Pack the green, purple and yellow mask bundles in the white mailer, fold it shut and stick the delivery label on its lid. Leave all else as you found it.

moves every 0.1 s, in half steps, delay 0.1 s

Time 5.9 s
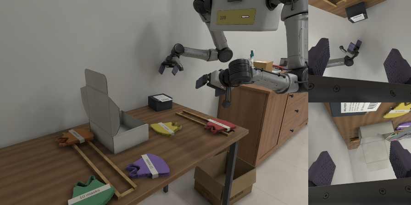C520 R519573573459571442577493436094e619546610 L556567462457555572412459478094e651558458

hold
B505500506
B518500520
B533500538
B546499552
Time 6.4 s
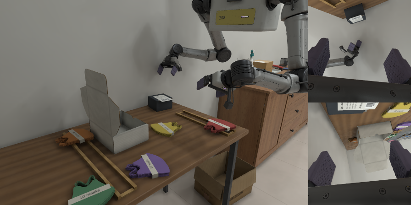C520 R513573564463571440580493441094e610546605 L556567455453555569413459473094e651558455

B550498557
B546496553
B535495541
B519496523
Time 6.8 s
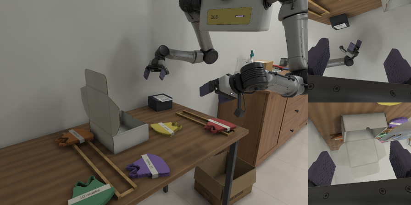C520 R494573534472571435588493454094e584547591 L554567434443555561418459460094e648558449

hold
hold
hold
hold
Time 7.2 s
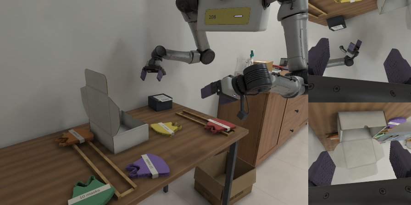C520 R494573533473571435589492455094e582546591 L554567433442555560418459459094e648558449

hold
hold
R501500498502498501500
R505500494510486513500 L507498498491498498500
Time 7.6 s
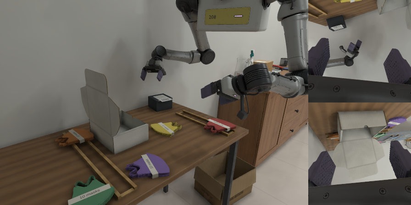C520 R494573533473571435589493455094e583546591 L554567433442555560418459459094e648558449

R510504488521474525500 L513498498484496497500
R520514480527464530500 L517498496481496494500
R525522471530458533500 L515498495481496494500
R528526464531456534500 L512496495483496496500
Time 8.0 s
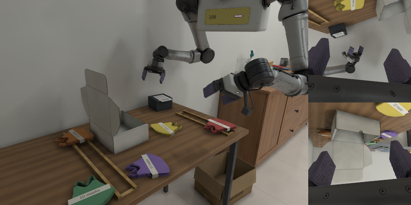C520 R497575530473576440596515475094e582546593 L557567432443563552418457462094e651557449

R532530459531454532500 L513498498485498496500
R535534459532452527500 L514498496485498496500
R533536458532452527500 L511498496487496497500
R535536456532450524500e472512502 L510498498487496497500
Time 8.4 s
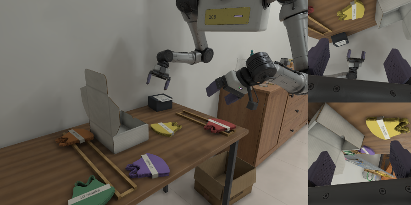C520 R504583520473583451589540520094e580546594 L560566431443571542418455465094e655556449

R535536456532448522500e463514503 L511498496487498497500
R533534458530448520500e460518498 L511498496487498497500
R535534456529448519500e457520492 L511498496487498497500
R535536456530446517500 L510498498487498497500
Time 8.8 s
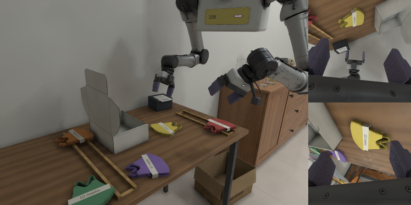C520 R512591510477589461566544561094e572550593 L562566431445576534417454468094e658556449

R533534458530444515500 L510496498487498497500
R531534458529444512500 L511498496487496497500
R532532459528444511500 L511498496487496497500
R531532461528444508500 L511498496487498497500
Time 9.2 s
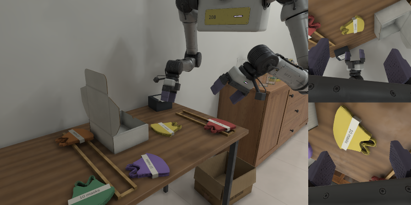C520 R518597502481594471535534587094e563554590 L564565430446580526417453471094e660555449

R530532462527442505500 L511496496485498496500
R528530464526442504500e435518463 L512496495485496496500
R526530467524442502500 L514496496484496497500
R523530473524442499500 L514498496483498496500
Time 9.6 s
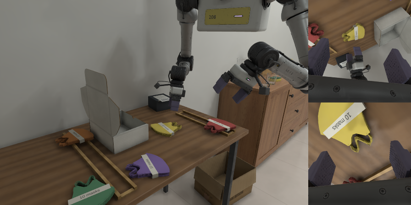C520 R525605493486598485487513598094e547559580 L567564429448584515416452474094e663554449

R522528474522444495500 L514496496483498496500
R516524482519450493500 L514496496483496496500
R508520491514462493500 L514496496484496497500
R504512498508478496500
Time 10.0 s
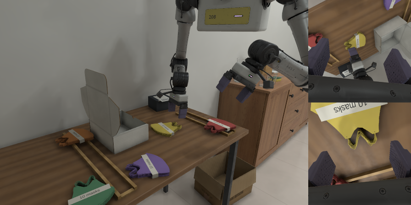C520 R528610489493600495455501589094e539561574 L570564428450586504415452478094e665554449

hold
hold
hold
R502532504504500493500
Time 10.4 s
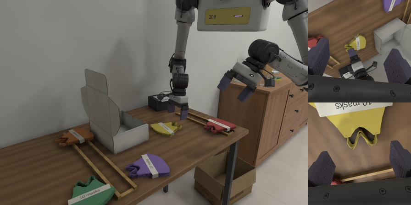C520 R528611489494600497450500586094e537561572 L570563428450587502415451479094e666553449

R503564505506500487494
R500574503
R499566502
R502540501501500498500
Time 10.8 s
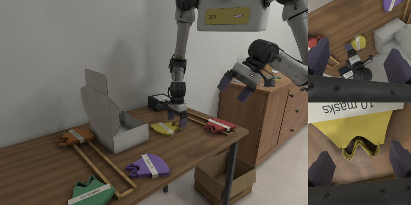C520 R528625490500600500450500586088e537562570 L570563428450587502415451479094e666553449

R502514501500500500494
hold
R500500500500500500494
hold
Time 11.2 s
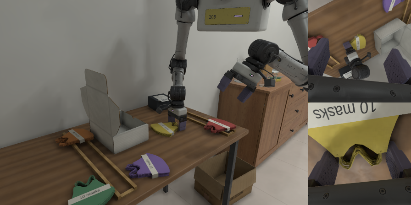C520 R529627490500600500450500586079e537562569 L570563428450587502415451479094e666553449

R500498500500500500494
R500498500
hold
R500494500500500500494
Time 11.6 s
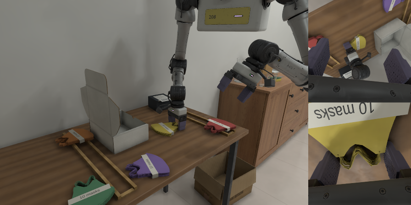C520 R529627490500600500450500586075e537562569 L570563428450587502415451479094e666553449

R500464500e491498508
R497434497497500500500
R484424491488498508494
R466430484479496516500
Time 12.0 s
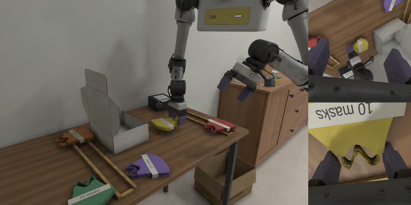C520 R528617490500600498450502586071e536561571 L570563428450587502415451479094e666553449

R434440473480492517500
R402448464484490515494
R380458456489490509494
R376470460496490505500
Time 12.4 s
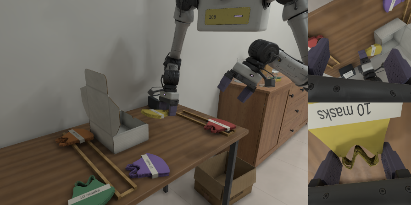C520 R509604482489598483443507582067e524559571 L570563428450587502415451479094e666553449

R375480465502492501500
R377486466507492498494
R378490467512492495500
R386492471515492492500
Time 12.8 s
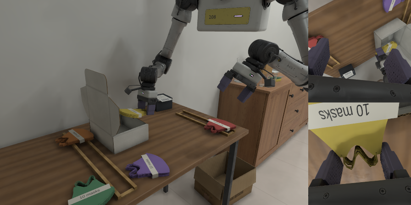C520 R482601475491599487438504578063e508556560 L570563428450587502415451479094e666553449

R413496482519494487494
R447498492520494486494
R479500497513496490500
R496500499
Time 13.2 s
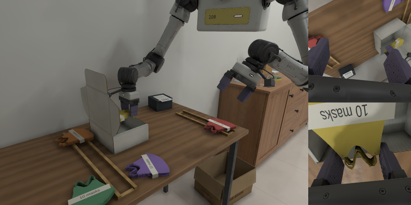C520 R469600472500600500435501576060e498551549 L570563428450587502415451479094e666553449

R502500501500500500494
hold
R497504500500500500504
R490522502
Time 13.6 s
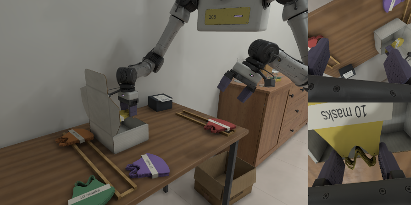C520 R469600472501600500435500576057e498551549 L570563428450587502415451479094e666553449

R483540504500500500504
R487556502
R494564500500500500504
R500568500
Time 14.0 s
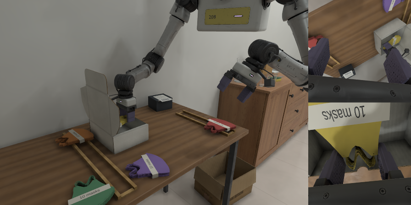C520 R466612473501600500435501576054e499552546 L570563428450587502415451479094e666553449

R500566500499500502500
R500560500
R500550500500500500536
R500530500500500500500
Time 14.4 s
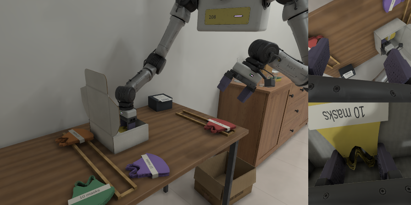C520 R466625473501600500435501576053e502552542 L570563428450587502415451479094e666553449

R498512499
hold
R500500500
hold
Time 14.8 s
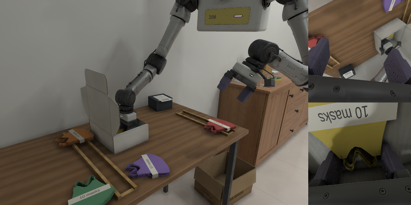C520 R466626473501600500435501576071e502552541 L570563428450587502415451479094e666553449

hold
hold
hold
R500466500
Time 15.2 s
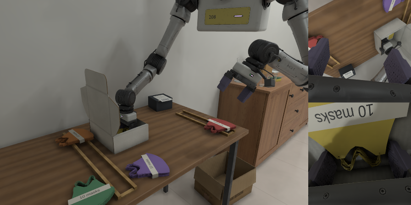C520 R466626473501600500435501576089e502552541 L570563428450587502415451479094e666553449

R500432500
R499412502e479492534
R500408500 L498500499498498499500
R503422497493500502500 L501504493493494499500
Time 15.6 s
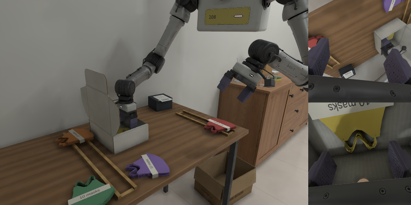C520 R466609473500600500435500576089e498551547 L570563428450587501415452479094e666554449

R508444494485500505500 L500510482486486498500
R528466492477500512500 L501530459484474494500
R543474487469500515500 L500548432488464492500
R557478483466500516500 L504562409495460490500
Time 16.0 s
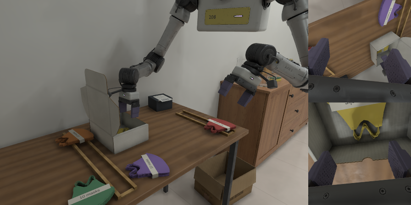C520 R470601471494599487435506576089e499552553 L570568422453587487417452471094e665554451

R562476482470500514500 L506568397502460491500
R567474483474500512500 L510568393508460491500
R567470483477500512500 L513568393513462490500
R567468486478500510500 L514566394519462490500
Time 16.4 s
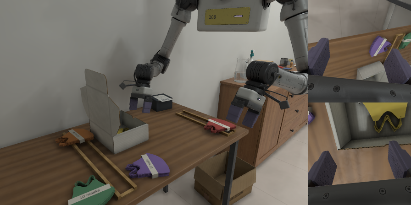C520 R485594467483592464434516573089e511557564 L572584397467592478427460444094e656556449

R566466488479500509500 L517566396522460487500
R566464490484500507500 L519564398526458485500e437484444
R563462491486500507500 L522564400530458483500
R555464491488500505500 L521558410534462482500
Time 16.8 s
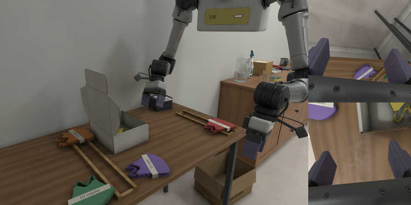C520 R498587466478586454433521571089e518559567 L575597378480597486442477422094e646555442

R545470494492500504500 L517552433535466480500
R527482499 L512540461533472483500
R514492499 L508528481527480486500
R506498500 L502514494516490493500
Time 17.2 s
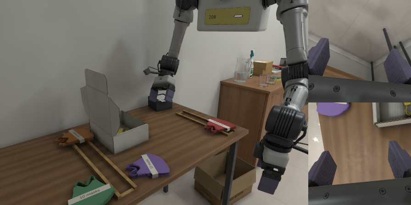C520 R506582464476583450432523570089e525560567 L579608366495599510463508408094e628546426

hold
L502500501
L502500501
B500500499
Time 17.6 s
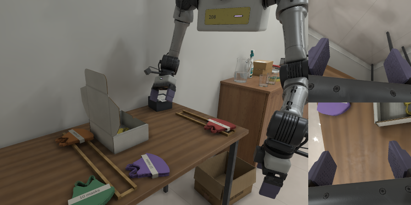C520 R506582464476583450432523570089e525560567 L579608365496599513464510407094e627545425

B502500494
B507499483
B513497471
L494498498500500500500 B519496459
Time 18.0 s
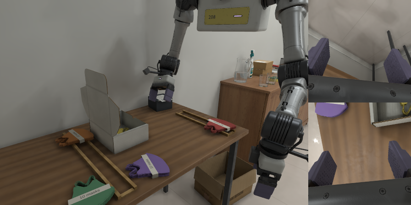C520 R502582467474583451436523573089e525560569 L570608365496599513460510409094e620545422

B524496449
L498500499 B528497440
B531497432
B534498427
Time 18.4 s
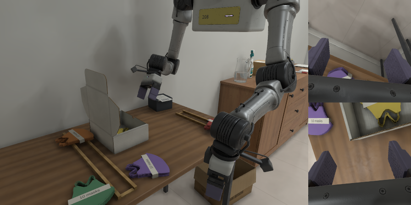C520 R487582475467583455447523581089e525560572 L540608363498599513447510416094e601545414

B536500423
B537502422
B536505422
B535507424
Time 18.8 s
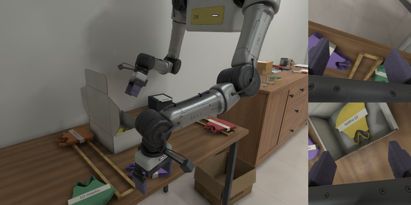C520 R468582489458583464467523591089e527560575 L494608369501599513429510430094e566545405

B532507429
B528508436
B524509443
B520508452
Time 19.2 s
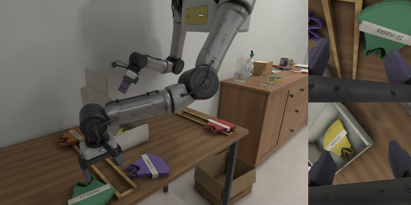C520 R456582503451583473486523596089e531560575 L456608380504599513416510446094e533545400

B515507463
L500500503500500500500 B509505475
B505502488
hold
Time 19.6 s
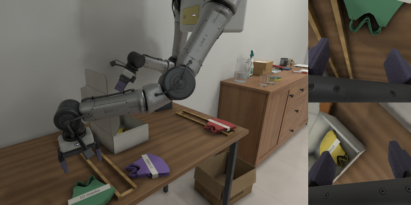C520 R452582509449583478496523597089e535560574 L441608387506599512411510455094e517545400

hold
hold
L501500498
hold
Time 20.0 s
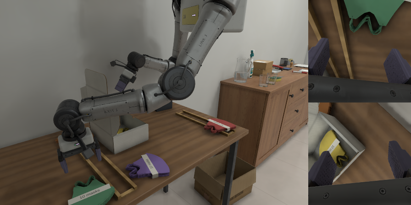C520 R452582509449583478496523597089e535560574 L441608387505599512411510455094e516545400

hold
hold
L506532490502502501500
L514566480502502501494
L511578483
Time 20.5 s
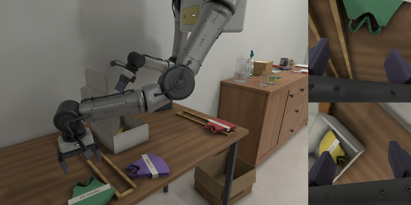C520 R452582509449583478496523597089e535560574 L441611386505599512411510456094e515545400

L502570494500500503500
L497540500
L499514502499500502494
hold
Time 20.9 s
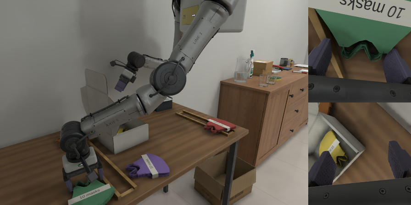C520 R452582510449583478496523597089e535560574 L442625384504599513411509456084e509541402

L500500500500500500494
R499500502
L500500500500500500494
hold
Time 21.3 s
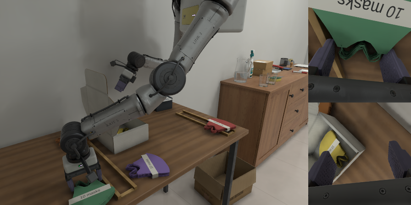C520 R452582510449583478496523597089e535560574 L442625384504599513411509456077e509541402

hold
L500466500500500500494
L500436500
L510438498498506509500
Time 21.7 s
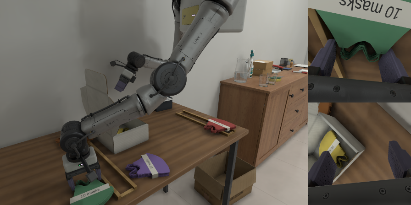C520 R452582510449583478496523597089e535560574 L442620385504599513411509456073e514544401

L523456498499512517494
L557472501498518524500
L588480501497522529500
L614486508495526527494e662530473
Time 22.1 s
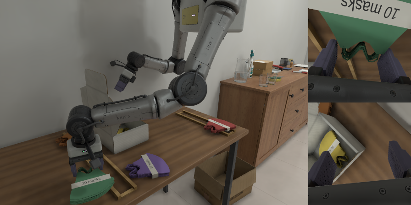C520 R452582510449583478496523597089e535560574 L447611384494599511407498463069e529550398

L622486514493528523494
L622486520492528519500
L621486527491528516500
L621488540491530513494
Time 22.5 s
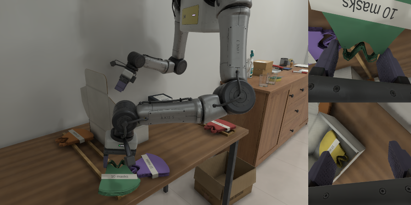C520 R452582510449583478496523597089e535560574 L475608388477597509404478485065e571553393

L616486549490532512500
L606484564488534511500
L594484577488536508494
L572484598488538505494e566476509
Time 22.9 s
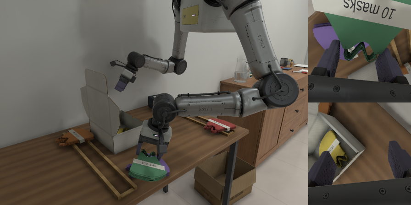C520 R452582509449583478496523597089e535560574 L497605397471595507405470507062e591548393

L545482611487540502500
L512480618488538498500
L486482622490534497494
L462486619492530494500
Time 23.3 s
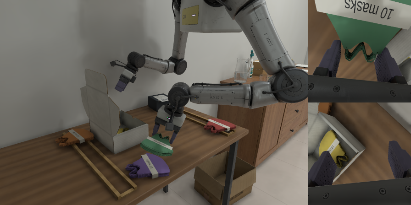C520 R452582509449583478496523597089e535560574 L507601420471595507412471536059e599547397

L447488615494526492504
L435488607495524490500
L428490604495524488504
L420494597497522485500e375534564
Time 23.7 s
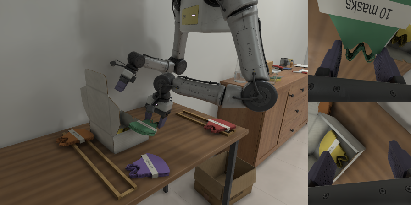C520 R452582510449583478496523597089e535560574 L495598448479598507421479557056e576560414

L417496592499520483504e370522563
L418498585500520479500
L424502577499518476500
L444508557501516474500
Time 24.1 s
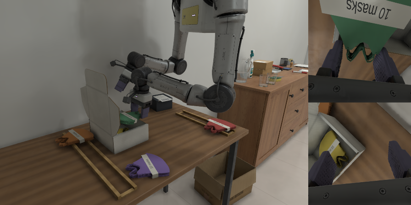C520 R452582509449583478496523597089e535560574 L480598465492599507427489568053e555563424

L467512532502514476500
L487510512502508486500
hold
hold
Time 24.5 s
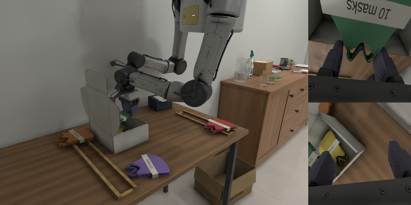C520 R452582509449583478496523597089e535560574 L471600473509599508433500574053e540561433

hold
hold
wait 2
L501500498
hold
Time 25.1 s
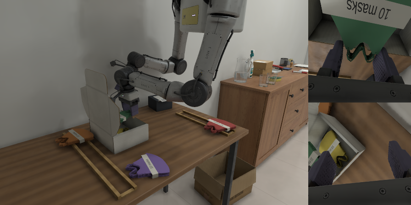C520 R452582510449583478496523597089e535560574 L471600473509599508433500574053e540561432

hold
hold
L481520497
L465542494
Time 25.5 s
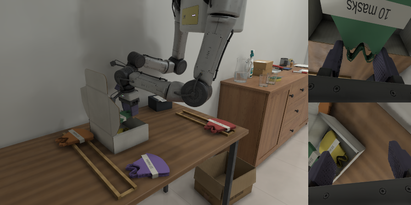C520 R452582510449583478496523597089e535560574 L470601473509599508433500574053e539561433

L473562495
L490574499
L503578500
L502566501500500500537
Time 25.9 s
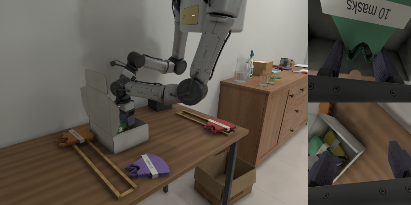C520 R452582510449583478496523597089e535560574 L467616472509599508433500574053e536560434

L500540500
L500514500
hold
hold
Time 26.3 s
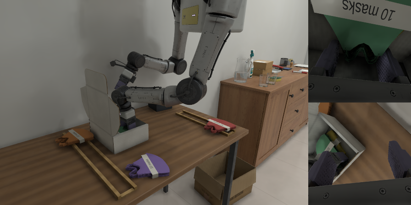C520 R452582509449583478496523597089e535560574 L467621472509599508433500574070e535560435

hold
hold
L500500500
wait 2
L500468500
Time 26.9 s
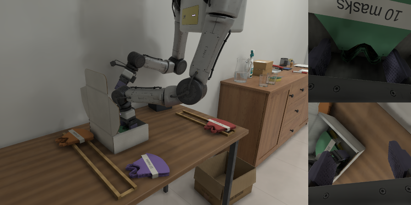C520 R452582510449583478496523597089e535560574 L467621472509599508433500574090e535560435

L500434500
L498414499e503500484
L500412497500500503504
L504430485498502514500
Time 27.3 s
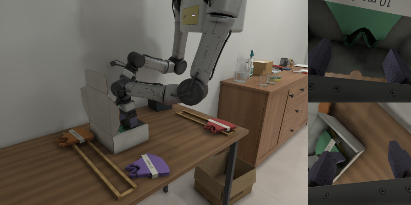C520 R452582510449583478496523597089e535560574 L467608472509599508433500574090e536560432

L516456466498506524500
L532476435495508530500
L542488410494510532500
L550500395491512529500
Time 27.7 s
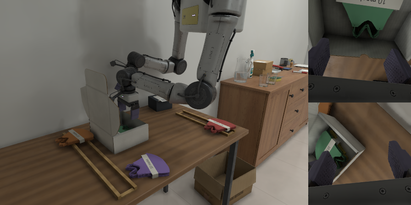C520 R452582510449583478496523597089e535560574 L470599465494600506437491577094e545562424

L554506391491512526500e592480395
L554512391489510522500e589468395
L556516390489510519500
L555518392487512518500
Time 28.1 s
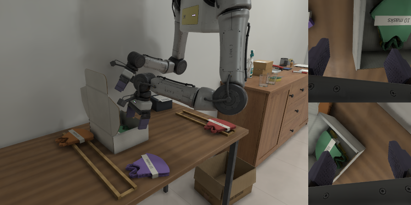C520 R452582510449583478496523597089e535560574 L481600442474597501446485583094e564558402

L554520393486512514500
L551524397484512510500
L547526404480512504500
L538528427483510496500
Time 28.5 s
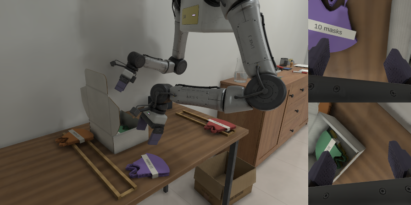C520 R452582510449583478496523597089e535560574 L494605417463593493456490589094e583544382

L523526457486508488500
L508516481492506491500
L502506494495502496500
hold
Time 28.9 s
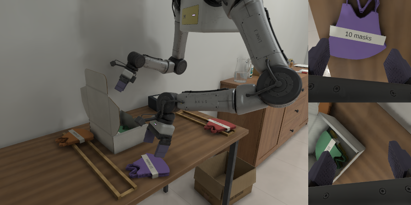C520 R452582510449583478496523597089e535560574 L498609408468594487461499592094e583542379

hold
hold
hold
L471506488496500507500
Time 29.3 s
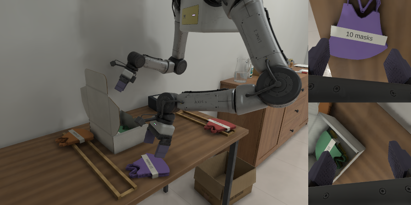C520 R452582510449583478496523597089e535560574 L498609408468594486461500592094e583542379

L444512476496500515500e471512504
L427518469494500519500e465516507
L425522468492500519500e464518514
L437532473493500518500e466520521
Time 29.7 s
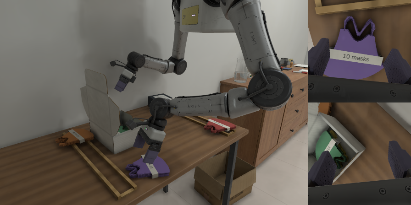C520 R452582509449583478496523597089e535560574 L486612403458589483461499592094e578545380

L453540481494500513494e472520524
L475550489496500507500
L491554498
L502536501
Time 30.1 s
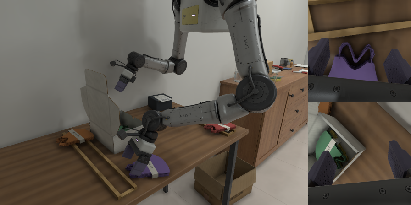C520 R452582510449583478496523597089e535560574 L478623400451585480461500592091e571550386

L502512501500500500494
L501500498500500500494
L501500498500500500494
L500500500500500500494
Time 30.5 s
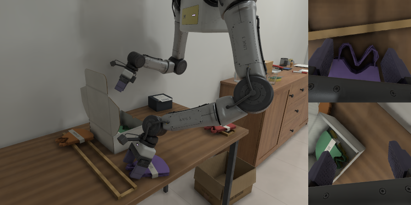C520 R452582509449583478496523597089e535560574 L478624400451585480461500592081e571550387

hold
L500500500500500500494
hold
L500494500
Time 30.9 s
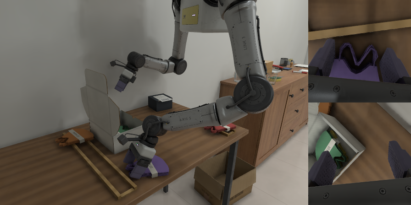C520 R452582510449583478496523597089e535560574 L478624400451585480461500592076e571550387

L500466500500500500494
L500436503
L504426511500508500500
L507432529498516499494
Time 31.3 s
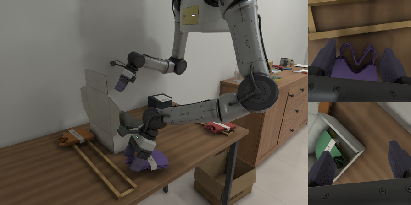C520 R452582509449583478496523597089e535560574 L478613401451585481463499593072e574547383

L507438563497526497494e498486477
L503444595498532499500e487496491
L496452612500536497494
L486462619500538497500
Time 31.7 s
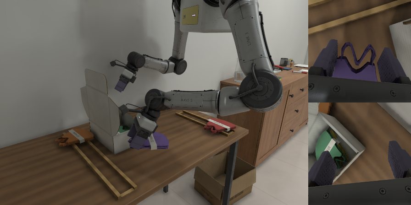C520 R452582509449583478496523597089e535560574 L479602415449585489481501598069e573546380

L470470622500538500500
L459474620500538500494
L448480616501538498494
L438488610501538498500
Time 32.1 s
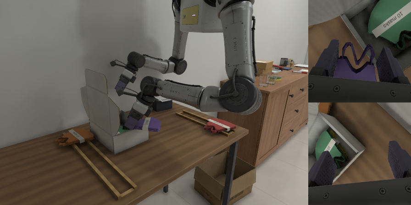C520 R452582510449583478496523597089e535560574 L471596444449586505513502599065e558553390

L428494604501540498500e399512545
L420498597501540498494e394502544
L416502586503538500500e397494544
L419508573503536500504
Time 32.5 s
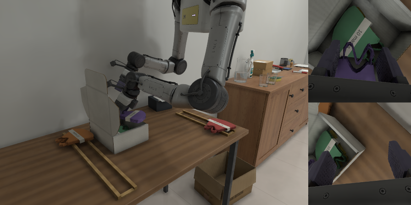C520 R452582510449583478496523597089e535560574 L454595465453586520541501591061e536554400

L436512551502532501504
L457514529502524501504
L480510512502514501504
hold
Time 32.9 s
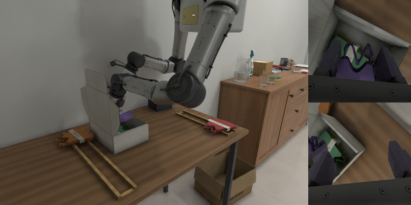C520 R452582509449583478496523597089e535560574 L444598473457585530557500582059e524551405

L501500498500500500504
hold
L501500498500500500504
L500500500
L497512497500498500504
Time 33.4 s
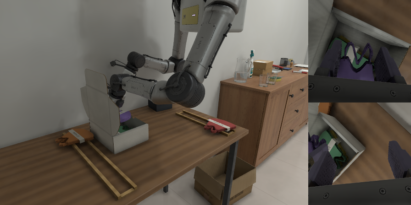C520 R452582510449583478496523597089e535560574 L444598473457585530557500582057e525551405

L494534492
L493552489500498500500
L497558495500498500504
L498558499
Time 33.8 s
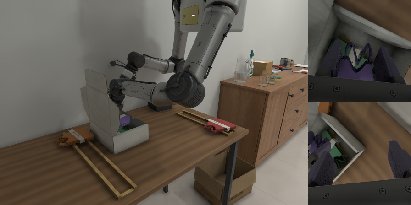C520 R452582510449583478496523597089e535560574 L443606472456585529556500583056e525552407

L500552500
L500538500500500500535
L500520500
hold
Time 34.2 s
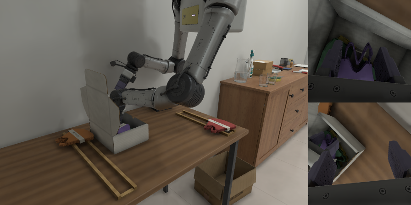C520 R452582510449583478496523597089e535560574 L443616472456585529556500583055e525553410

hold
hold
L501500498
hold
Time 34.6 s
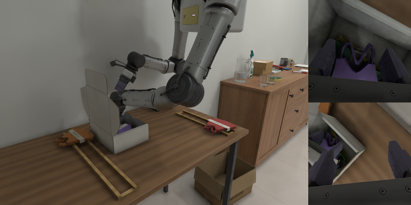C520 R452582510449583478496523597089e535560574 L443616472456585529556500583080e525553410

hold
hold
L500470500
L500438500500500500460
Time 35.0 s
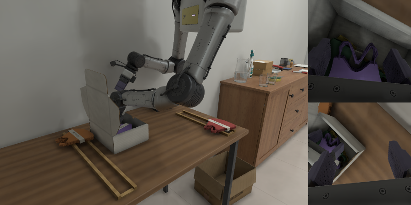C520 R452582510449583478496523597089e535560574 L443614472456585529556500583090e525553409

L498426499500500500460
L503434503499502502460
L521456518496506502460
L544480535495510503466
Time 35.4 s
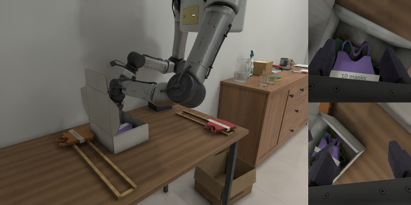C520 R452582509449583478496523597089e535560574 L445600473456585529557502582067e526552406

L568494553496514502500
L583496563496516502500e528514508
L580494557497518500500e523510504
L569496543500520497500
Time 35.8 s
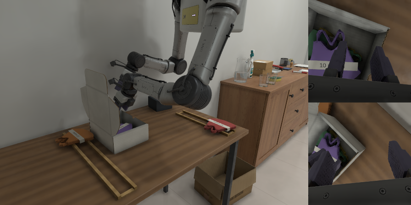C520 R452582510449583478496523597089e535560574 L461598485458585531566505575042e531555407

L541498519504522495500
L517502501505520494500
L502500494504512495500
hold
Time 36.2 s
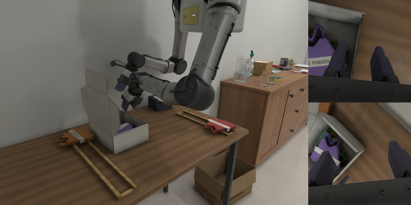C520 R452582509449583478496523597089e535560574 L466598487466586538575501566042e531554404

hold
hold
hold
L498526499501500498496
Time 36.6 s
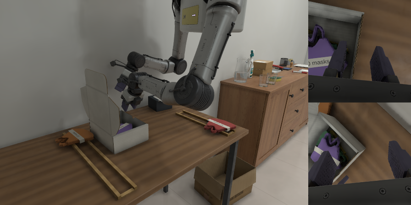C520 R452582510449583478496523597089e535560574 L467598487466586539576500565042e531554404

L501550498501502498500
L504558498
L501550498
L500530500
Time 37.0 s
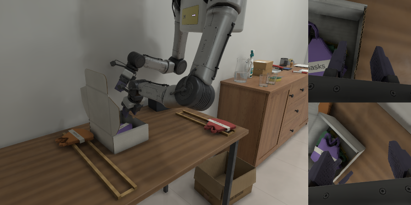C520 R452582510449583478496523597089e535560574 L467609487467586539576499565038e532555406

L499508502500500500496
L500500500
L500500500500500500496
L500500500
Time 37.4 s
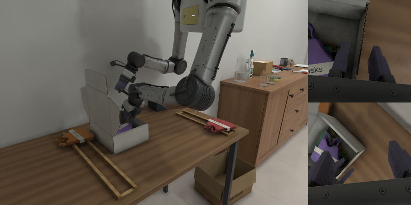C520 R452582509449583478496523597089e535560574 L467611487467586539576499565030e533555406

L500498500500500500496
hold
L498500499499500502496
hold
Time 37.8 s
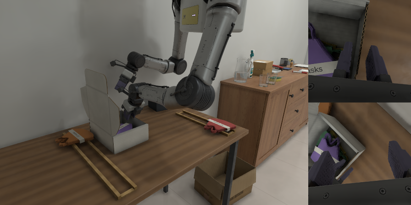C520 R452582510449583478496523597089e535560574 L467610487467586539576500565022e533555406

L502500501500500500496
L502500501
L500500500500500500496
hold
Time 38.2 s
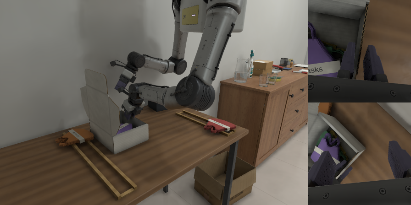C520 R452582510449583478496523597089e535560574 L467611487467586539576500565014e533555406

L500500500500500500496
hold
L500500500500500500497
hold
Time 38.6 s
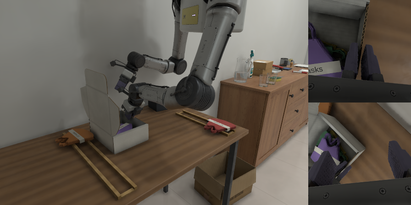C520 R452582510449583478496523597089e535560574 L467610487467586539576500565006e533555406

L500500500500500500497
hold
L504500498500498500500
L526500488500494500500
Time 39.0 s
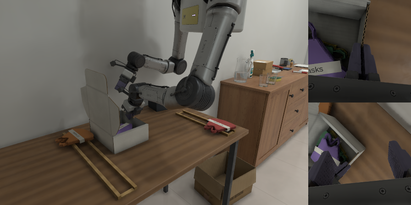C520 R452582510449583478496523597089e535560574 L467610487467586539576500565003e533555406

L552500479500490500500
L569500472500488500506
L570500470500486500500
L566500469501486498500
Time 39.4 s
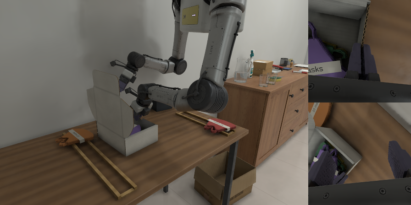C520 R452582510449583478496523597089e535560574 L480610481463586536570500571003e546556401

L567500470501486498500
L570500470502486501500
L570500470502486501500
L568502469500486500500
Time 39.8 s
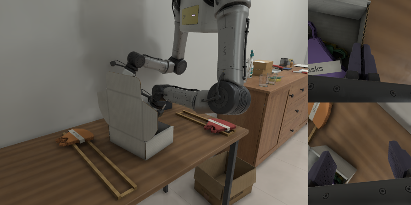C520 R452582510449583478496523597089e535560574 L492610475461586533564500577003e557556397

L566500472500486500500
L562500474500486500500
L555500476500488500533
L531500485
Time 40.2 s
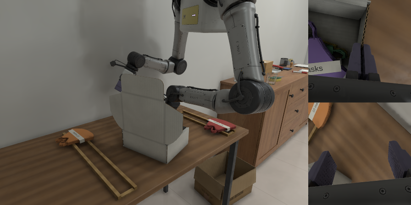C520 R452582510449583478496523597089e535560574 L508610469458586528555500583012e576552392

L510498495
hold
hold
hold
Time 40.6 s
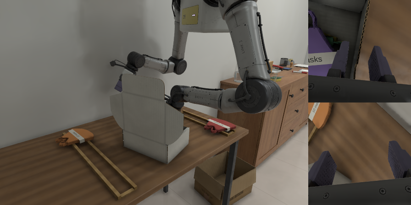C520 R452582510449583478496523597089e535560574 L509610468457586528555500584036e577552392

hold
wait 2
L500468500e496494489
R498498499500498500460 L500438497499500502504e496492483
R496492489500494506460 L498430493495498503500e499496489
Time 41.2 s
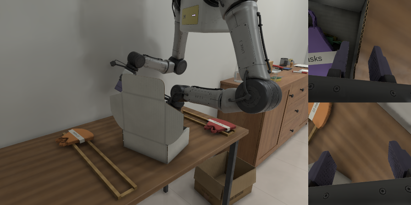C520 R452582510449583478496523597089e535560574 L509606468457586528555500584036e577551390

R497484476504486511460 L493442489489498504500e500500497
R492470451508474512500 L488452480486498504500e494498495
R484458426514466512500 L480462468485500505500
R480452412518462507460 L474470457486500504500
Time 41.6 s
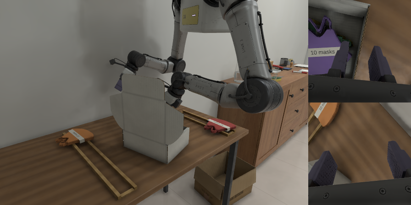C520 R451577502446580474481518596078e527560571 L508594465454587521553508584036e575550388

R485452416519462506462 L474474454492502501500
R488460434516468503500 L480480465494502500500
R492472454512476502500 L485486474497502500500
R497486476507488501500 L493492486
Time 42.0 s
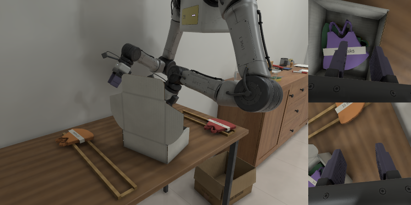C520 R447568486450582471457505590047e513559562 L502589456453587516554514583040e572548383

R501496493503496500500
hold
hold
hold
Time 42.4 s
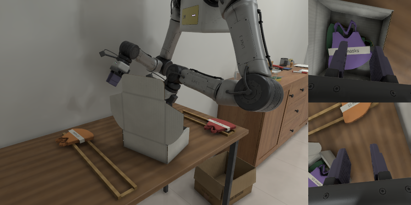C520 R448567484451582472453503588036e512559561 L502588455454587516555514583040e572547382

hold
B496499504
R500500500 B487493516
B474485533
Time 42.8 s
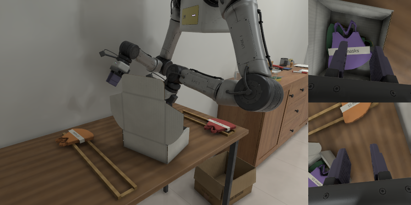C520 R448567483451582471453503588036e513559561 L503588455453587515554514583040e576547384

B461479548
B452476558
B449476562
B450479560
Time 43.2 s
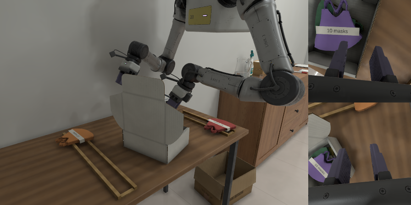C520 R466567479456582464440503580036e519559566 L524588460452587509541514590040e610547401

B455485552
B466491539
L498500496 B481495523
hold
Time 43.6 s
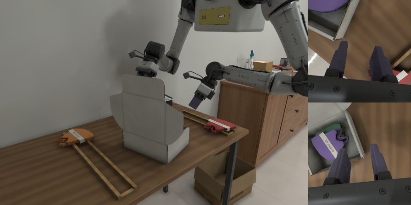C520 R486567476462583458430503571036e524559569 L547588465451587502528514595040e635547416

hold
hold
hold
hold
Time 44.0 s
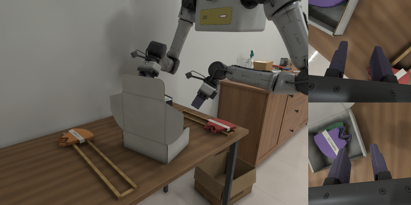C520 R485567476462582458429503571036e524559568 L546588464451587501528514595040e634547415

hold
hold
hold
hold
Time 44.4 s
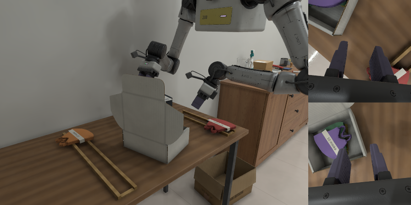C520 R485567476462582458429503571036e524559568 L546588465451587501528514595040e634547416

hold
R502486476506486502500 L495490478498502499500
R504468449513472506500 L488480453498504499500
R506452421519458508500 L478468424496506499500
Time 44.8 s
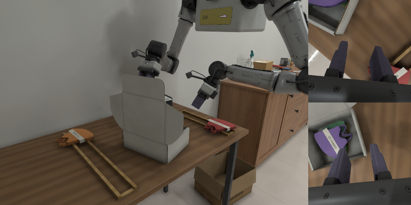C520 R486564471464583458423498563036e520557563 L545586460452588502529514595040e634545412

R508446413522448511500 L474462410497508497500
R508444413525442511500 L475458403500510497500
R507444414525438511500 L473458399500510497500
R507446417523438509500 L473458399500510497500
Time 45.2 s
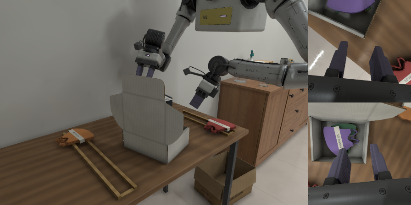C520 R488552452474588461405483525036e505547544 L540577440453588503536515592040e631533396

R508450426522438508500 L472462403503512497500
R507454433520436507500 L472464406504512498500
R506456437517436504500 L472464406506512500500
R505462444516436503500 L476468411507514498500
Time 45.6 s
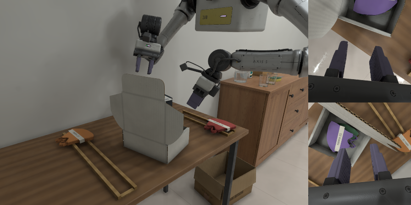C520 R489542437487593466406478476036e495532528 L533569419455589510544512589040e629518384

R506466450514436502500 L476472417507514498500
R507474458513436500500 L478480427511514499500
R506482465511436499500 L481486439514514499500
R504496480510446495500 L488498458513512498500
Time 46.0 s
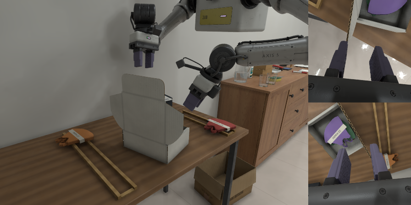C520 R490536428502596472428482433036e491520517 L529565403458588521553505585040e627509379

R503502490508458494500 L493506478511510499500
R501504498504476495500 L498508493508506499500
R501502498
hold
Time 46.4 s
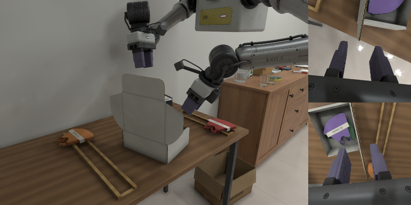C520 R491537427510597477442487419036e491517515 L528565400460587529557500582040e626509378

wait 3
L499500502
hold
L499500502
hold
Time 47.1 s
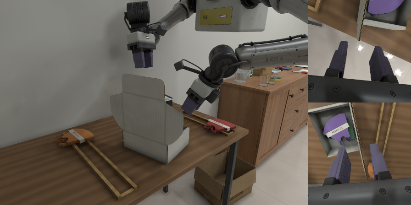C520 R491537426510597477442487420036e491517515 L528565400460587528557500582040e626509378

hold
R499512502 L481518513
R499526502 L464536524
R497538503 L460550529
R499544502501500498500 L469558521500502500496
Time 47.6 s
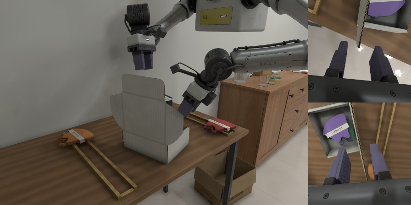C520 R491540427510597477442487420036e491519516 L523570404460587529557500582040e620517381

R501544498 L482560511
R501538498 L493552505
R500524500 L500532500
hold
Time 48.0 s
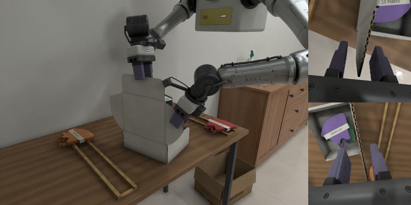C520 R491549427510597478442488419036e493521517 L519582406460587529558500581036e617522384

L501500498500500500496
L500498500
L500500500500500500496
hold
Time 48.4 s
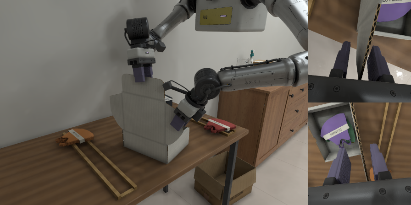C520 R491549427510597477442487420036e493521517 L520583406460587529558500581028e617522384

L500500500500500500496
hold
L500500500500500500496
hold
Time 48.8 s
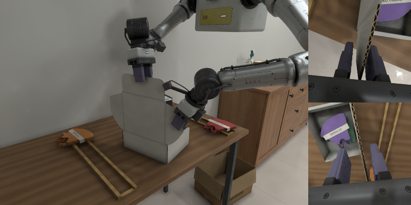C520 R491549427510597477442487420036e493521517 L520583406460587529558500581024e617522384

L500500500500500500496
hold
L500500500500500500496
hold
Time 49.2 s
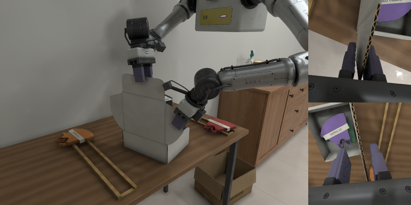C520 R491549427510597477442487420036e493521517 L520583406460587529558500581016e617522384

L500500500500500500497
hold
L500500500500500500497
hold
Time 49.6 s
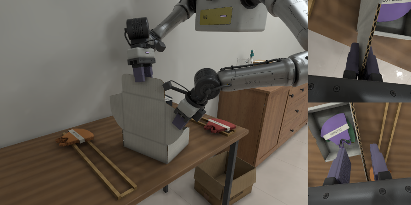C520 R491549427510597477442487420036e493521517 L520583406460587529558500581008e617522384

hold
R503500503
R514498517 L500500500500500500497
R524498534
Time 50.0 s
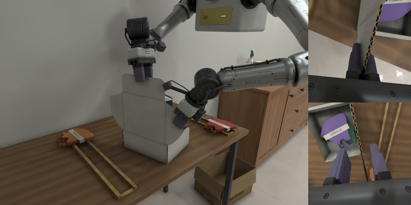C520 R492549428510597477442487419036e493522518 L520583405460587529558500582003e617522384

R528506542
R528514542 L500500500500500500506
R527526539 L500500500
R526536535
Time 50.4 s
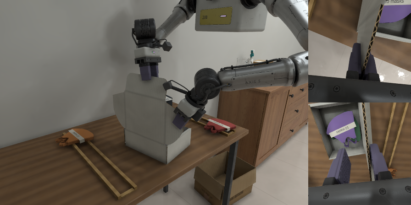C520 R497551436510597476442486420036e493528526 L519583406459587528559502581002e617522385

R522546529
R516552524 L500498500503498497500
R510556516
R505546507
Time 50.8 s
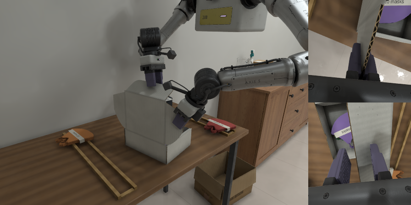C520 R501560441510597477442487420035e495534531 L519583406460587528558501581003e617523385

R503498500 L501500498
R504446495502502501508
R502416494
R497416495499500502500
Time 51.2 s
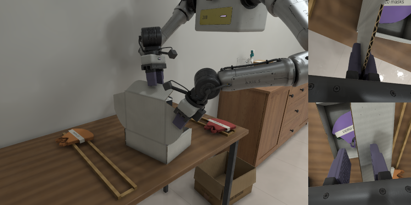C520 R501554441509597477442487420036e494533530 L520583406460587528558500581003e617522385

R466432497493500505500
R432454503491500508500
R400474510490502505500
R379488516492502501500
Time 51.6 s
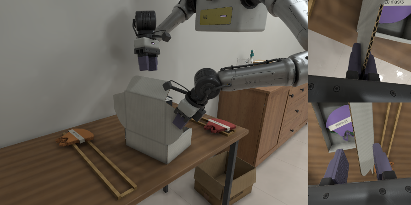C520 R489541441505596472442480421044e487525531 L520583405460587528558500582003e617522384

R373506520494500498500
R374522524495498493500
R383542529496498486500
R395558534497498482500
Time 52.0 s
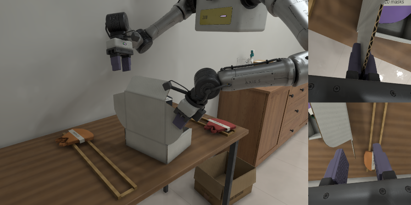C520 R462545446511594468441480421044e481521537 L520583405460587528558500582003e617522384

R421580538501496477500
R448590537503494471500
R478576529506494468500
R499552517506496471500
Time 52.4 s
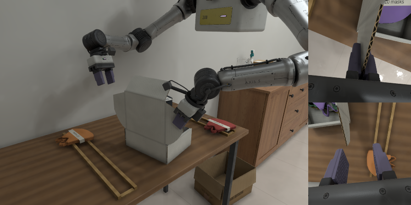C520 R450562454531590471442494419044e481520535 L520583406460587528558500582003e617522384

R504526508504498483500
hold
hold
hold
R521516494502504501500
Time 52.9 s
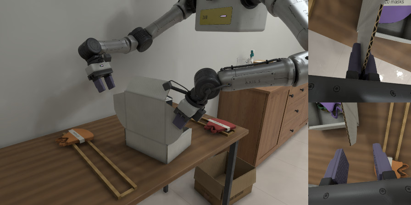C520 R450565455539588473442500418044e482519532 L520583406460587529558500582003e617522384

R540536490502508501500
R547554490500508500500
R538560493500506500496
R521560494500504500500
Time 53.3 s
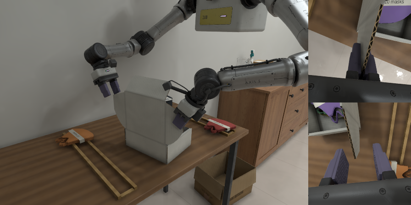C520 R458574453537588472438500421044e486526534 L520583406460587528558500582003e617522384

R507554498
R502532501
R500512500499500502496
hold
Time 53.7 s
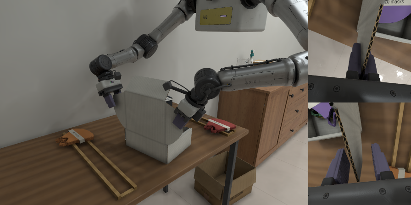C520 R460583453537588471437500422036e488528532 L520583406460587529558500581003e617522384

R500500500500500500496
hold
R500498500500500500496
hold
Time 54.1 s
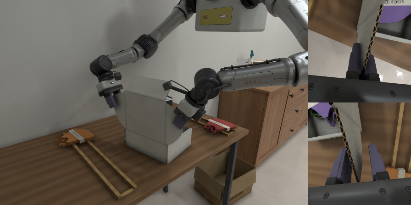C520 R460583453536588471437500422032e488528532 L520583406460587529558500581003e617522384

R499500502500500500496
hold
R500500500500500500496
hold
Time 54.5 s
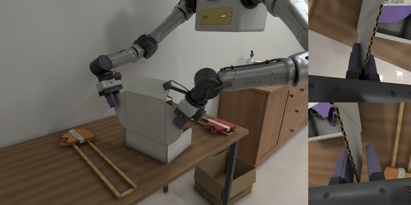C520 R459583453536588471438500422024e488528532 L520583406460587529558500581003e617522384

R500500500500500500496
hold
R500500500500500500496
hold
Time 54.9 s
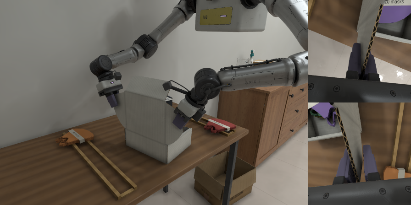C520 R460583453536588471438500422012e488528532 L520583406460587529558500581003e617522384

R500500500500500500497
hold
R500500500500500500497
hold
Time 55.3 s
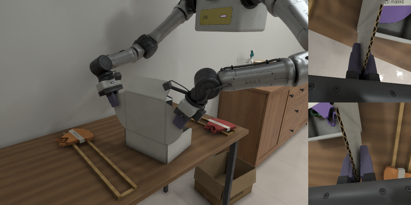C520 R460583453536588471438500422003e488528532 L520583406460587529558500582003e617522384

R500500500500502500500 L502500501500496500500
R503500503500516500500 L503500505500484500500
R508500509500530500500 L505498510500472500500
R512500513500536500500 L508500515500466500500
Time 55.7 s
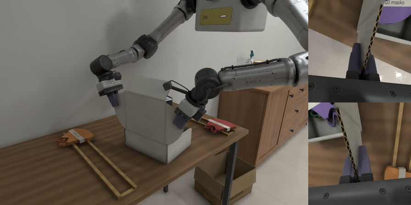C520 R460583453534588468432500427003e489531537 L520583406458587525551500586003e619523385

R514500512500538500500 L507500516501464498500
R513500509500540500500 L504500514501464498500
R513500509500540500500 L504500514501464498500
R515500507500538500500 L503500515501462498500
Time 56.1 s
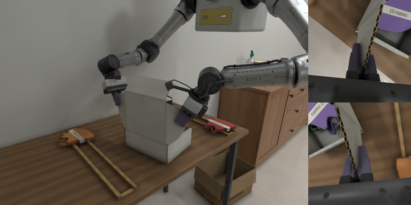C520 R462583455525589461416500446003e492536544 L521583409453587515531500595003e621525387

R516502506499538502500 L503500515501462498500
R515502504499538502500 L501500517501462498500
R517502504500538500500 L501500517501464498500
R516500503500538500500 L497500516501464498500
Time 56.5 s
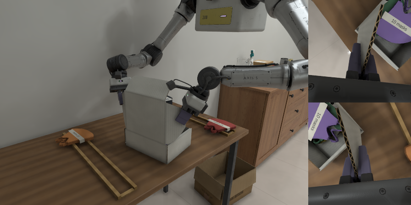C520 R466583457511588455403500475003e498543551 L522582413451587500500500600003e623533394

R516500503499538502500 L496502517501464498500
R516500500499538502500 L496500517501464496500
R517500499500538500500 L496502517501464496500
R517500496499536502500 L494502513501466496500
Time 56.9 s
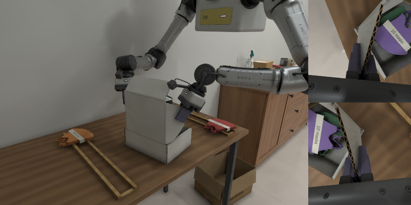C520 R470583457498589454400500504003e504548553 L521582416453587487473500596003e621541402

R514500496499532502500 L494502513501470496500
R508500496499520502500 L495502509501482496500
L499502504
hold
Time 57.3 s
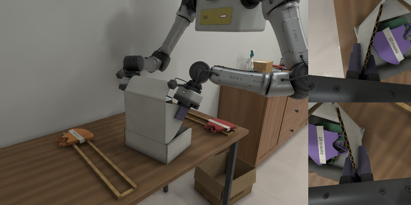C520 R472583457489589455403500523003e508550553 L520582418457588479456500590003e619545407

hold
hold
hold
Re488494508 L499500502501500498500
Re470484517
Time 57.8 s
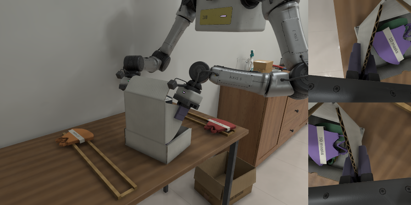C520 R472583457490589455403500523003e507550553 L520583418457588479456500590003e619545407

Re460478519
Re466480516
hold
hold
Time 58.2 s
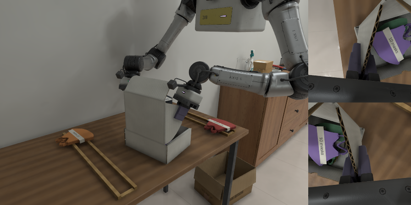C520 R472583457489589455403500523003e500546556 L520583418457588479456500590003e619545407

hold
R507500498499514502500 L498500506500486497500
R514500496499530502500 L492500512501470498500e477522527
R518500494499536502500 L493500515501464498500
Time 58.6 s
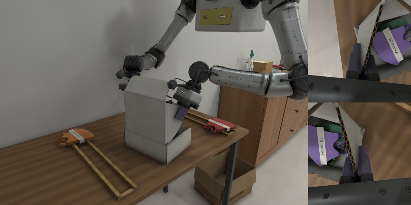C520 R473583457486589456405500530003e503548555 L520583419459588476450500587003e617548410

R516502493499538502500 L491500513501464498500
R516502493496536502500 L490502515499464502500
R517504496492534506500 L491504516496464505500
R520510501487532510500 L496508520489468509500
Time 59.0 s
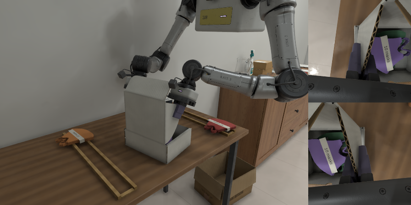C520 R476583456475588460415500552003e508551553 L518583421465587466431500572003e613552417

R520514507480526514500 L503512521486474514500
R521518515474516518500 L509518523479484519500
R520522520471506522500 L515522523475492521500
R517526520469502524500e543518558 L516524521473498522500
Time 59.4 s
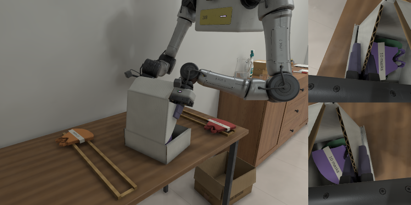C520 R480585457460580455426501567003e518556557 L518585426464579450418499558003e613557426

R516526519471500525500 L517526520473500522500
R514528517471500525500 L514528517473500522500e525504516
R513530519471500525500 L514528517472500524500e519504518
R511530518471500525500 L513530516472500524500e513506522
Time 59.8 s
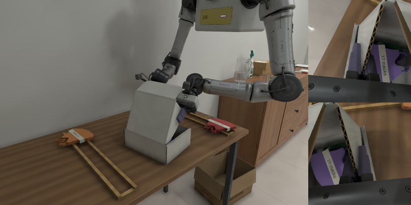C520 R483590461447560439426503567003e528560568 L522590430452559435418497557003e620558431

R510530513472502524500 L511530515473500522500
R508526509473502522500 L509530511475500521500
R508524506479500519500 L508524506480500517500
R506516505489500509500 L505514504488500511500
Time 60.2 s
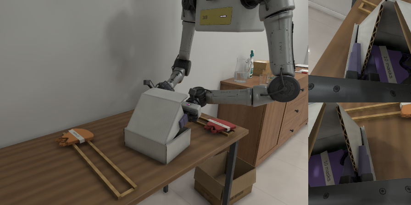C520 R486597464439533428425505566003e551564567 L524597433444534425419496559003e622559436

hold
hold
L499500502
hold
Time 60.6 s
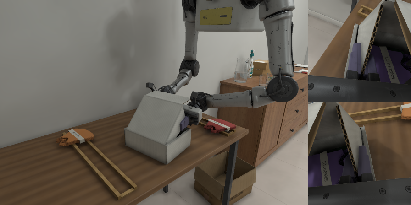C520 R486599464438529427425505566003e555564566 L525598433443530423419495559003e622559437

hold
R500500500500500500521
hold
hold
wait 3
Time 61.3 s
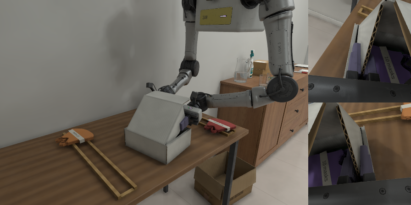C520 R486599464438529427425505566016e555564566 L525598433443529423419495558003e622559437

hold
hold
R510498513
R529494537
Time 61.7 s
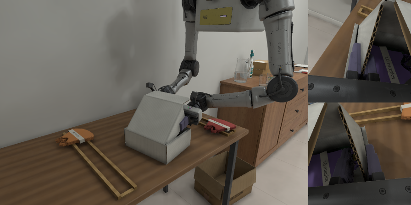C520 R486599464438529427425505566024e555564566 L525599434443529423419495559003e622559437

R545490559
R552484565
R552476565
R550468561e537482574
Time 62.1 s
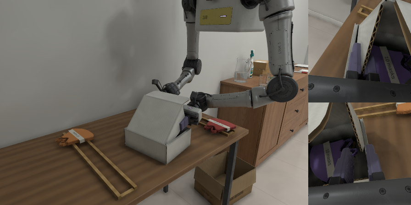C520 R496596477438529427425505566024e564562582 L524598434443530424419495559003e622559437

R546464547509498502532e498482574
R540464526529494503500e444486566
R540460505545488506500e416492544
R547454490553482508500e416498513
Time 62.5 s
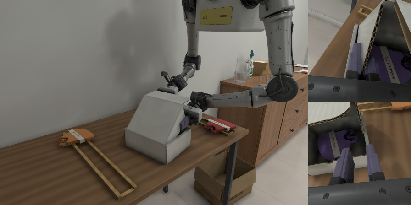C520 R505589485439535429424498565024e561559593 L525599434443529423419495559003e622559437

R555450481556476508500
R553448474556472508500
R543448468555468510500
R534452460553464511500
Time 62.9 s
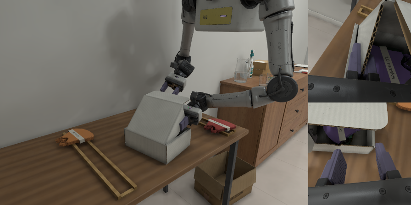C520 R517577481448561440415468541056e543560588 L525599434443529423419495559003e622559437

R523456457551462511500
R513460456546460510500
R503466456545456509500
R494474455543454508500
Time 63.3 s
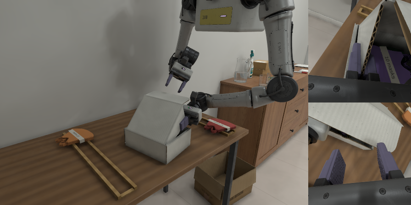C520 R521569474456575450412453507056e535561574 L525599434443529424419495559003e622559437

R484478455540452508500
R474484454538452508500
R467490456533450507500
R464496462529448509500
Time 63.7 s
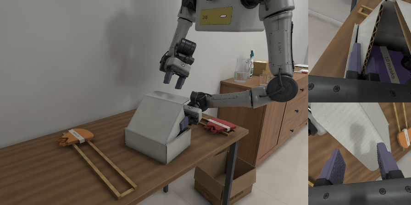C520 R517564463468587463423453457056e516554553 L525599434443529423419495559003e622559437

R469504471522456508500
R480514483513468506500
R492526494507480504500
R497538500
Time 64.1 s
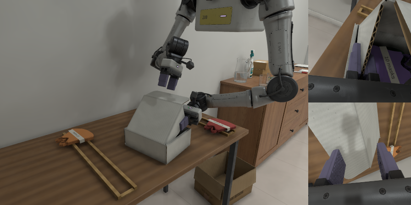C520 R512566458473591467442458430056e508550549 L524598434443530424419495559003e622559437

R502534501
R502518501
hold
hold
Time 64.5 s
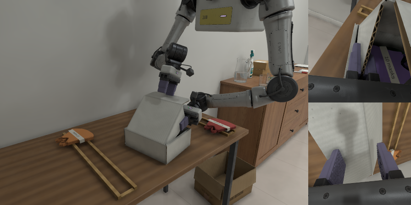C520 R512571458474591468443458429056e509550551 L524599434443529423419495559003e622559437

L500500500500500500521
hold
hold
hold
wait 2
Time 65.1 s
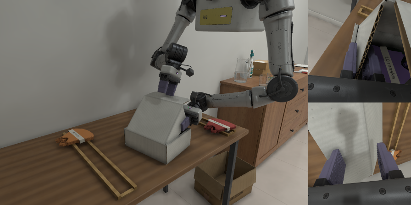C520 R512571458474591467443458429056e509550551 L525599434443529423419495559018e622559437

hold
hold
L503500503
L519500521
L538498545
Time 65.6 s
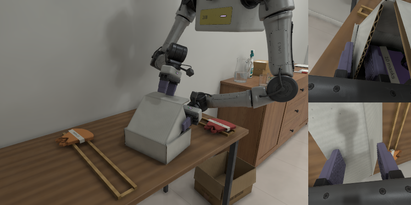C520 R512571458474591467443458429056e509550551 L525598434443529423419495559024e623559438

L549496560
L553494558e533498523
L554494541e536494510
R500504500 L554494520e540490500
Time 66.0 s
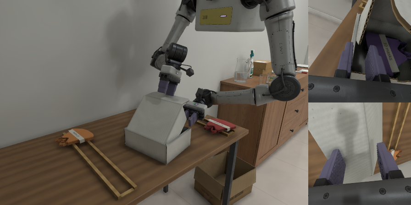C520 R512571458474591467443458429056e509550551 L535597446443530424419495559024e631559442

R503514503 L548494496
R505524507501500498500 L541494482
R506530508 L535492472
R506532508 L532490469
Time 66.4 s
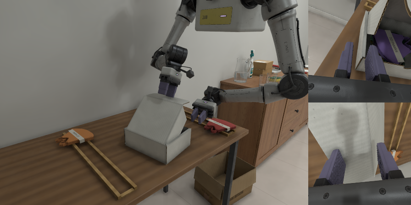C520 R512575459474591468443459429055e510551552 L545596445443529424419495559024e638556439

R506532508503500500500 L528488466
R505528507 L524488468
R502516504 L514492480
hold
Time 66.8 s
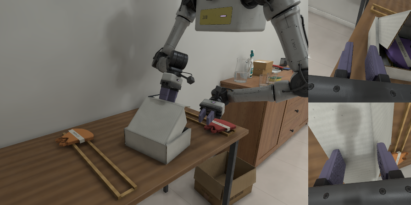C520 R513581460474592469443460428056e511552554 L551594438443529424419495559024e643552433

hold
L492490475511500493540
L484478447522502487540e501478443
L469474419530504481540e491470421
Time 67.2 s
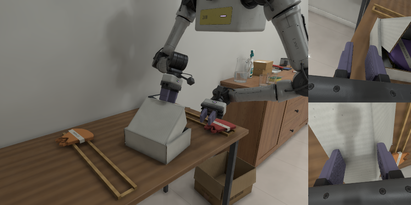C520 R514581461474592469443460428056e511552554 L550592435444535425419495559024e644550428

L456480407534506479540e477468415
L446486407536504476540e463468416
L442492411535504474540e450472423
L433496422536504473540e435478434
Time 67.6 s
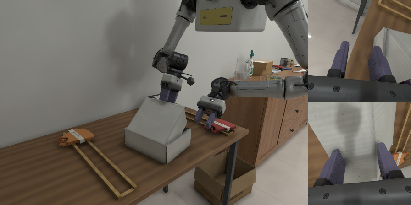C520 R514581460474592469443460428056e511552554 L541588415449561439420493560045e636543411

L426502432539504470540e420484445
L415510446541504467536e400490457
L403518462545504465500e379498473
L391526489549502461500
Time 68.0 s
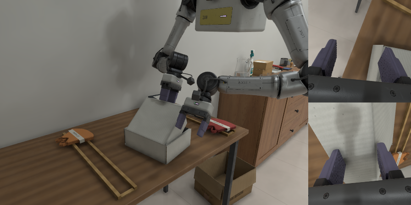C520 R514581460474592469443460428056e511552554 L524590401465585461421495561081e616541401

L386532514551504459500
L391538542549504461500
L404540557544504461500
L427540561537504463500
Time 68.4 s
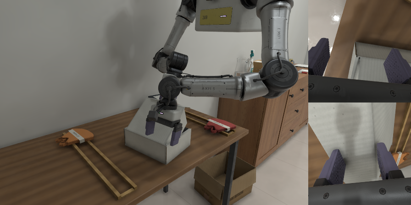C520 R513581460474592469443460428056e511552554 L503596404488599492421496561094e589542405

L454536551529502469500
L484540531516500482500
L504544520506500492500
L517544517
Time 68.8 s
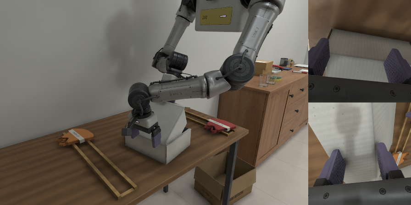C520 R513581460474592469443460429056e511552554 L491604415510599513421500562094e566540416

L520536520
L514520514
hold
hold
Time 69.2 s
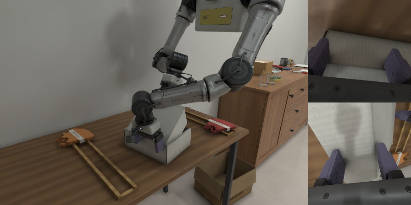C520 R513581460474592469443460428056e511552554 L494611418511598514421500562094e568543419

hold
R495512496493500505500
R491524495487500510500
R490528497483500514500
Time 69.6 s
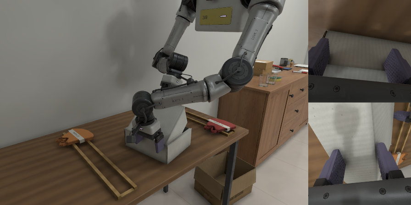C520 R513582460473590466444456430056e511553555 L494611418511598514421500562094e568543419

R488526498483500514500
R487528494487500510500
R484528491493500505500
R483526489499500502500
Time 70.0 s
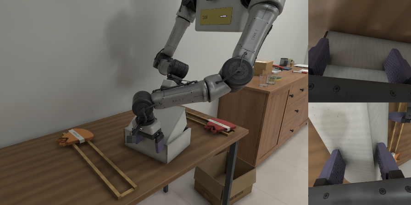C520 R511589459466584457448445435056e513554559 L495611418511598514421500562094e568543419

R482524487504500498500
R484526491
R488526498
R495528506496500505500
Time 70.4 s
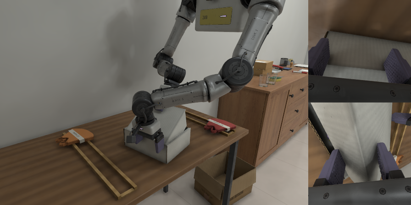C520 R508594457467585458447447434056e513554558 L494611418511598514421500562094e568543419

R497528513491500508500
R500528516487500510500
R501526517488500508500
R501516511493500505500
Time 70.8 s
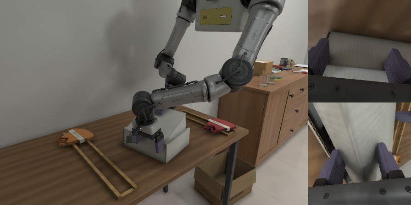C520 R508598459462579452451439438057e514555561 L494611418511598514421500562094e568543419

hold
hold
R501502498507502495500
R503504500513502490500
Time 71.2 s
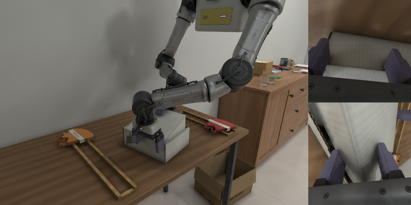C520 R508600460462578451452438438057e515555564 L495611418511598514421500562094e568543419

R504506498516500487500
R504508498516500487528
R507510504513500490500
R511510509508500494500
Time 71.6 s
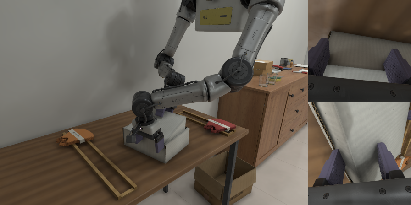C520 R509601461468586460447449432056e514555560 L494611418511598514421500562094e568543419

R512514513504500495500
R511516512503500497500
R508520509
R505526507499500502500
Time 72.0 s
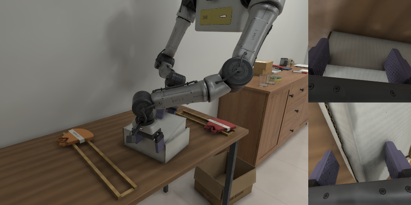C520 R511603463470588463445452431083e515555561 L494611418511598514421500562094e568543419

R503532505497500503500
R502534504497500503500
R502532501
R502530501
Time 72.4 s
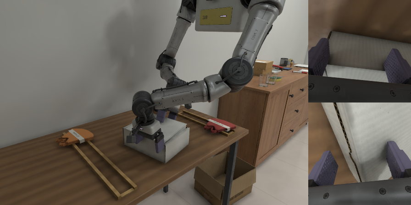C520 R511610463469586461447450432084e517556562 L494611418511598514421500562094e568543419

R502520501
hold
hold
R503470505 L498478499
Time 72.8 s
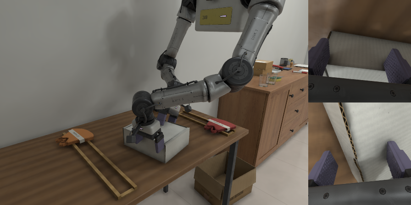C520 R511613464468586460447449432085e518556562 L494611418511598514421500562094e568543419

R508436509 L497456495500500500466
R508414509 L494444492499500502500
R507410511500502500500e478490510 L495444493498500506500
R498410509497510497500 L506456505494504519500
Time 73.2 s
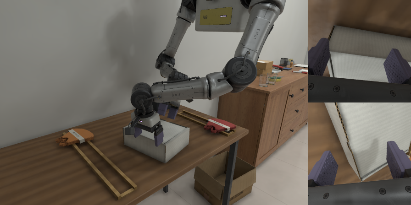C520 R513599465469587461446450432084e516556564 L493602417510599513422499562094e569542416

R488410508494518495500 L522474521491506532500
R479402509494524492500 L544488550495508537500e602530485
R468396510492528491500 L559494576499510538500
R464402509489528491500 L563498590503512537500
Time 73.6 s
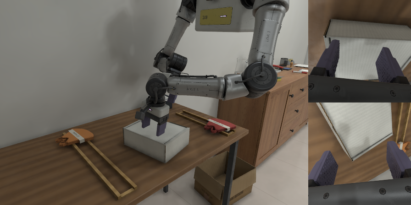C520 R509576468467586462433450445084e512554564 L501596427484598509428482567060e590547412

R468418510488524492500 L561500599505510531500
R475440508491520492500 L557500603508510525500
R481456507494516495500 L550500608510510522500
R484464507494512495500 L547500611512510520500
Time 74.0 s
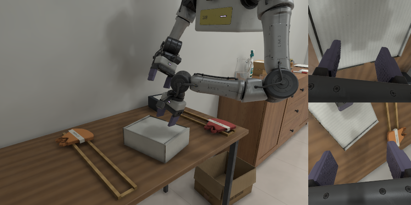C520 R503562470466586461423451459084e510553563 L513596448465593516438465570060e608553418

R485468508494512495500 L544500618512512520500
R485474508494512495500 L538500622513512519500
R489476507494510495500 L533500622515510516500
R489480507494510495500 L527500623517510514500e526516553
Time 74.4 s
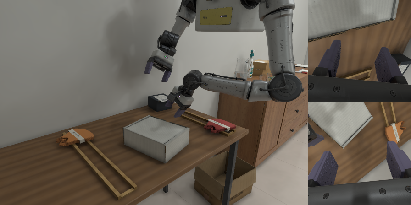C520 R500555471466585460418452468084e510553563 L522596474455585527450451571060e618557429

R491482508495510496500 L522498626517512514500
R491486508495510496500 L516498626518512513500
R492488506494510495500 L510498627521512510500
R492492506494510495500 L505498627523512509500
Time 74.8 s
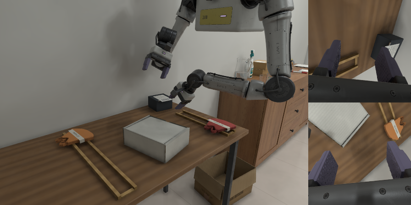C520 R499552473466585459414454476084e511553563 L526595501450576542461437567060e620561442

R492494506493508496500 L499500628525514508500
R495500506493508496500 L494502621527516505500
R496504507494508495500 L488504610528516501500e452508532
R497506503495506493500 L487508581527514496500
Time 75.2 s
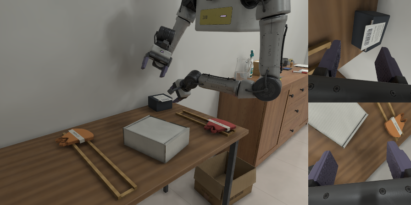C520 R497552474466584457411456484084e512554565 L525596527453564561470423557060e614563453

R497506500495504496500 L487510552524512494500
R500506500 L493508523514508496500
L498502506
hold
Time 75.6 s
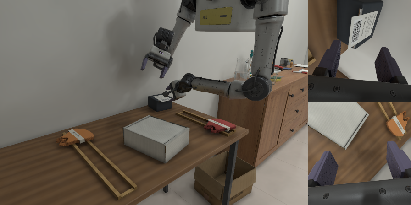C520 R497553475467584456410458487084e513554566 L523597535459558571471418550060e607563453

hold
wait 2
L498500499
hold
hold
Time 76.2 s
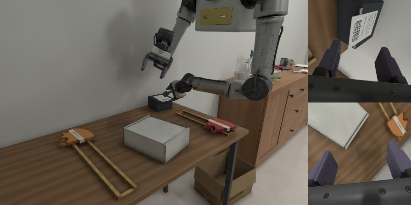C520 R497553475467584456410458486084e513554566 L523597534459558571471418550060e607563453

hold
L489506519
L478514539
L470520551
L474526546500498500500
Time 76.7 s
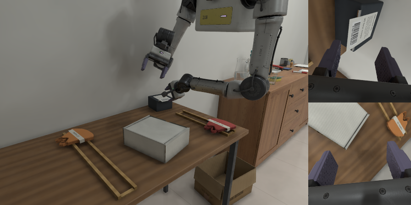C520 R497553475467584456410458486084e513554566 L520599540459558571471418550060e602563459

L484536531
L493542515
L496528505
hold
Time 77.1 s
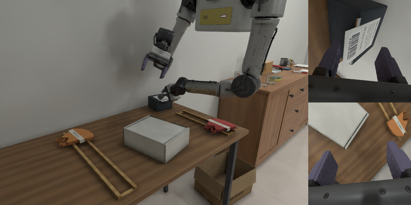C520 R497553475467584456410458486084e513554566 L516606546458558570471418550060e599563464

L500500500
R500500500 L500500500500500500460
L500500500500500500460
L500500500500500500460
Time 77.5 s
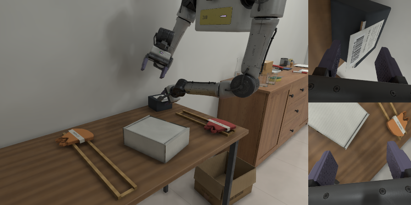C520 R497553475467584456410458486084e513554566 L516607546458558570471418550056e599563464

L500500500500500500460
L500500500500500500460
L500500500500500500462
hold
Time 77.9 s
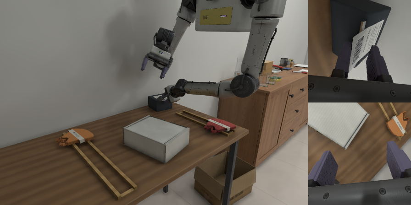C520 R497553475467584456410458487084e513554566 L516607546458558570471418550020e599563464

hold
hold
hold
hold
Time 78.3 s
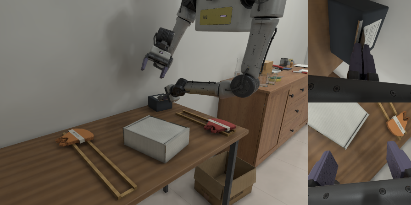C520 R497553475467584456410458487084e513554566 L516606546458557571472418549000e599563464

hold
hold
hold
L505476491
L510444485
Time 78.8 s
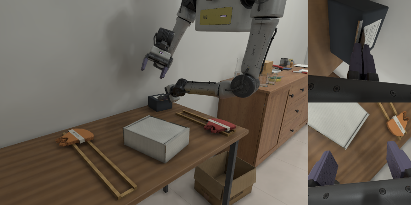C520 R497553475467584456410458486084e513554566 L516606546458557571472418549000e599563464

L515418476
R500500497498502499460 L515414476498500499500e520500483
R496498499497504497460 L511426475490496497500e515500492
R490500497497506495460 L510448464480492493500
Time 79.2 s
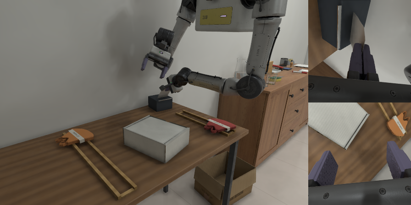C520 R497553474467583455410458488084e514554566 L519587540458560568470420552000e605563461

R478510489494508492500 L512468434475486492500
R467522483491512489500 L509480403474482494500
R464534477489514485460 L504488380477480493500
R468540476490512484460 L500492377483482496500
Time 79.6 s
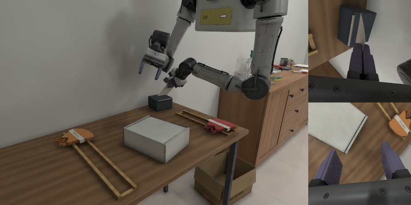C520 R492556472470583454407464496063e514555565 L521582525455572553460431560000e609564458

R471542475492512485460 L493496376488484498500
R477542475490512487464 L487498376493486499500
R482544474490510487500 L483498375496486499500e509484421
R487544476492510488500 L479498377497488500500
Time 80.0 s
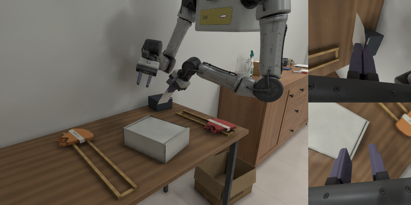C520 R486566466476583450403476508023e518556563 L519581495450577541451437560000e614561441

R491542477493510486500 L473496377500488503500
R493542478493510486500 L470498380502488504500
R497542479495508488500 L468498383505490504500
R500542479495508488500 L465500384507492504500
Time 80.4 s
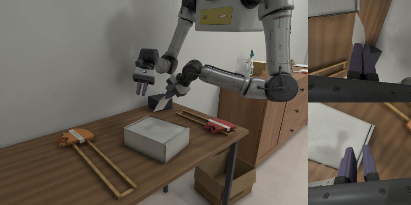C520 R484576461480583447402486516014e521557559 L513580469446575538448435555000e615556426

R503544479493510486500 L461500388512492505500
R503544481493510486500 L463502398516492506500
R503538487495508488500 L471506426520494507500
R504530493496506489500 L481508455520498507500
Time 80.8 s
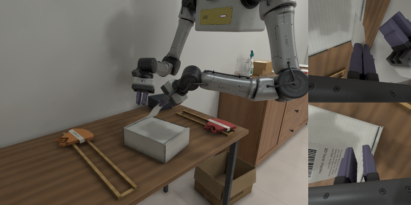C520 R484584457484582445403496522014e524558557 L506580449441569542448428546000e613552416

R503518497 L490508481513500503500
L497504495504500501500
hold
hold
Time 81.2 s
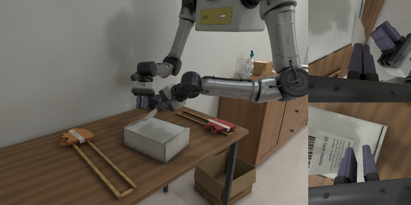C520 R485587456486582444403500524014e525558556 L504582445440564547449423540000e613550413

hold
hold
hold
L500500503
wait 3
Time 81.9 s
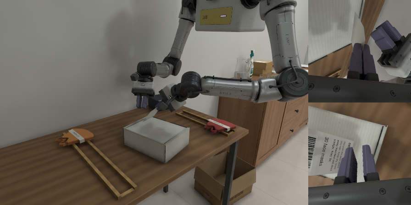C520 R485587456486582445403500524014e525558556 L504582446440564547449424540000e613550413

L500524500
R501502498 L501548498
R515510489 L511550493
R528520479 L520540486
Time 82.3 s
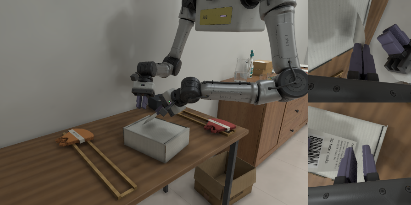C520 R486588455486582445403500524014e526558555 L505589445439564547449423540000e614551415

R537532471 L523536483
R535538474 L517536486
R521542484 L511542491
R511542491 L509550492
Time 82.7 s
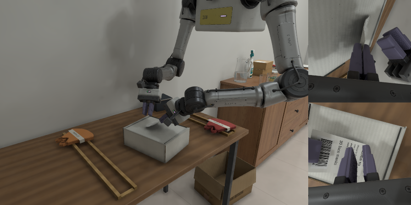C520 R492594450486582444403500524014e530559552 L508596442439564547449423540000e616550415

R505536497 L507538495
R503528500 L504522498
R500528500 L500508500
R500528500
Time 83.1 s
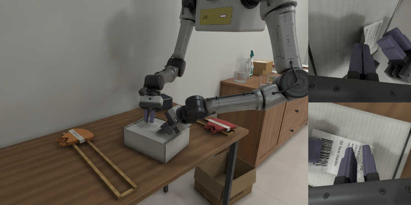C520 R493602450486582445403500524014e531559551 L509603442439564547449423540000e616551416

R500518500
R499506502
hold
hold
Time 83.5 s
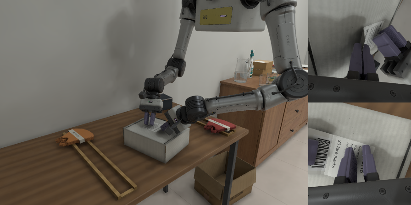C520 R493604450486582444403500524014e532559550 L509603441439565546449424540000e616551416

R499504502500500500500 L500498500503500500513
hold
L500500500
hold
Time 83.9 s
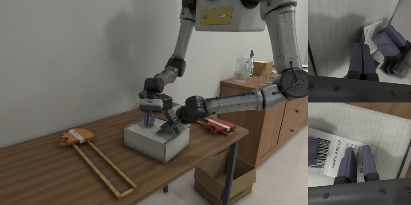C520 R493604450486582444403500524013e532559550 L509603441439564547449423539003e616551416

hold
hold
L511494493
L528480479
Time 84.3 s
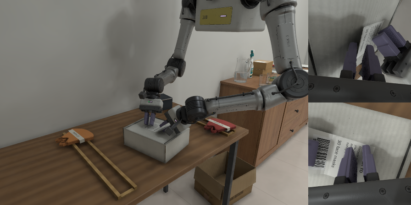C520 R493604450486582444403500524013e532559550 L510603441439564547449423539013e617551415

L541470467
L545466465
R503496500 L535464474
R509484492 L518460489497498500500
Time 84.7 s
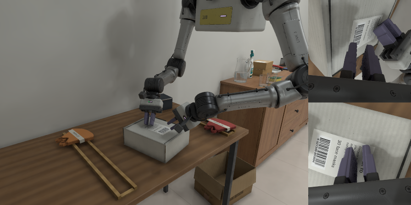C520 R493604450486582444403500524014e532560550 L519596434440564547449423539013e626546409

R520478483 L504462501
R532490475 L502466504497500500500
R535508474 L503464503
R524522481 L507458501498500499500
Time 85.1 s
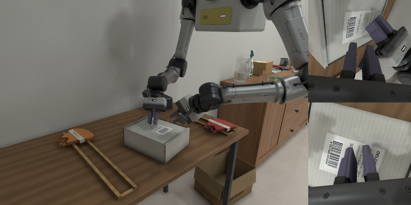C520 R498602446486582444403500524014e534560548 L519589435439565545449424541013e628544408

R509522492 L506464500
R503510497 L503482500
R504500498 L504486495
R508488496 L512470489
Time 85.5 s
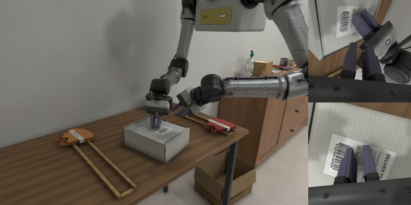C520 R500604444486582444403500524014e536560546 L520582434439566545449425541013e629542405

R519480487 L517460486
R529484475 L517464486502500501500
R533502473 L516470485
R528520479 L516472485504502501500
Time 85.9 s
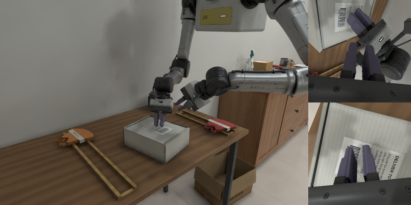C520 R506602440486582444403500524014e539559543 L524574431439565545449424540013e633537401

R516524487 L512478489
R507512495 L505490494
hold
hold
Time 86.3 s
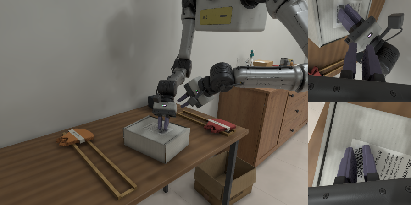C520 R508604438486582444403500524014e540559541 L526571429439564547449423540013e635534399

hold
R502472501
R500438506501502498540 L502500501500500500540
R493426518502502504540 L501498498493498499540
R485438537504504508540 L504494495485498496540
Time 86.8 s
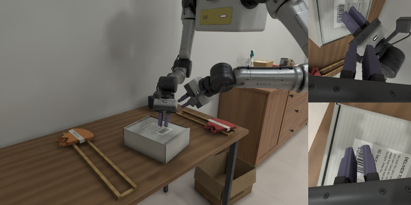C520 R508596439486582445403500525014e540560543 L526571430439565546449424540013e635534399

R476444569505506510540 L507492495483496496540
R467446598507506511540 L508492494480496496540
R463446615505506512536 L505492497480498496533
R462446619505506512500 L505492497481498497500
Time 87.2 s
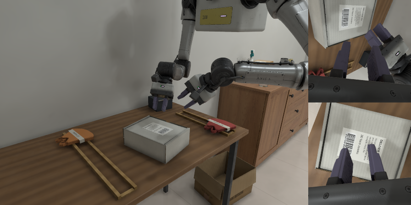C520 R502583455477583448404491528038e539562557 L527570428440572535446431549041e635534398

R463446615507506511500 L505492494481496497500
R466446608505506510500 L506492492483496496500
R473456587505506507500 L505490494483496496500
R481468560505504507500 L507492495481498497500
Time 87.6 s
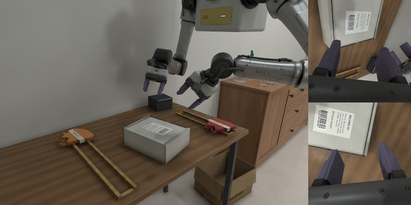C520 R495572479469582453407483532060e536561574 L528568427442578524443440556060e635534399

R491484529 L505494497487498497500
R497496510
L500500500500500500500
hold
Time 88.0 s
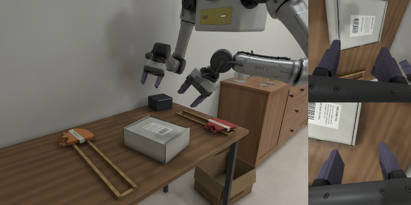C520 R493569485466582454408480533060e535561577 L529567427443580517441445559060e635534399

hold
hold
hold
hold
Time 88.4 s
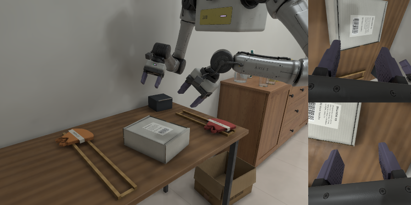C520 R493569485466582454408480533060e535561577 L529567427442580518442445560060e635534399

hold
hold
hold
hold
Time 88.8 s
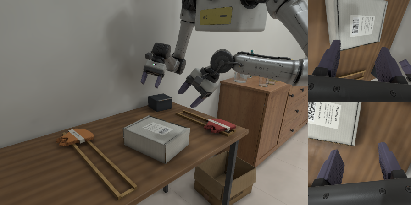C520 R493569485466582454408480533060e535561577 L529567427442580518442445560060e635534399

done
